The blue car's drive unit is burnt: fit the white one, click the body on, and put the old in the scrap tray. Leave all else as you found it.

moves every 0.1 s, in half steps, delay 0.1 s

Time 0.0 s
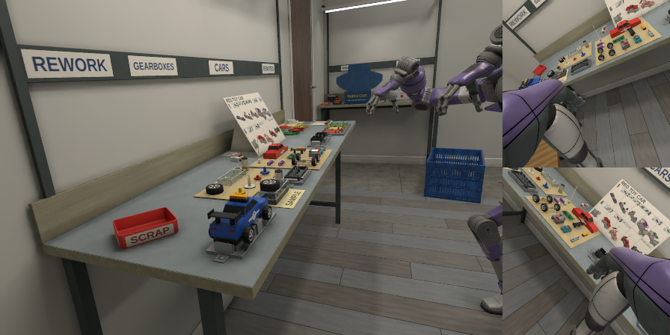C515 R648544606500600500400500504096t515488623i521606624m504606625r487607622e715537651 L660532494500600500600500496096t515512623i521394624m504394625r487393622e708511426

hold
B502501501
B506502502
B512505504
B518507507
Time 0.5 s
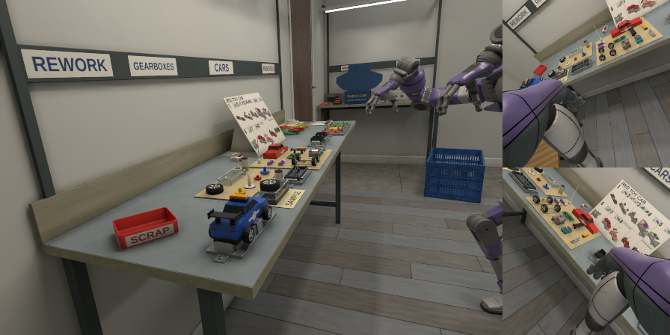C515 R645544605500600500400500503096t515488623i521606624m504606625r487607622e712537649 L658532492500600500600500497096t515512623i521394624m504394625r487393622e706511425

B524510510
B530512512
B535514513
B540516515
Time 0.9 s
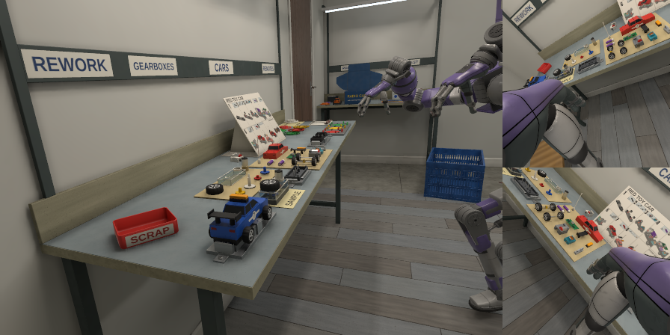C515 R633544597500600500400500500096t515488623i521606624m504606625r487607622e701537645 L648532485500600500600500500096t515512623i521394624m504394625r487393622e700511420

B545518517
B549520519
B554522521
B557524522
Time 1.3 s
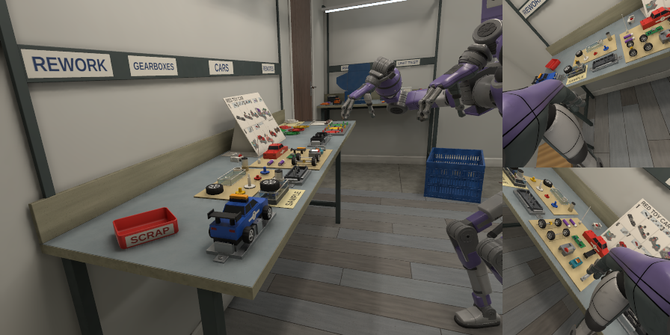C515 R609544582500600500400500495096t515488623i521606624m504606625r487607622e676537634 L631532471500600500600500505096t515512623i521394624m504394625r487393622e687511409

B561525523
B562526524
B564527525
B566528526
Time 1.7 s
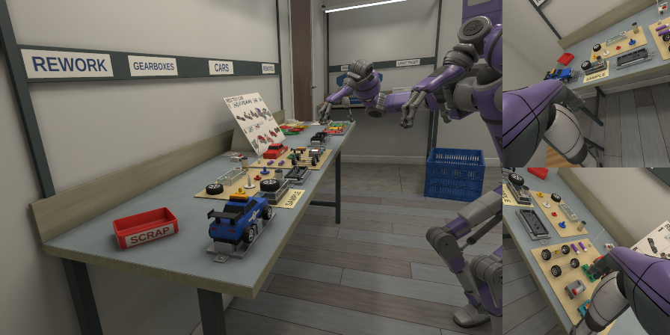C515 R580544559500600500401500488096t515488623i521606624m504606625r487607622e644537616 L609532450500600500599500512096t515512623i521394624m504394625r487393622e670511393

B569529527
B569528526
B568528526
B568529527
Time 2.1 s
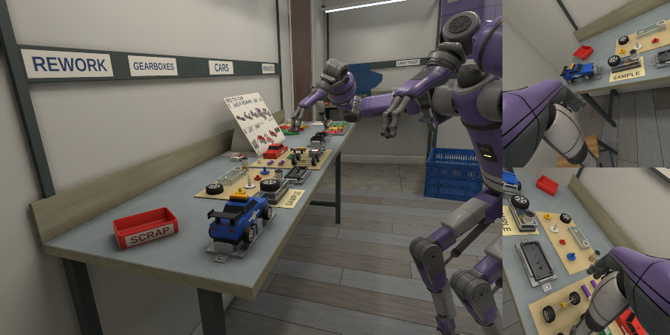C515 R549544532500600500402500480096t515488623i521606624m504606625r487607622e609537594 L587532425500600500598500520096t515512623i521394624m504394625r487393622e652511374

B565528526
B564527525
B563526524
B561525523
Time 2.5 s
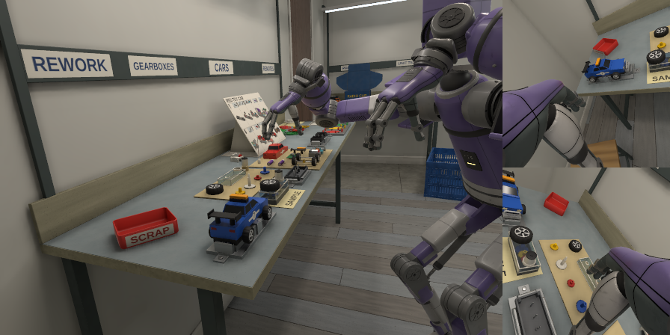C515 R519544500500600500404500472096t515488623i521606624m504606625r487607622e569537563 L566532397500600500596500528096t515512623i521394624m504394625r487393622e633511348

B558524522
B554522521
B550520519
B545518518
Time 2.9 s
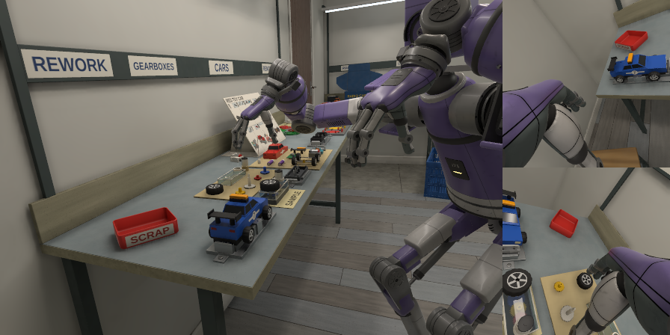C515 R499544477500600500406500466096t515488623i521606624m504606625r487607622e549537546 L552532377500600500594500534096t515512623i521394624m504394625r487393622e624511334

B541517516
B536515514
B531512512
B525510510
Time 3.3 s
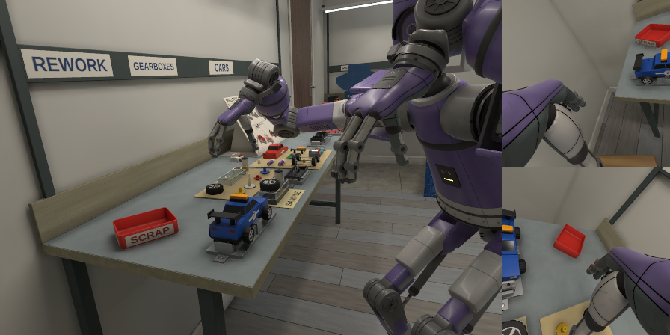C515 R485544458500600500407500462096t515488623i521606624m504606625r487607622e530537528 L543532360500600500593500538096t515512623i521394624m504394625r487393622e615511320

B518507507
B513505505
B507503502
hold
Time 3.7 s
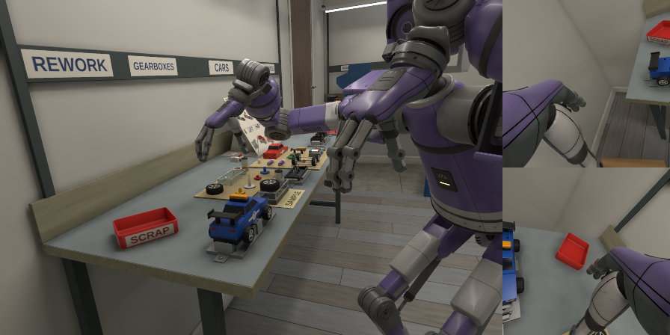C515 R480544449500600500408500460096t515488623i521606624m504606625r487607622e522537519 L539532353500600500592500540096t515512623i521394624m504394625r487393622e612511313

hold
hold
hold
hold
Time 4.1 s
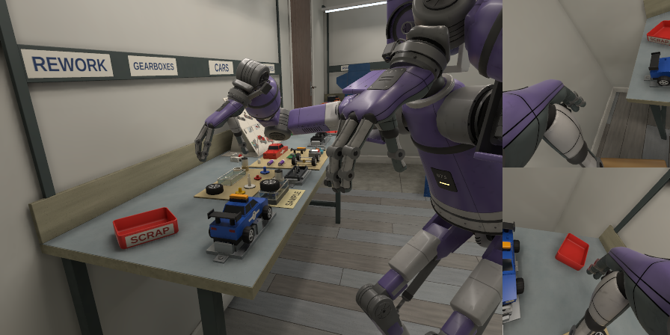C515 R480544450500600500408500460096t515488623i521606624m504606625r487607622e522537519 L539532353500600500592500540096t515512623i521394624m504394625r487393622e611511313

Rm500499500
Ri498500500m500485500r500492501
Ri496500500m500453485r500462496
Ri495500500m501445465r502437471
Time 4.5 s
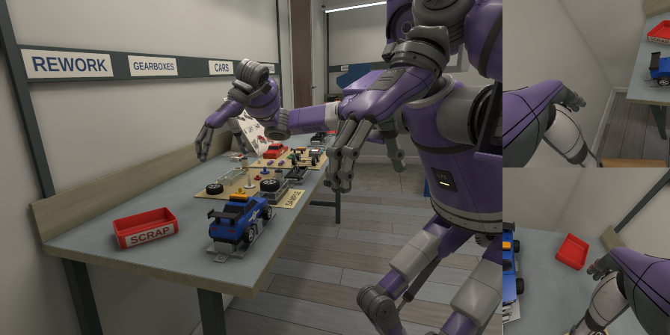C515 R480544449500600500408500460093t515488623i519606624m504587624r487594623e521537519 L539532353500600500592500540096t515512623i521394624m504394625r487393622e611511313

Rm502457453r502446450
Ri498500500m502482464r503472453
Rr501495472
Rm501499494r500500491
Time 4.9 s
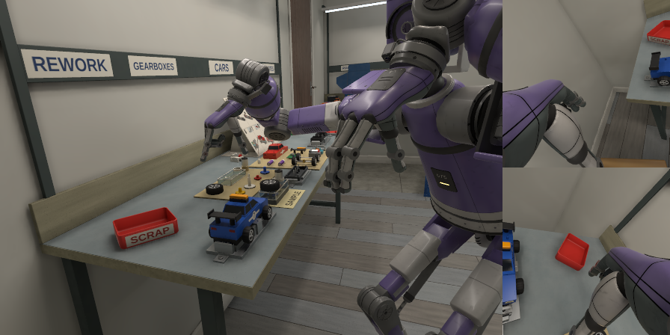C515 R480544449500600500408500460072t515488623i516604624m506544578r490540573e521537519 L539532353500600500592500540096t515512623i521394624m504394625r487393622e611511313

Rr500501496
R508502507500506500500t500505501i499495501r500500498 L490502512500504500500t500495501i500505501m500506500r500506500
R523504520500516500500t500511501i500489501 L473506531500512500500t500489501i500511501m500511500r500511500
R541508536500528500500t500512501i500489501e521488532 L453512557500524500500t500489501i500512501m500512500r500512500
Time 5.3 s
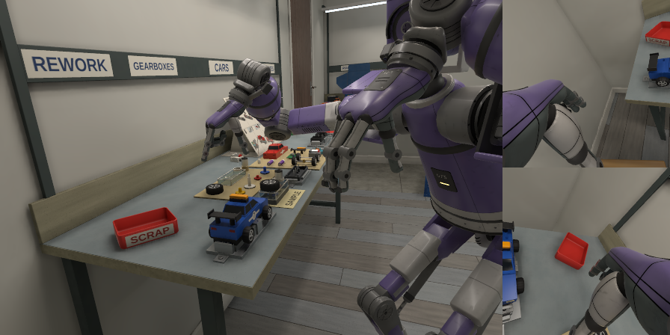C515 R481544450500600500407500463067t515491624i515602625m506544575r490540567e522537519 L537532355500600500593500538096t515509624i521398625m504397625r488397622e610511313

R555510545500538500500t500513500i500488500e530472545 L434514578500532500500t500494500i500505500m500505500r500505500
R557512547500540500500t500512500i500487500e533466548 L421518591500538500500t500495500i500504500m500505500r500505500
R545510537500532500500t500513500i500487500e525474533 L420520594500540500500t500487501i500506501
R528506524501520498500t500503500i500497500e514486517 L417520598501540503500t500498500i500501500m500502500r500502500
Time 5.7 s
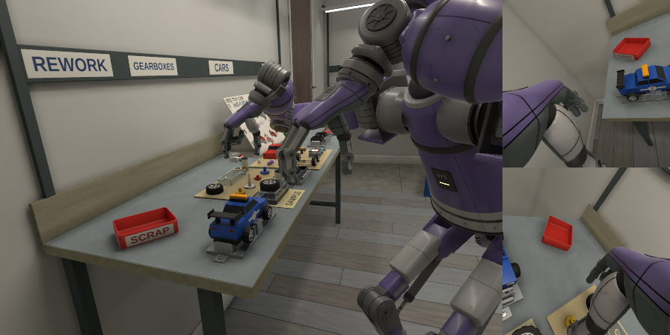C515 R492546460499600500401499489043t515507624i515585625m506544574r490540566e528532528 L523536372501600500599499514077t515499624i521407626m504407625r488406622e595511318

R510500509501508498500t501515499i501487499m500500498r500500499 L418518596501540503500t500490500i500505500m500503500r500501500
R502500501t500501500i500498500m499500500r500501500 L418518596502540501500t500505499i500499499m500501500
Rt500503500i500495500r500501500 L417518598499540502500e421508565
Rt500507499i500492499 L421524591499538502500i500497500e432512564
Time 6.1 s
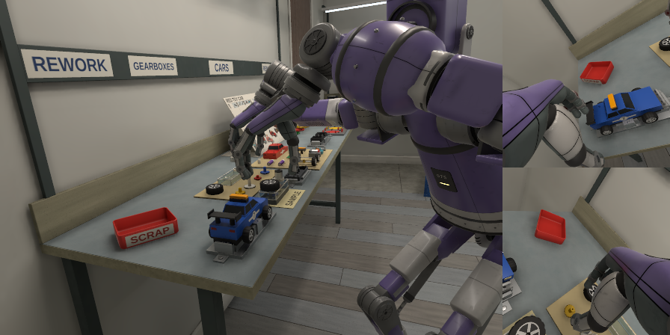C515 R494546461500600500400500495029t516516624i516577625m506544574r490540566e529531530 L505540392501600500599499484069t515493624i521411625m504409625r488408622e575513329

Rt501526495i502474494m501500497r500500497 L427534586501534503500e437518566
Rt500501500i500499500m501500500r500499500 L444544564501526503500
Rt499493501i499509502 L471550531501514503500
L491542508
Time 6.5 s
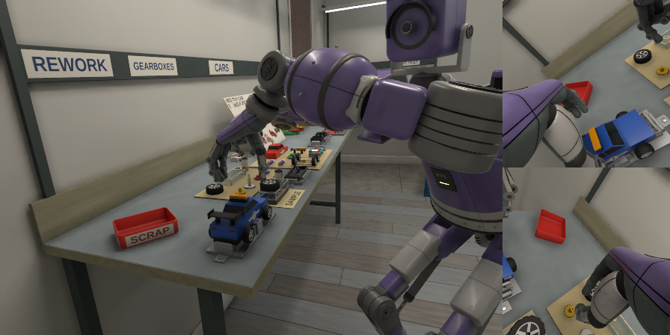C515 R494547461500600500400500495012t516527623i516565624m507544573r490540565e529530530 L492548408501600500593499462074t515498624i521408626m504409625r488408622e562516343

R500500500 L500520500
Ri500502500 L500504500
hold
hold
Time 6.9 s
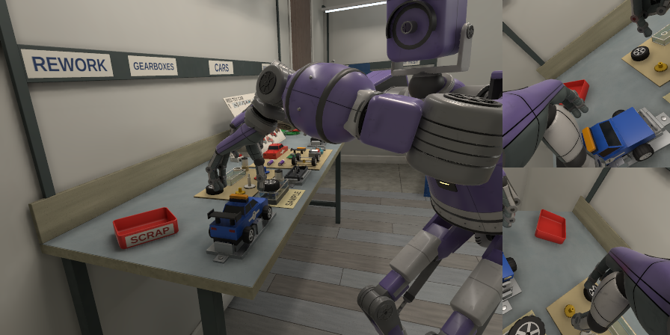C515 R494547461500600500400500495028t515517624i515576626m507544574r490540566e529530530 L491552409500600500592500462074t515498624i521408626m504409625r488408622e561520343

L500520500
L498540499t500497500i500502500m500502500r500503500
L498552499t500494501i500501500m500501500
L498550499t500485500i500506500m500504500
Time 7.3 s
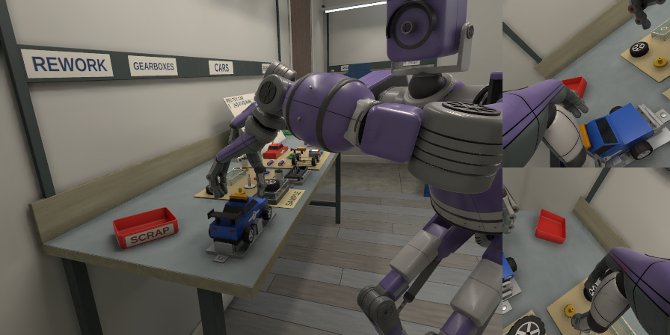C515 R494547461500600500400500495028t515517624i515576626m507544574r490540566e529530530 L491557409500600500592500462072t515497624i521409626m504410625r488409622e561522343

L500548500t500498500i500500499m500501500
L500540500t500500499i500501500m500502500r500503500e501514498
L500526500t500502500i500505500m500505500r500505500
L500510500r500505500
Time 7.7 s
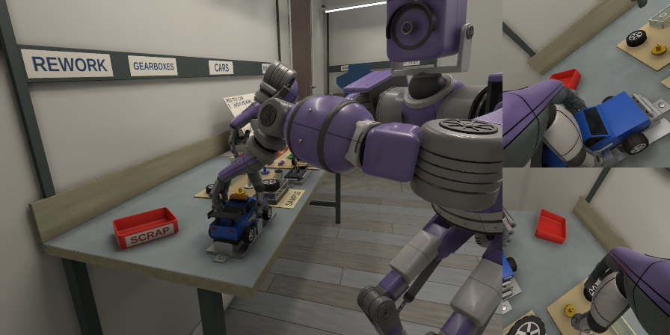C515 R494547461500600500400500495028t515517624i515576626m507544574r490540566e529531530 L491567409500600500592500462065t515491624i521411625m504412625r488412622e562527342

Li500505500m500505500r500505500
L500502500i500505500m500505500r500505500
Li500505500m500505500r500505500
L500500500t500501500i500505500m500499500r500505500
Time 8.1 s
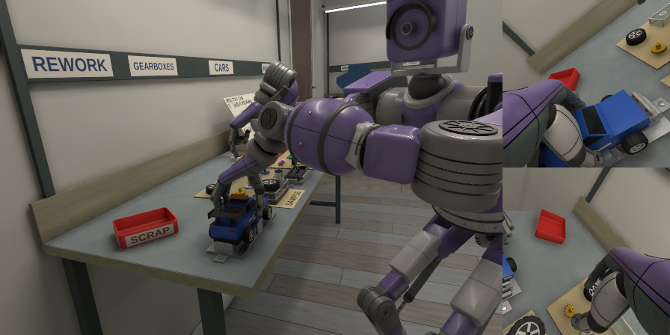C515 R494546461500600500400500495028t515517624i515576626m507544574r490540566e529531530 L491567409500600500592500462057t515490624i521418625m504418625r488418622e562528342

Lt500490499i500505499m500502499r500501500
Lt502469494i500516497m500508498r500504499
Lt504451485i499526494m500515497r500507499
Lt505449482i499530493m500516497r500509499
L500496500t505448481i499532492m500518496
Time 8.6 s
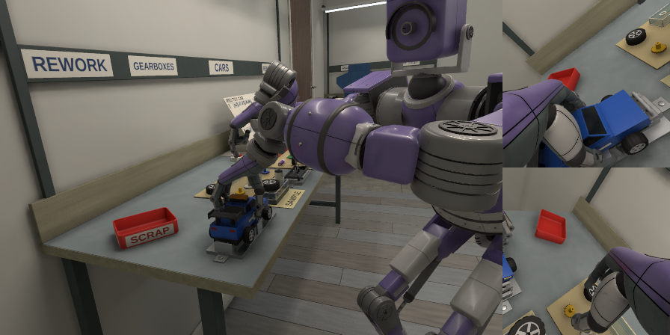C515 R494547461500600500400500495028t515517624i515576626m507544574r490540566e529531530 L491567409500600500592500462053t515487624i521420625m504419625r488419621e562528342

L500484500t505448480i500533491m501519495
L500470500r501509499
L502452501500500500500
L503448499
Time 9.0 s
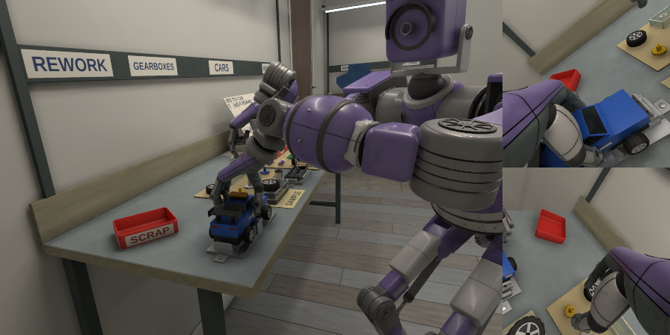C515 R494547461500600500400500495028t515517624i515576626m507544574r490540566e529531530 L491564409500600500592500462052t516487625i521421625m504420625r487420622e562527342

L504430487
L510416468500496500500
L526436431500492500500e539468456
R501500496500502500500 L539468397500490500500e563484432
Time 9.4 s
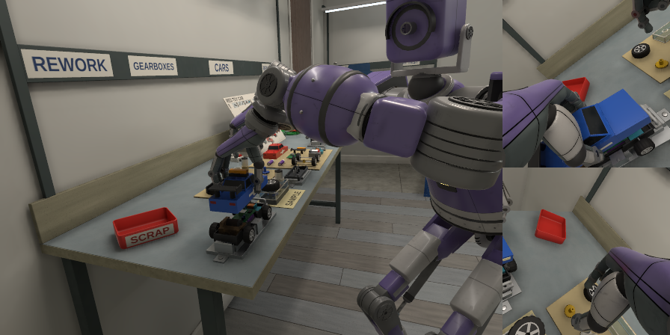C515 R494547461500600500400500495028t515517624i515576626m507544574r490540566e529531530 L493548404500600500593500463052t517487625i521421625m505421625r488421622e565518338

R497500470500506500500e475498473 L545490378500488500500
R492500439499512497500e450486438 L545494378500488500500
R488500406499520497500e431474405 L545496378499488497500
R484500384499526497500e429454379 L547492378499488497500
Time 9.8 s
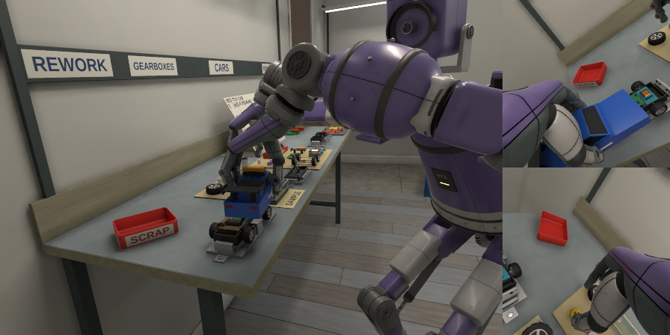C515 R494547455501600500400501499028t515517624i515576626m507544574r490540566e524530524 L501546382500600500596501470052t517487625i521421625m505421625r488421622e578519326

R484500371501528498500e439438374 L547494378500488500500
R484498371501528498500e457428369 L543494382500488500500t502447479i499532491m500517495r500509499
R484498369499528497500e474422368 L543492382500488500500
R483502373499528497500e493424370 L540492391500488500500e547500485
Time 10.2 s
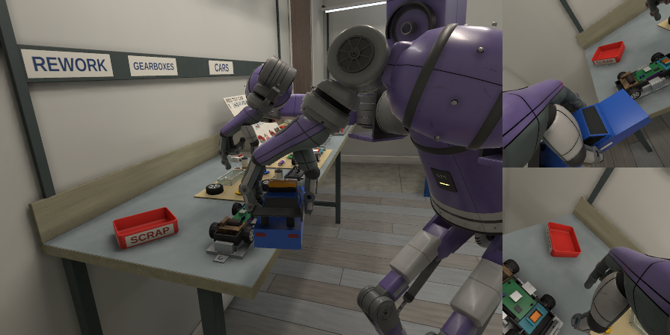C515 R490547429503600500402503520028t515517624i515576626m507544574r490540566e511517497 L511544356500600500598500479052t516487625i521421625m504421625r488421622e597520316

R484510378499528497500e507428370 L534494412498490499500e553504485
R485520388498524499500e518440382 L524498436498492499500
R489534427498516499500e517466419 L513498466
R495544469e505498470 L503498490
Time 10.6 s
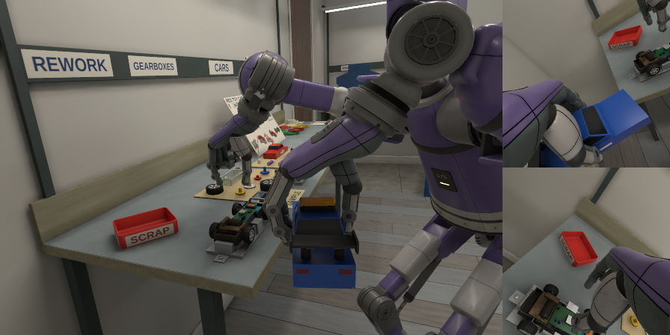C515 R487549403505600499408505539028t515517624i515576626m507544574r490540566e512502469 L518543336500600500599500487052t516487625i521421625m504421625r487421622e609521312

R498534493
L499498502
hold
R502500501498500499500
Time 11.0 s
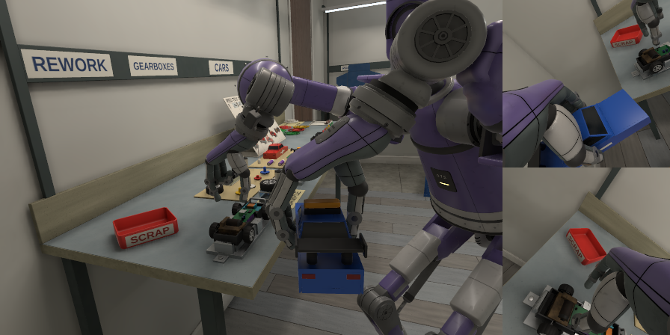C515 R486555399505600498409505542028t515517624i515576626m507544574r490540566e513502465 L519543335500600500599500487052t516487625i521421625m504421625r487421622e609521312

R500502500
R500506500t500501500i500499500 Lt502450481i499529492m500516496r501509498
R501524498500498500500 Lt500456486i499525495m500514497r501508499
R501546496 Lt500460488i499523495m500513497r501507499
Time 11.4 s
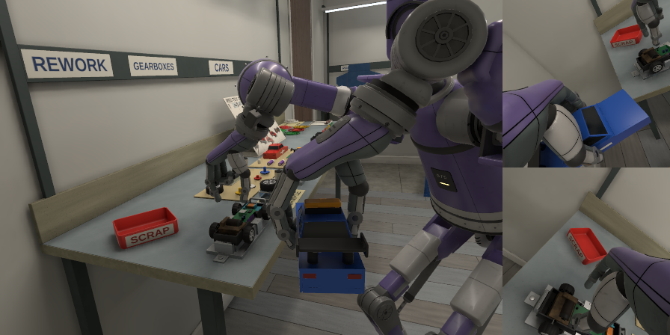C515 R486555399505600497409506541028t515517624i515576626m507544574r490540566e512503465 L519543335500600500599500487052t516487625i521421625m504421625r488421622e609521312

R501556498500498500500 Lt499463490i499522496m501512498r501506499
R501550498t500502500i500497500 Lt499465491i499521496m501511497
R500530500t500505500i500495500 Lt499466492i500520497m501511498
R500514500i500495500 Lt499468493i500519497m500510498r500506499
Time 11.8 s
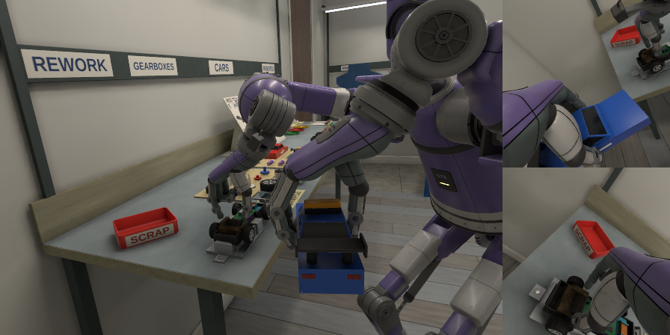C515 R486565398505600497409506540026t515518624i515575626m507544574r490540566e511507464 L519543335500600500599500487052t515488624i521421625m504420625r488420622e609521312

Rt500504500i500500499 Li500518497r500505499
Rt501504499i501494499 Lt500468493i499517497
Rt501515497i502484496m500500497r500501498 Lt501469493
Rt502524493i503474493r500500497 Lt501469494
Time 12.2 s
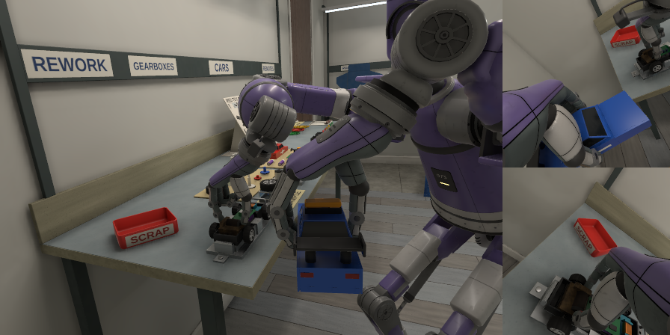C515 R486567398505600497409505540022t515521624i515573625m507544574r490540566e511508464 L519543335500600499599500487053t514488624i521421625m504420625r488420622e609521312

Rt503526493i504473492m500500497
Rt503526493m500500497r500500497 Li500516497
Rm500500497r500500497
R501490498m500500497
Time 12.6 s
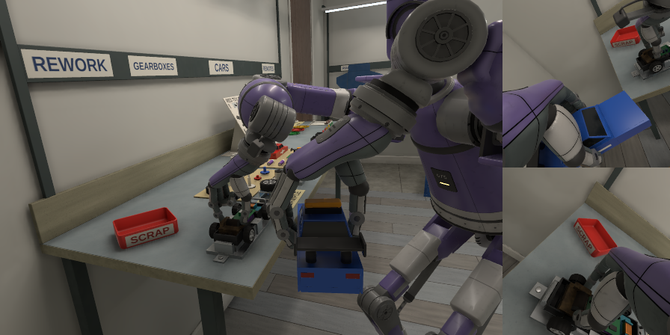C515 R486567398505600497409505540020t515522624i516571625m507544570r490540563e511508464 L519543335500600499599500487053t514489624i521421625m504421625r488420621e609521312

R501476498m500500497r500500497
R501456498
R499444504500498500500t502519496i501481495m500500497r500501497
R488434526500494500500t501511498i499488498m500500497r500501497 Lt502469494m500509498
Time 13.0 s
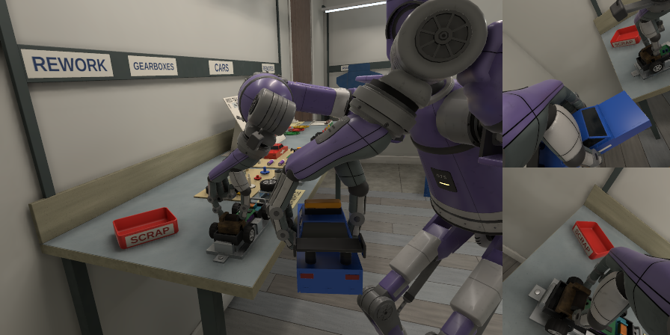C515 R486560398505600497409506540020t515522624i517571625m507544566r490540559e512504465 L519543335500600500599500487053t514489624i521422625m504421625r488420621e609521312

R471432552500488500500
R455454582500480500500i500488497m500501498r500501499
R445486600500474500500t502513497i502486497r500502499
R440500611500472500500t501512497i502488497
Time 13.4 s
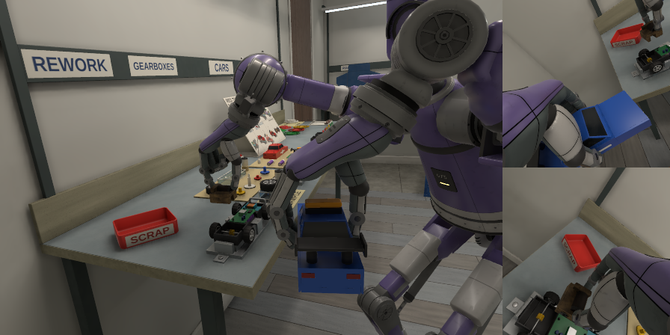C515 R481549408505600498405505532021t515521624i515571626m507544564r490541556e512501476 L519543335500600500599500487053t514489624i521421625m504421625r488420621e609521312

R439500613500472500500t501515497i502486497e518512617
R439500613500472500500t501518496i502483496
R439500613500472500500t501521495i502480495
R438504611500474500500t501523494i503478493
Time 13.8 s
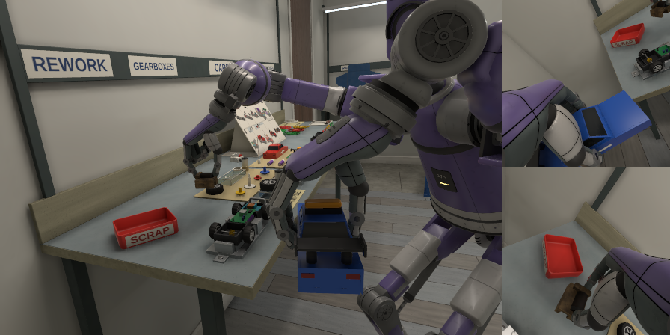C515 R468549432505600499401506512021t516521624i515571625m507545563r490543556e515504502 L519543335500600500599500487053t514489624i521421625m504421625r488420621e609521312

R441510607502474501500t502526493i504475492
R455536582502480501500t502527492i505474491
R471564554499486502500
R486582525 Lt503469494r500504500
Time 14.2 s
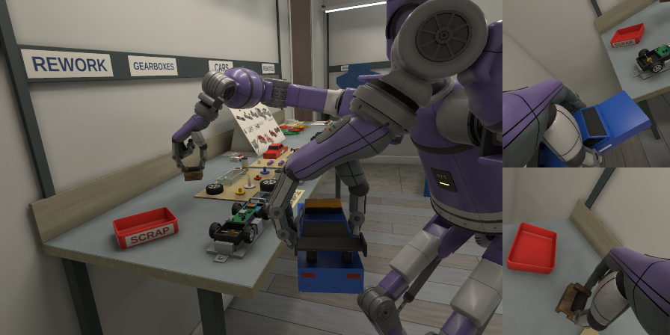C515 R456553454506600500400506494021t516522624i515570625m507545563r490543556e521511518 L519543335500600500599500487053t514489624i521421625m504421625r488420621e609521312

R496580507t502524493i502477493e501524509
R500568500t501517496i500484496m500500499e499516502
R500552500500500500500t501509498i500491498
R500530500t500503500i501497500m500501500
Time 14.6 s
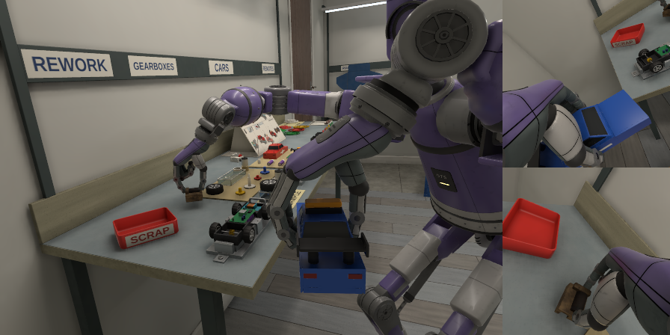C515 R454569457505600500401505491021t515522624i516570625m507545563r490543556e522517520 L519543335500600500599500487053t516489624i521421625m504421625r487421622e609521312

R501512498t500499500i502500500m500500501
Ri501501500
Rt500499500i501501500
R500504500t500498500i500502500
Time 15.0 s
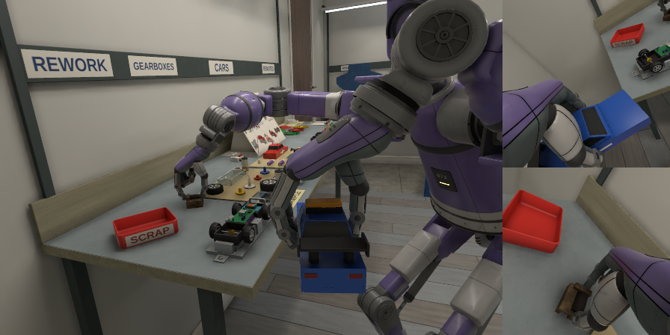C515 R454573457505600500401505491024t515520624i516572626m507545563r490543556e522518520 L519543335500600499599500487053t516489624i521421625m504421625r487421622e609521312

Rt500495500i500505500m500499502r500499502
Ri499505500m500499505r500499505
R500500500t501497500i499503500m500500506r500497506
R500482500t501500500m500500506r500498507 Lt500469494r500504499
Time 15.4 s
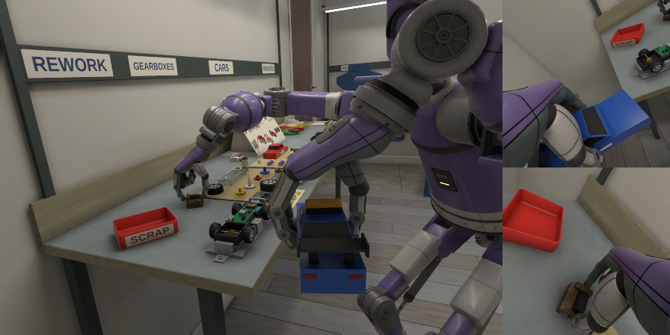C515 R454573457505600500401505491030t515516624i516577626m507544565r490542558e522518520 L519543335500600500599500487053t516489624i521421625m504421625r487421622e609521312

R500456500m500500506r500499505
R500430515500502500500i500501500r500500504
R499416537500506500500
R496428572500512500500i499501500
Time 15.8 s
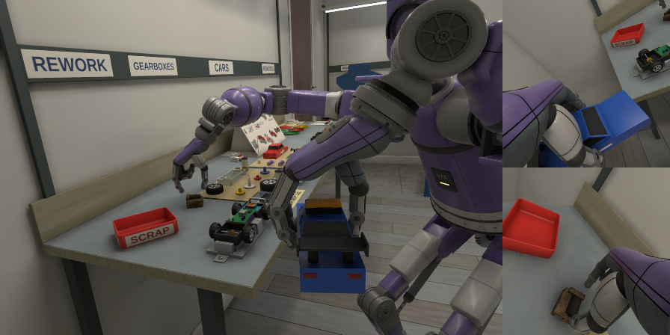C515 R454565458505600500400505491030t515516624i516578626m507544573r490540565e522516521 L519543335500600500599500487053t515489624i521421625m504421625r487421621e609521312

R495462601500518500500m499500501
R495486622500522500500
R495496624500522500500m500500501
R496498627500524500500e543512543
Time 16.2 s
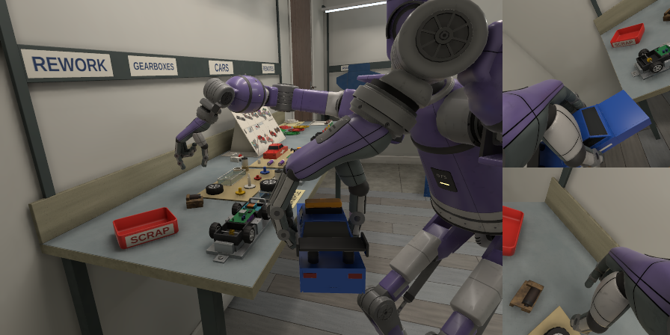C515 R453555478505600499400505503031t515516624i515578626m506544574r490540566e529516530 L519543335500600500599500487053t515489624i521421625m504421625r487421621e609521312

R495498622500524500500e541506536
R497498623502522501500
R500500621502522501500
R510500621500522500500
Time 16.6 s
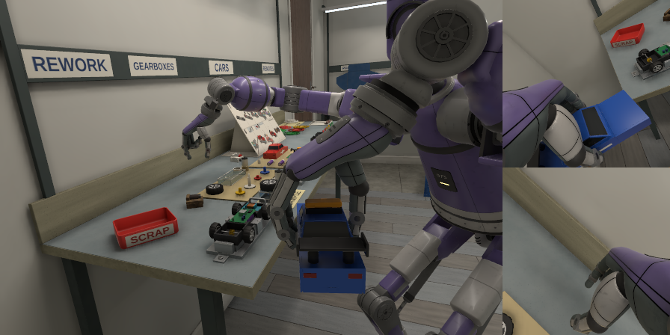C515 R452555505504600498402505520031t515516624i515578626m506544574r490540566e539518539 L519543335500600500599500487053t515489624i521421625m504421625r487421621e609521312

R525500621500524500500
R537500616502522501500
R546500615503522499500
R551500610501522498500
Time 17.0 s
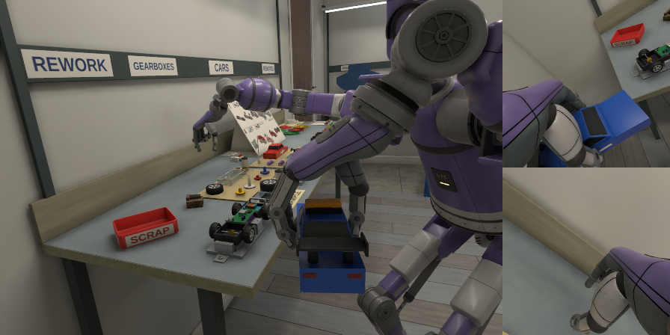C515 R457555531504600497407504537031t515516624i515578626m506544574r490540566e548522545 L519543335500600500599500487053t515489624i521421625m504421625r487421621e609521312

R553502611501522498500
R553502613503522499500
R553502613503522499500
R549504610500520500500
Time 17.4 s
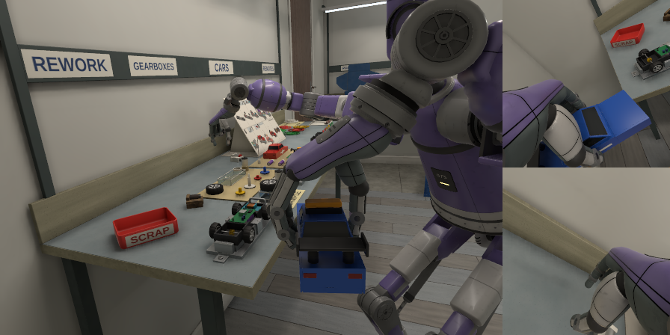C515 R468555555504600497414505551031t515516624i515578626m506544574r490540566e559527550 L519543335500600500599500487053t515489624i521421625m504421625r487421621e609521312

R549506603500520500500
R538516581503516499500
R523532547503510499500
R507532517
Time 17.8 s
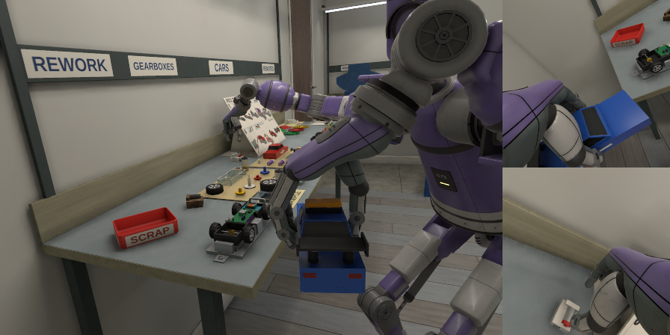C515 R478557576504600497423505563031t515516624i515578626m506544574r490540566e567529553 L519543335500600500599500487053t515489624i521421625m504421625r487421621e609521312

hold
R500504500 Lt499469494m501509498r501504500
hold
Ri500499500
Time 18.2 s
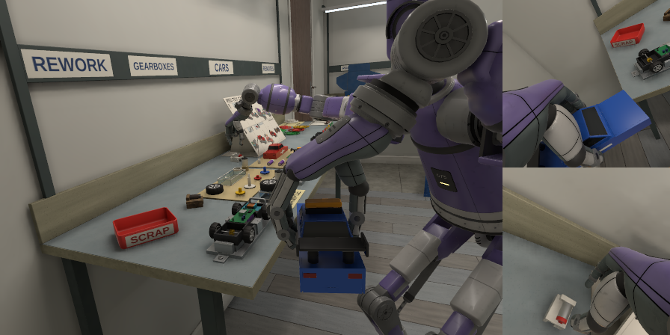C515 R479561579504600497424505564031t515516624i515578626m506544574r490540566e568529553 L519543335500600500599500487053t515489624i521421625m504421625r488420622e609521312

R501514496t500503500i501496500
R505538491t500511499i501488498m500500498r500500498
R505552489497500501500t500505500i501495499m500500499r500500499
R504554493t500499500i499500500m499500500r500500501
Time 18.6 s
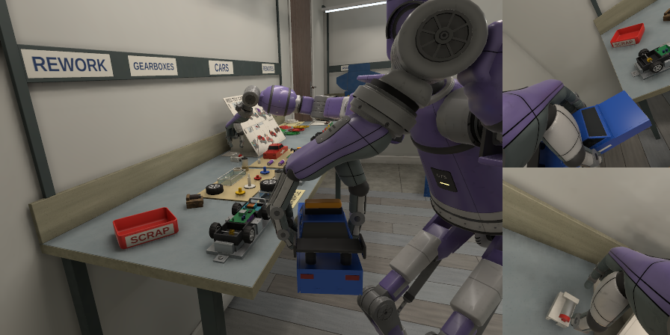C515 R480565578504600497424505564025t516519624i515574625m506544574r490540566e570530553 L519543335500600500599500487053t514489624i521421625m504421625r488420622e609521312

R501540498t499501501i499498501m500500501 Lt502469494
R500520500t499503500i499500500r500500501
R500506500t500501500i500499500
Rt501510498i501492498m500500499r500500498
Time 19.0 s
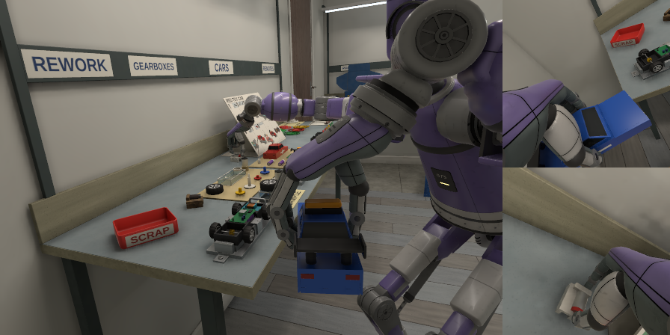C515 R480573577504600496423505564023t515520625i515572626m506544574r490540566e572530554 L519543335500600500599500487053t514489624i521421625m504421625r488420622e609521312

Rt502518496i503482496m500500497r500500497
Rt502523494i503478494r500500497
Rm500500497r500500497
R500486500t502523494i502478494m500500497r500500497
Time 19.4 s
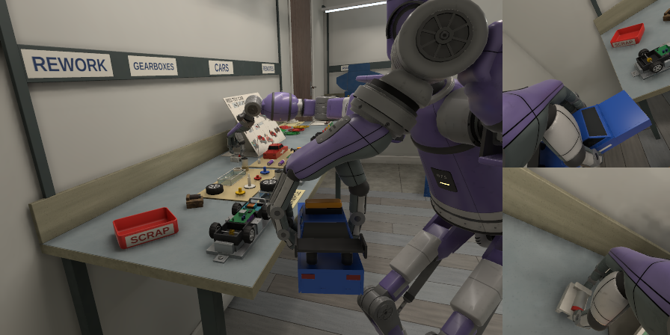C515 R480573577504600496424505564020t515522624i515571625m507544571r490540563e572530554 L519543335500600500599500487053t514489624i521421625m504421625r488420622e609521312

R500458500i503478494m500500497r500500497e494502498
R499422497m500500497r500500497e486498498
R499394491m500500497r500501497e478492495
R502400461501498498500
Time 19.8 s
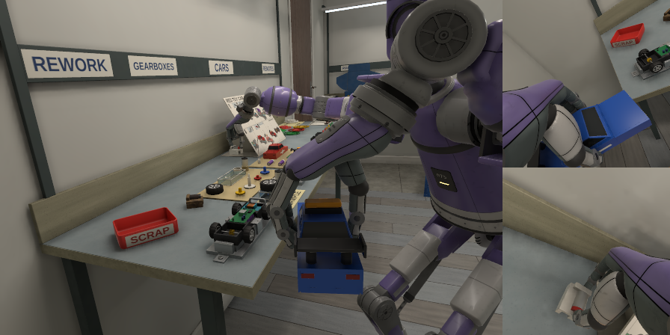C515 R480561576503600496423505564020t515522624i515571625m507544568r490540559e570530554 L519543335500600499599500487053t514489624i521421625m504421625r488420622e609521312

R504426421501496498500m500500497r500501498
R503456390501494498500 Lt503469494
R504480373500494500500
R503494369500494500500t503523494m500501498r500501499e484498497
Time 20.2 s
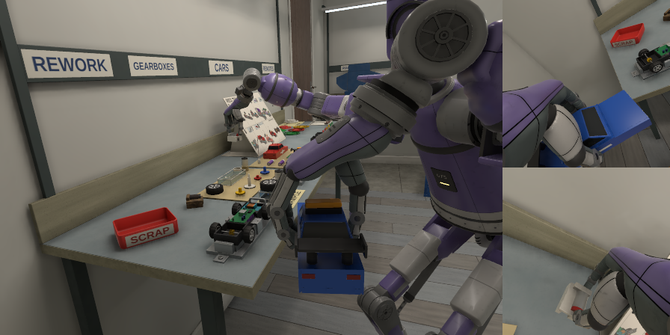C515 R481547559504600497421505562020t515522624i516571625m507544564r490542557e567528553 L519543335500600499599500487053t515489624i521421625m505421625r488421622e609521312

R504498367498494499500e475496494
R504496367498494499500e463490491
R505496370498494499500e456484488
R506498368499494497500e447482481
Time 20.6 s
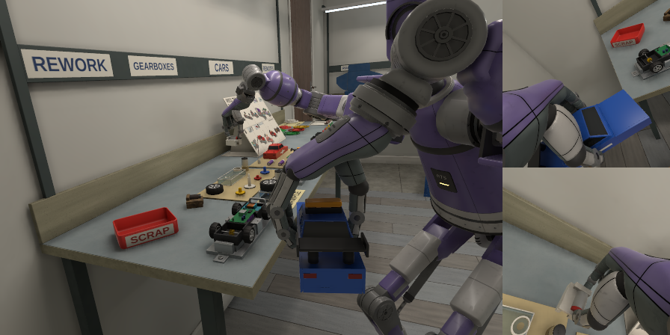C515 R481546531503600497419504558021t516522624i516571625m507545563r490543556e563526552 L519543335500600499599500487053t516489624i521421625m505421625r488421622e609521312

R504498367499494497500
R503496371500494500500
R505496372498492499500
R505494370498492499500
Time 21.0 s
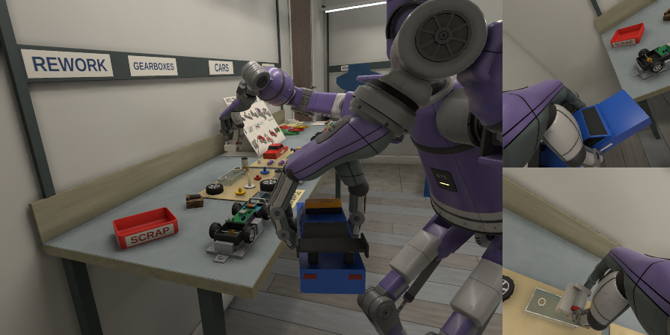C515 R483545503504600498417504555021t516522624i516571625m507545563r490543556e550522546 L519543335500600499599500487053t516489624i521421625m505421625r488421622e609521312

R503494369498494499500e421468438
R503496369500494500500e422464429
R505494370500494500500
R505496370498494499500e429466411
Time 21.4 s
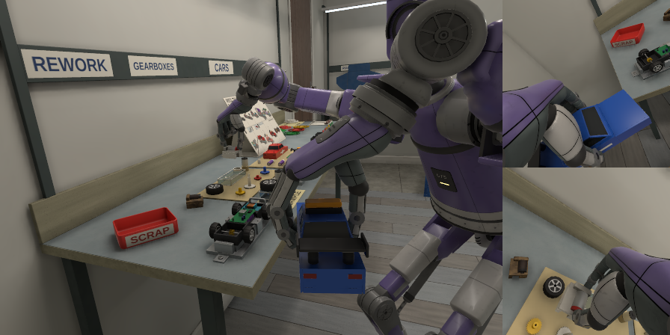C515 R484544472504600498414505550021t516522624i516571625m507545563r490543556e529514529 L519543335500600499599500487053t516489624i521421625m505421625r488421622e609521312

R505496370498494499500e438458403 L500500500502500501500
R505494370500494500500e448454400
R505494372500494500500e458450393
R504494373500494500500e466462393
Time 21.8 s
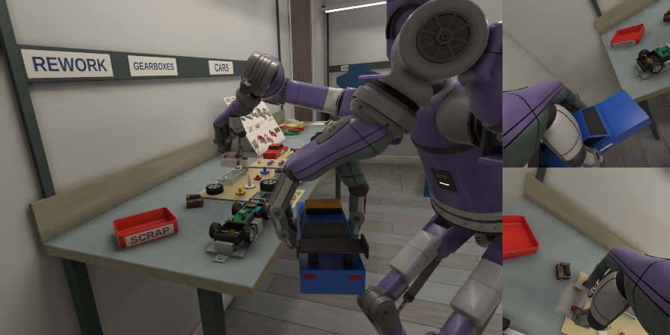C515 R485543444505600498412505547021t516522624i516571625m507545563r490543556e517504507 L519543335500600500599500487053t516489624i521421625m505421625r488421622e610521312

R505496372498494499500e475464385 Lt500469494
R503496371498494499500e486466384
R503494371499494502500e493474381
R505504378499494502500e498490386
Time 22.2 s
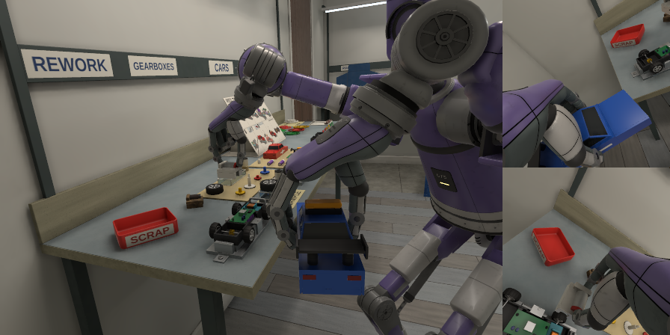C515 R485542420505600498410505544021t516522624i516571625m507545563r490543556e514498488 L519543335500600500599500487053t515489624i521421625m505421625r488421622e610521312

R506518389498494499500 L500498500
R504542420498494499500
R501568456
R500578487
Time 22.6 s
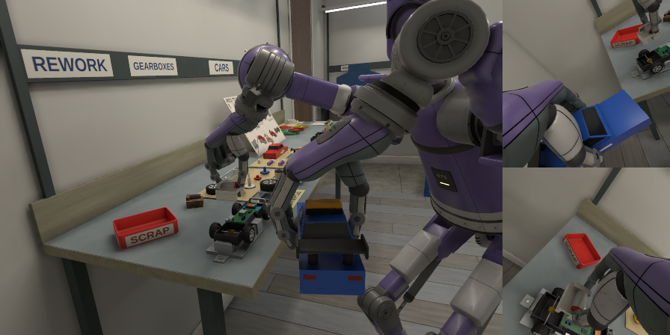C515 R487548399505600498409506540021t516522624i516571625m507545563r490543556e514499466 L519543335500600500599500487053t515489624i521421625m505421625r488421622e610521312

R500570500
R499546502
hold
hold
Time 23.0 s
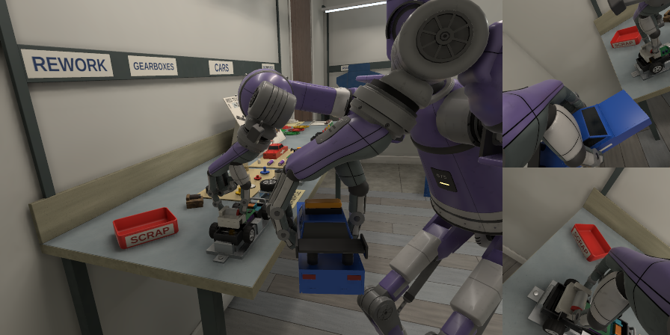C515 R486561398505600498408505540021t516522624i516571625m507545563r490543556e512506465 L519543335500600500599500487053t515489624i521421625m505421625r488421622e610521312

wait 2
R500500500
R500502500
R499508502503500497500
R497516501506498495500
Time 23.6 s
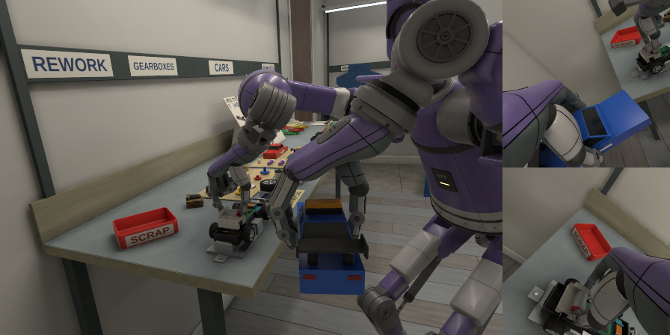C515 R486561398506600498409506540021t516522624i516571625m507545563r490543556e512506464 L519543335500600500599500487053t515489624i521421625m505421625r488421622e610521312

R498524499505498497500
R500524500t502516496i502484496
R502518501t500505499i500495499
R500508500t500499500i500501500
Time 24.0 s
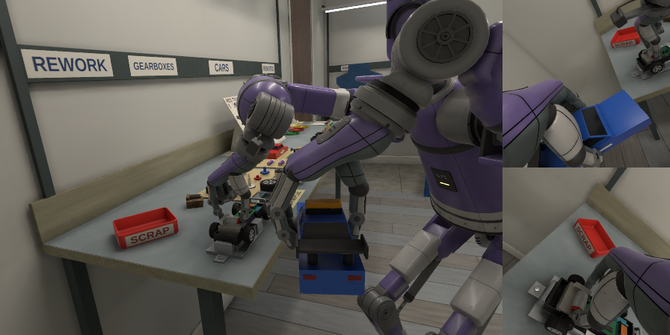C515 R486566399507600501408506539021t516522624i516571625m507545563r490543556e511508463 L519543335500600500599500487053t515489624i521421625m505421625r488421622e610521312

Rt500499500i500501500
R500500500t500499500i500502500
Rt500498500i500502500
Rt500497500i500503500
R498496499i500502500
R491484501499500502500
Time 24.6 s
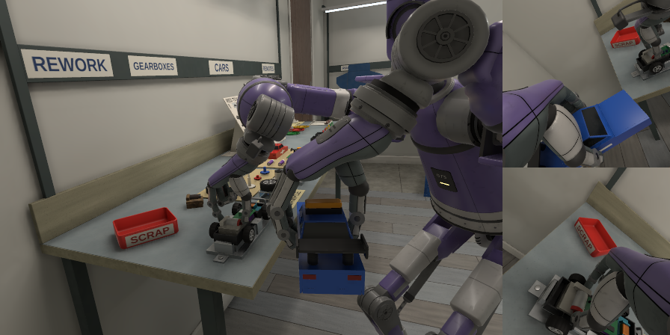C515 R486566399507600501408506539026t516519624i515575625m507545563r490543556e511509463 L519543335500600500599500487053t515489624i521421625m505421625r488421622e610521312

R483476501500498506500m500499503r500499503
R472484502499496510500m500499506r500499505
R466502502499496510500r500498506
R476516503m500500506r500499506
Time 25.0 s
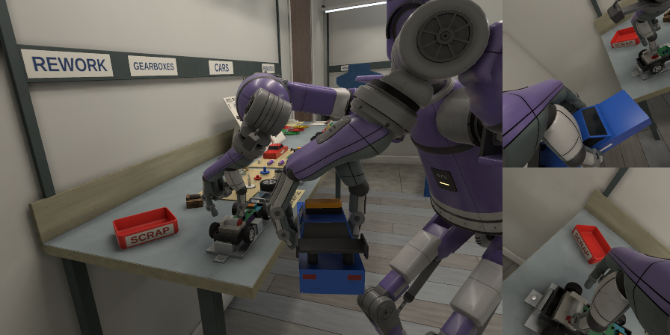C515 R483563399503600500407502538028t516517624i515576625m507544566r490542559e511507464 L519543335500600500599500487053t515489624i521421625m505421625r488421622e610521312

R491526501t499500500m500500506
R500536500r500500503
R499542502
R499542504t503502501
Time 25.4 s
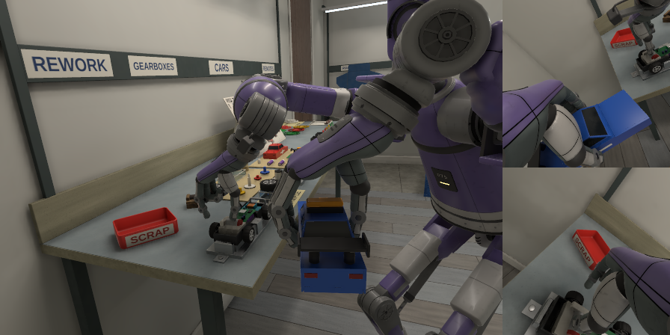C515 R479564398501600499407501537028t513516624i515576625m507544573r490541565e511508464 L519543335500600500599500487053t515489624i521421625m505421625r488421622e610521312

R501542504
hold
R501536504t504502502
R498520506
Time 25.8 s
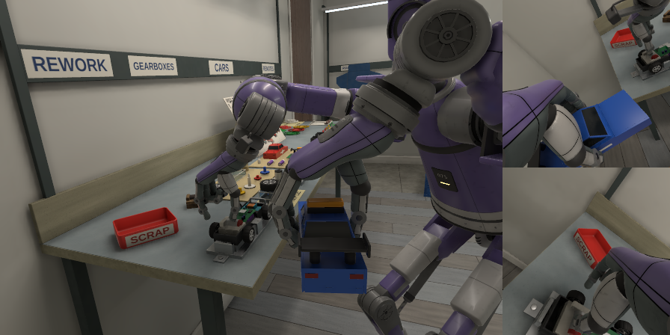C515 R480564398502600498407503537028t513517623i515576625m507544574r490541566e511509464 L519543335500600500599500487053t515489624i521421625m505421625r488421622e610521312

R498500506t505501502
R499484504
R502472501
R503476499t499500499
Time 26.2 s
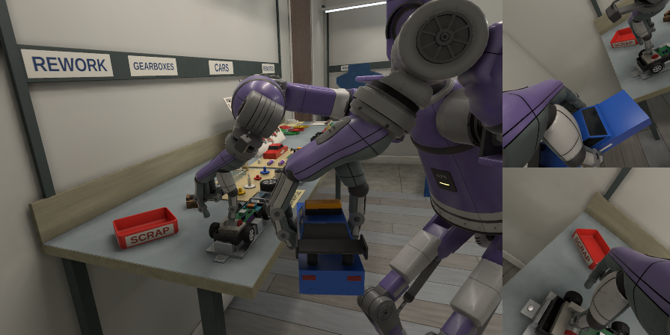C515 R479563399502600500407502537027t517518625i515576625m507544574r490541566e511508465 L519543335500600500599500487053t515489624i521421625m505421625r488421622e610521312

Rt498499499
hold
Rt498499499
R499494502t499500500
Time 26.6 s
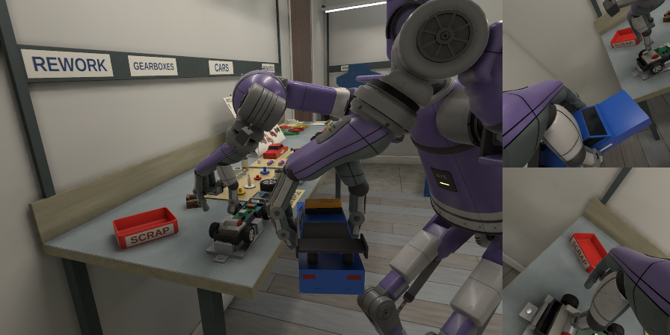C515 R479560399500600500407500537028t516517624i515576625m507544574r490541566e512506465 L519543335500600500599500487053t515489624i521421625m505421625r488421622e610521312

R498474506500498500500
R492456520500494500500t500498500i500502500
R476460555500488500500
R462476589499480497500i500502500
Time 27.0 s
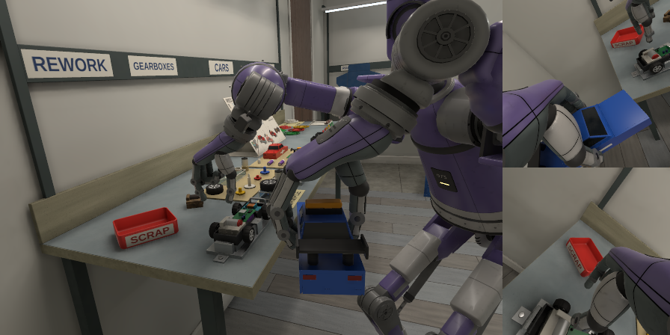C515 R478554402500600500406500534029t515516624i515577625m507544574r490541566e512504467 L519543335500600500599500487053t515489624i521421625m505421625r488421622e610521312

R451490610499476497500
R450498614499474497500e512506623 L498500508
R453500611501474498500 L489502528498504499500
R453500611501474496500 L479504554498506499500
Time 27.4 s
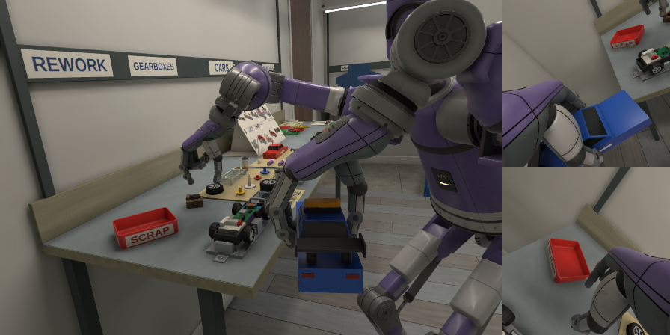C515 R468552425502600500401502517031t515515624i515578625m507544574r490541566e513504491 L518543336500600500599500487053t515489624i521421625m505421625r488421622e609521312

R451500610499474496500 L467506586498508499500
R451506610499476497500 L460508609500510500500e430496522
R456518599501478498500 L455508618500512500500e421490530
R465532579501482498500 L455508616500512500500e419488538
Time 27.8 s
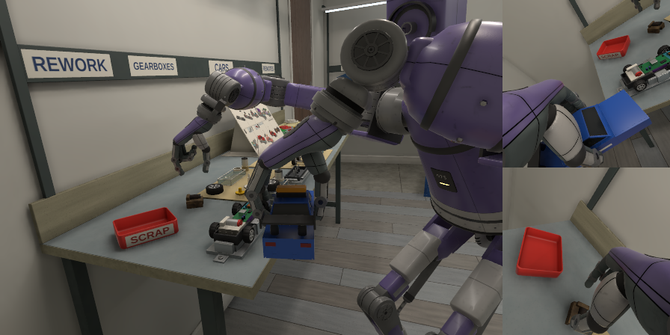C515 R457553451504600500400504497031t515515624i515578625m507544574r490541566e520510516 L510545359500600499598499479053t515489624i521421625m505421625r488421622e594520317

R479544548500490500500 L455508618500512500500
R492546518500496500500 L456508620500512500500
R499528502 L456510620500512500500
L455510618499512502500e421494565
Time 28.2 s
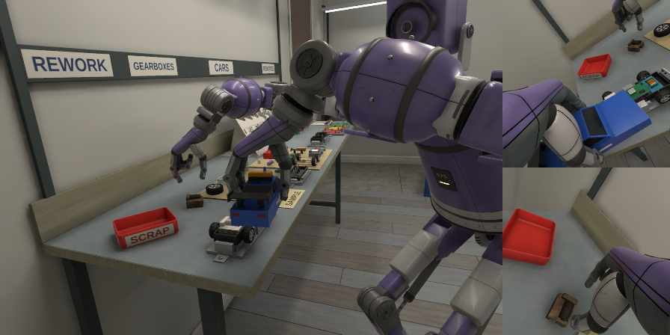C515 R454561457505600500401505491031t515515624i515578625m507544574r490541566e522513520 L501546381501600499596499471053t515489624i521421625m505421625r488421622e580519325

L458514613499512502500e431494566
L461520605499510502500e437502568
L472538577499508502500e457516549
L483556547e476526528
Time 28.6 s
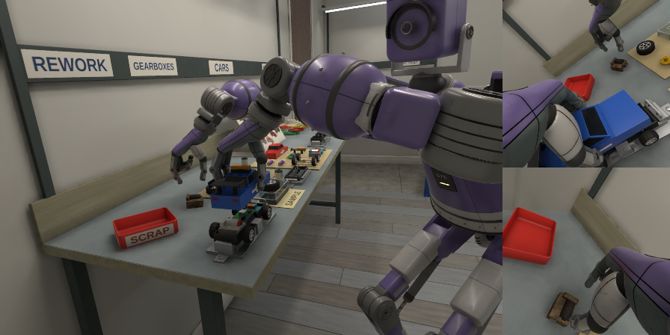C515 R454561457505600500400505491031t515515624i515578625m507544574r490541566e522514520 L492552406500600498593499463053t515489624i521421625m505421625r488421622e562520342

R501500498 L492560520502502501500e490530512
L498550506
L500530500
hold
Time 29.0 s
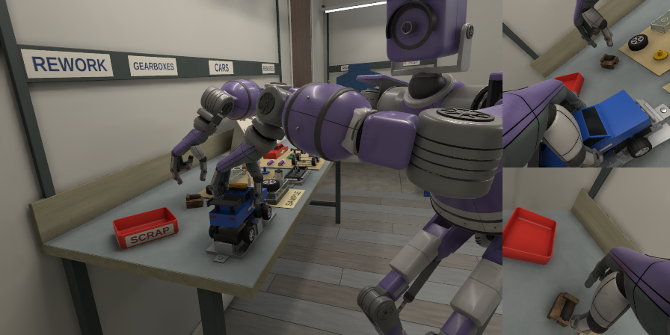C515 R454561457505600500400505492031t515515624i515578625m507544574r490541566e522514520 L491562409500600499593499462053t515489624i521421625m505421625r488421622e561524343

hold
L500500500
L498512499t503456487i500523495m500513497r500507499
L498526499t504446480i499529493m500516496r500508498
L498534499t504446479i499530492m500516495
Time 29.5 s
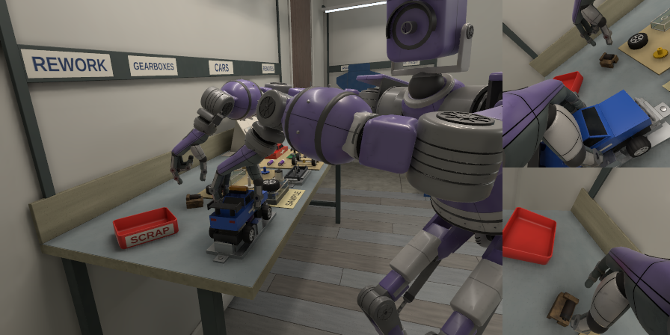C515 R454561457505600500400505491031t515515624i515578625m507544574r490541566e522514520 L491563409500600499593500462053t515489624i521421625m504421625r488421622e561526343

L500536500t504445478i499532492m500518495r500509498
L500532500i500532491r500508499
L500542500500498500500
L501542498
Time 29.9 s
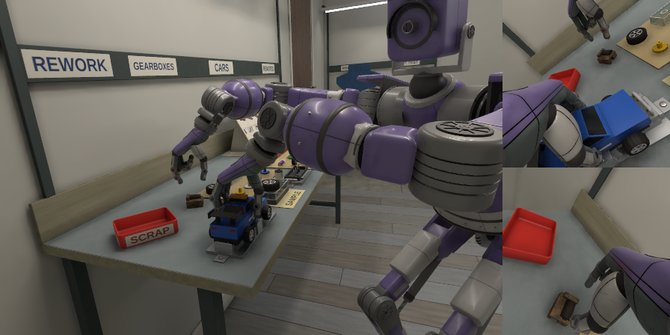C515 R454561457505600500400505491031t515515624i515578625m507544574r490541566e522514520 L491568409499600499593501462052t515488624i521422625m504422625r487421621e561529343

L501540498
L501526498
L501512498
L501500498
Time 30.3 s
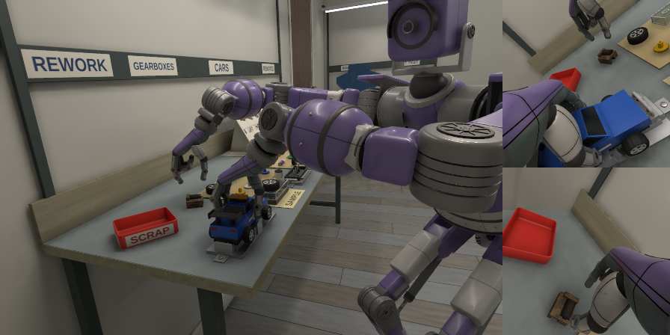C515 R454561457505600500400505492031t515515624i515578625m507544574r490541566e522514520 L490568409499600499593501463052t515489624i522422625m504422625r487421621e561529343

L501490498e501488498
L500488500
hold
hold
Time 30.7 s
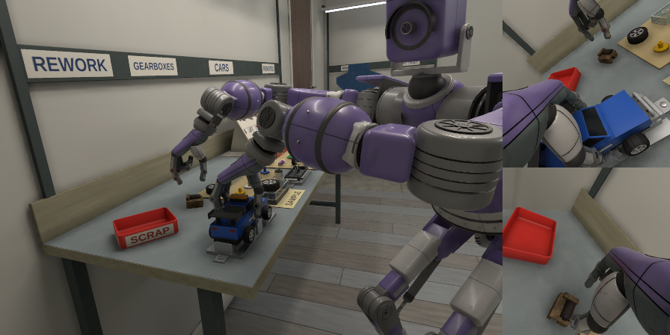C515 R454561457505600500400505491031t515515624i515578625m507544574r490541566e522514520 L490567409500600499593500463052t515489624i522422625m504422625r487421622e561528343

R502522501t500503500i500498500 L500496500t502469494i499516497m500509498r500504499
R501546503t500510499i500491499m500500499r500500499 L500500500t500499500i500501500m500501500r500500499
R501556503t500503500i500498500m500500501r500500501 Lt500501500i500499500m500499500r500499500
R502548501t501509499i501492499m500500498r500500499 Lt500501500i500498500m500498500r500498500
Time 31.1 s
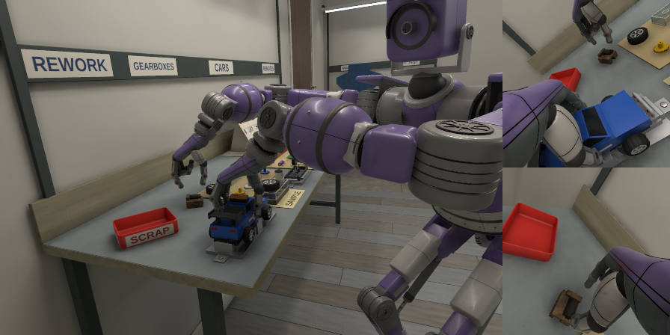C515 R454566457505600500400505491026t515518624i515575625m507544574r490541565e522516520 L490567409499600499593500463054t515490624i522422625m504421625r487421621e561528343

R502532501t500499501i500500501m500500501r500500501 Lt500501500i500498500m500498500r500497500
R500514500t500503501 Lt500501500i500497500m500497500r500497500
Rt500506499i500494499m500500501r500499500 Lt500506499i500492500m500492500r500492500
Rt501515496i501485496m500500497r500500497 L500498500t500508500i500488500m500487500r500488500
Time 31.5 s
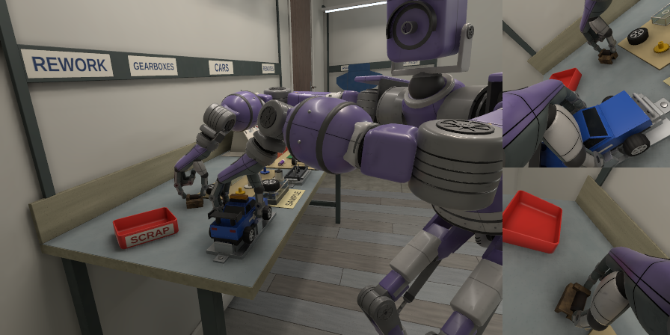C515 R454573457505600500400505491023t515521625i515574626m507544574r490540566e522518520 L491567409499600499593500463059t515493624i522419625m504419625r487418621e561528343

R500502500t502523494i503478494 L500476500i499489500r500489500
Rt502522494m500500497r500500497 L503450499t500500501i499497500m500497500r500497500
Rt503523494i503479494m500500497r500500497 L513424485t500503500i500496500m500495500r500495500
Rt502523494m500500497 L529408469501502498500t500508500i500491500m500491500r500491500e523448474
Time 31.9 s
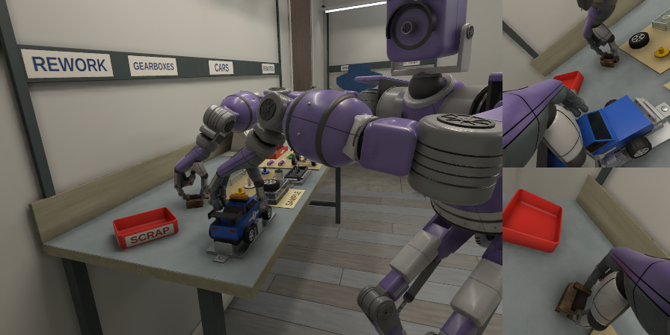C515 R454573457505600500400505492020t515522624i516571625m507544571r490540563e522518520 L491562409499600499593500463078t515500624i521407626m504407625r487407621e561525343

Rm500500497r500500497 L545412449t500513499i500487499m500487500r500486500
L555426438
Rm500500497r500501497 L548450446t500505499
L535464461
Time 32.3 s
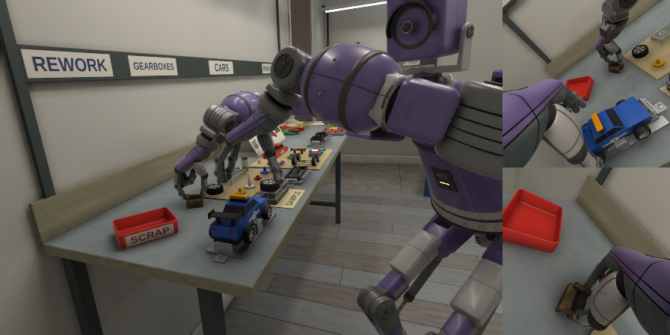C515 R454573457505600500400505491020t515523624i516571625m507544567r490540560e522518520 L499544399500600499593500462096t515511624i521396625m504395626r487394622e568516335

L517484480501502498500
Rt503522494m500501497r500501498 L504494493
hold
hold
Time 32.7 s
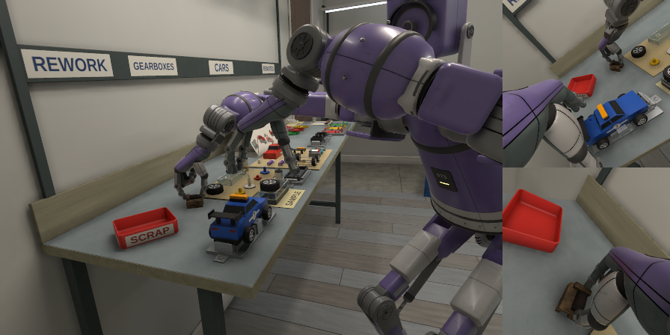C515 R454573457505600500400505492020t515523624i516571625m507544565r490542557e522518520 L504539394500600500592500461096t515512623i521396625m504394626r487393622e573515331

R500476500
R499446497
R492416485500502500500e495464482
R484408466500504500500
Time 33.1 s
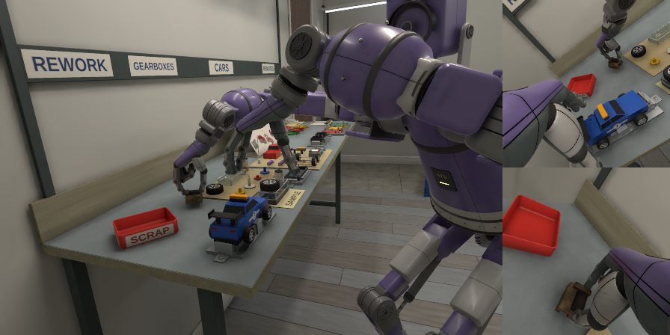C515 R454565457505600500400505492021t515523624i516571625m507545563r490542556e521514519 L504539394500600500592500461096t515512623i521396625m504394626r487393622e573515331

R467432433500506500500
R452466405500508500500
R444490390500510500500
R442500390502510501500
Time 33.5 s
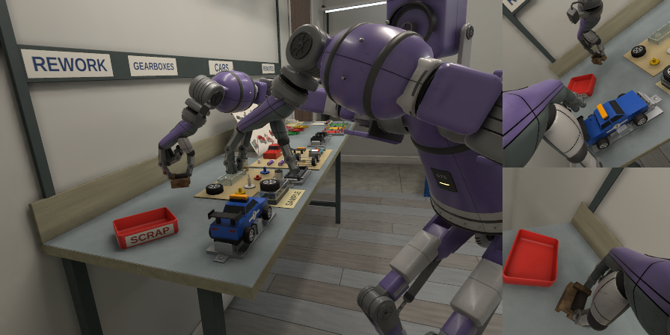C515 R448553444505600500400505496021t515523624i516571625m507545563r490542556e515509506 L504539394500600500592500461096t515512623i521396625m504394626r487393622e573515331

R446508393501510503500
R453518403499510502500
R467534437
R485544474
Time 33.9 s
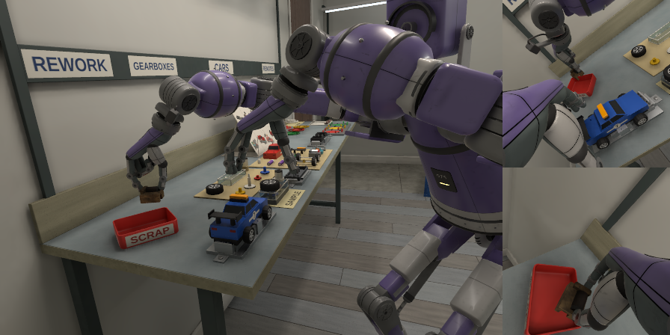C515 R436555421506600500400506503021t515523624i516571625m507545563r490542556e510510476 L504539394500600500592500461096t515512623i521396625m504394626r487393622e573515331

R495532496
R498510499499502502500
hold
R500500500
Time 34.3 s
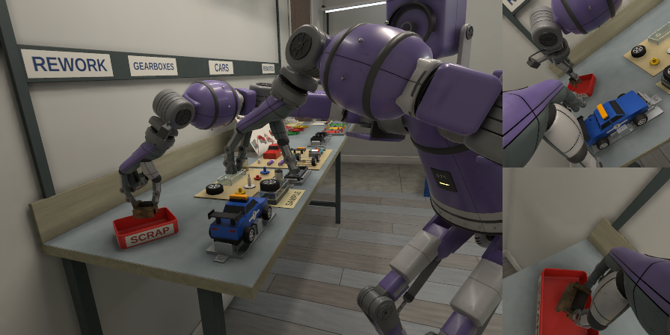C515 R434561418505600500400505505021t516523624i516571625m507545563r490542556e509513472 L504539394500600500592500461096t515512623i521396625m504394626r487393622e573515331

R499504502
R501522498500498500500
R502540494
R502548494
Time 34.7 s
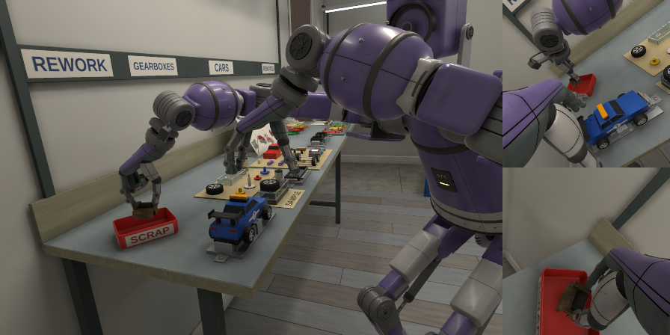C515 R434563418505600500400505504021t516523624i516571625m507545563r490542556e509514472 L504539394500600500592500461096t515512623i521396625m504394626r487393622e573515331

R503544497500498500500t502517496i502484496r500501500
R501528498t500506499i500494499
R500512500t500499500i500501500r500499500
R501504498t500499500i500501500r500499500
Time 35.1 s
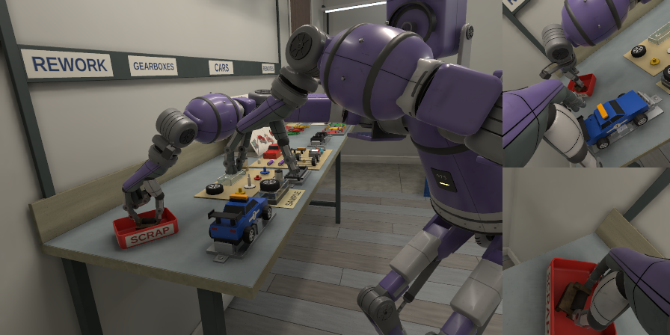C515 R435571417505600500400505503022t516522624i515572625m507545563r490543556e509518472 L504539394500600500592500461096t515512623i521396625m504394626r487393622e573515331

Rt500498500i500502500
Rt500498500i500502500
Rt500497500i500503500
R500496500i500502500
R500474500t500497500m500499505r500499504
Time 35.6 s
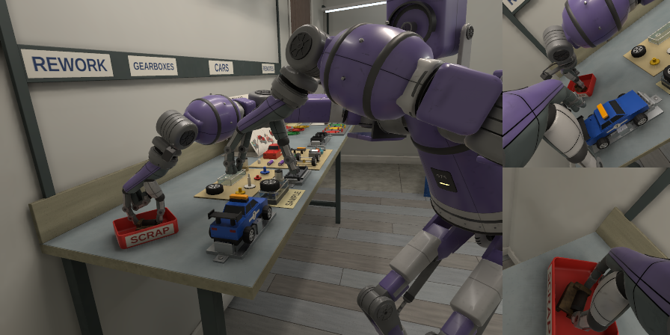C515 R435572417505600500400505503026t515519624i515575625m507545563r490542556e509518472 L504539394500600500592500461096t515512623i521396625m504394626r487393622e573515331

R500446500t500497500i500502500m500498507r500499505
R504416501t500492500i500508500m500498508r500499508
R513398506t500487500i500513500m500500506
R545412518t500483500i500516500m500501504r500500504
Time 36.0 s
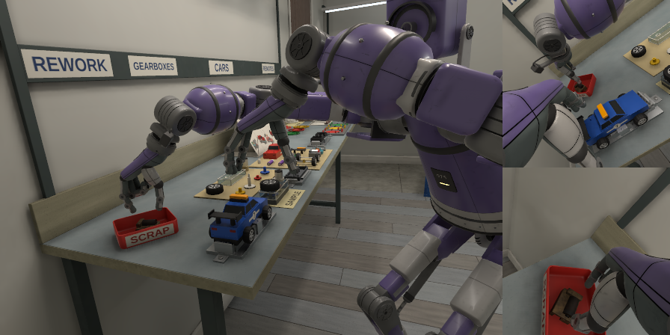C515 R435558417505600500400505503034t515513624i515581625m507543570r490540563e510511472 L504539394500600500592500461096t515512623i521396625m504394626r487393622e573515331

R578442533t500482500i500517500r500500502e511456585
R596460543t500483498i500517498m499500502e516462597
R601470544e518474589
R585480535t500494499m500500501r500500501e520480571
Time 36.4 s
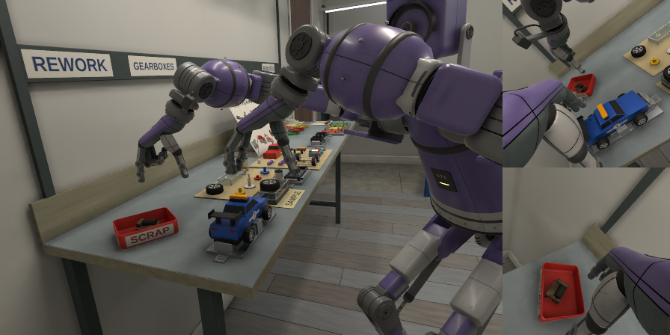C515 R449546423504600500400504503064t515494624i515601625m506544573r490540565e512504486 L504539394500600500592500461096t515512623i521396625m504394626r487393622e573515331

R559488525e513490544
R532494512
R511498504
hold
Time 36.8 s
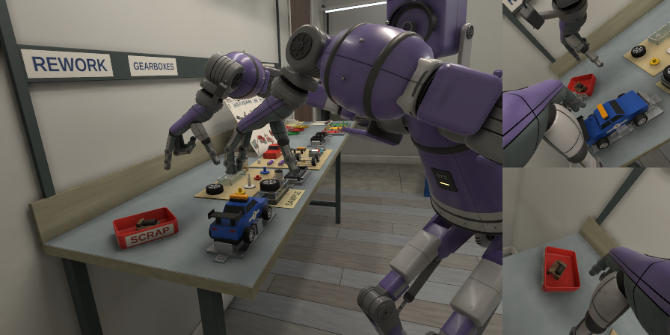C515 R462543429504600500400504503072t515487623i515606623m506544574r490540566e515502498 L504539394500600500592500461096t515512623i521396625m504394626r487393622e573515331

hold
hold
R500502500
hold
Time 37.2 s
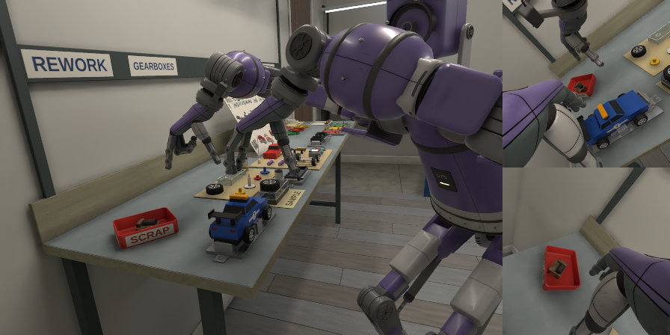C515 R463543429505600500400505503072t515488623i515606623m506544574r490540566e515501498 L504539394500600500592500461096t515512623i521396625m504394626r487393622e573515331

hold
hold
hold
hold
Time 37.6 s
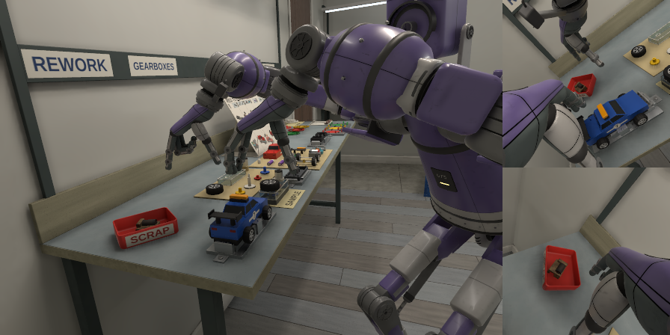C515 R463543428505600500400505503072t515488623i515606623m506544574r490540566e515501498 L504539394500600500592500461096t515512623i521396625m504394626r487393622e573515331

hold
hold
hold
hold
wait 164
done
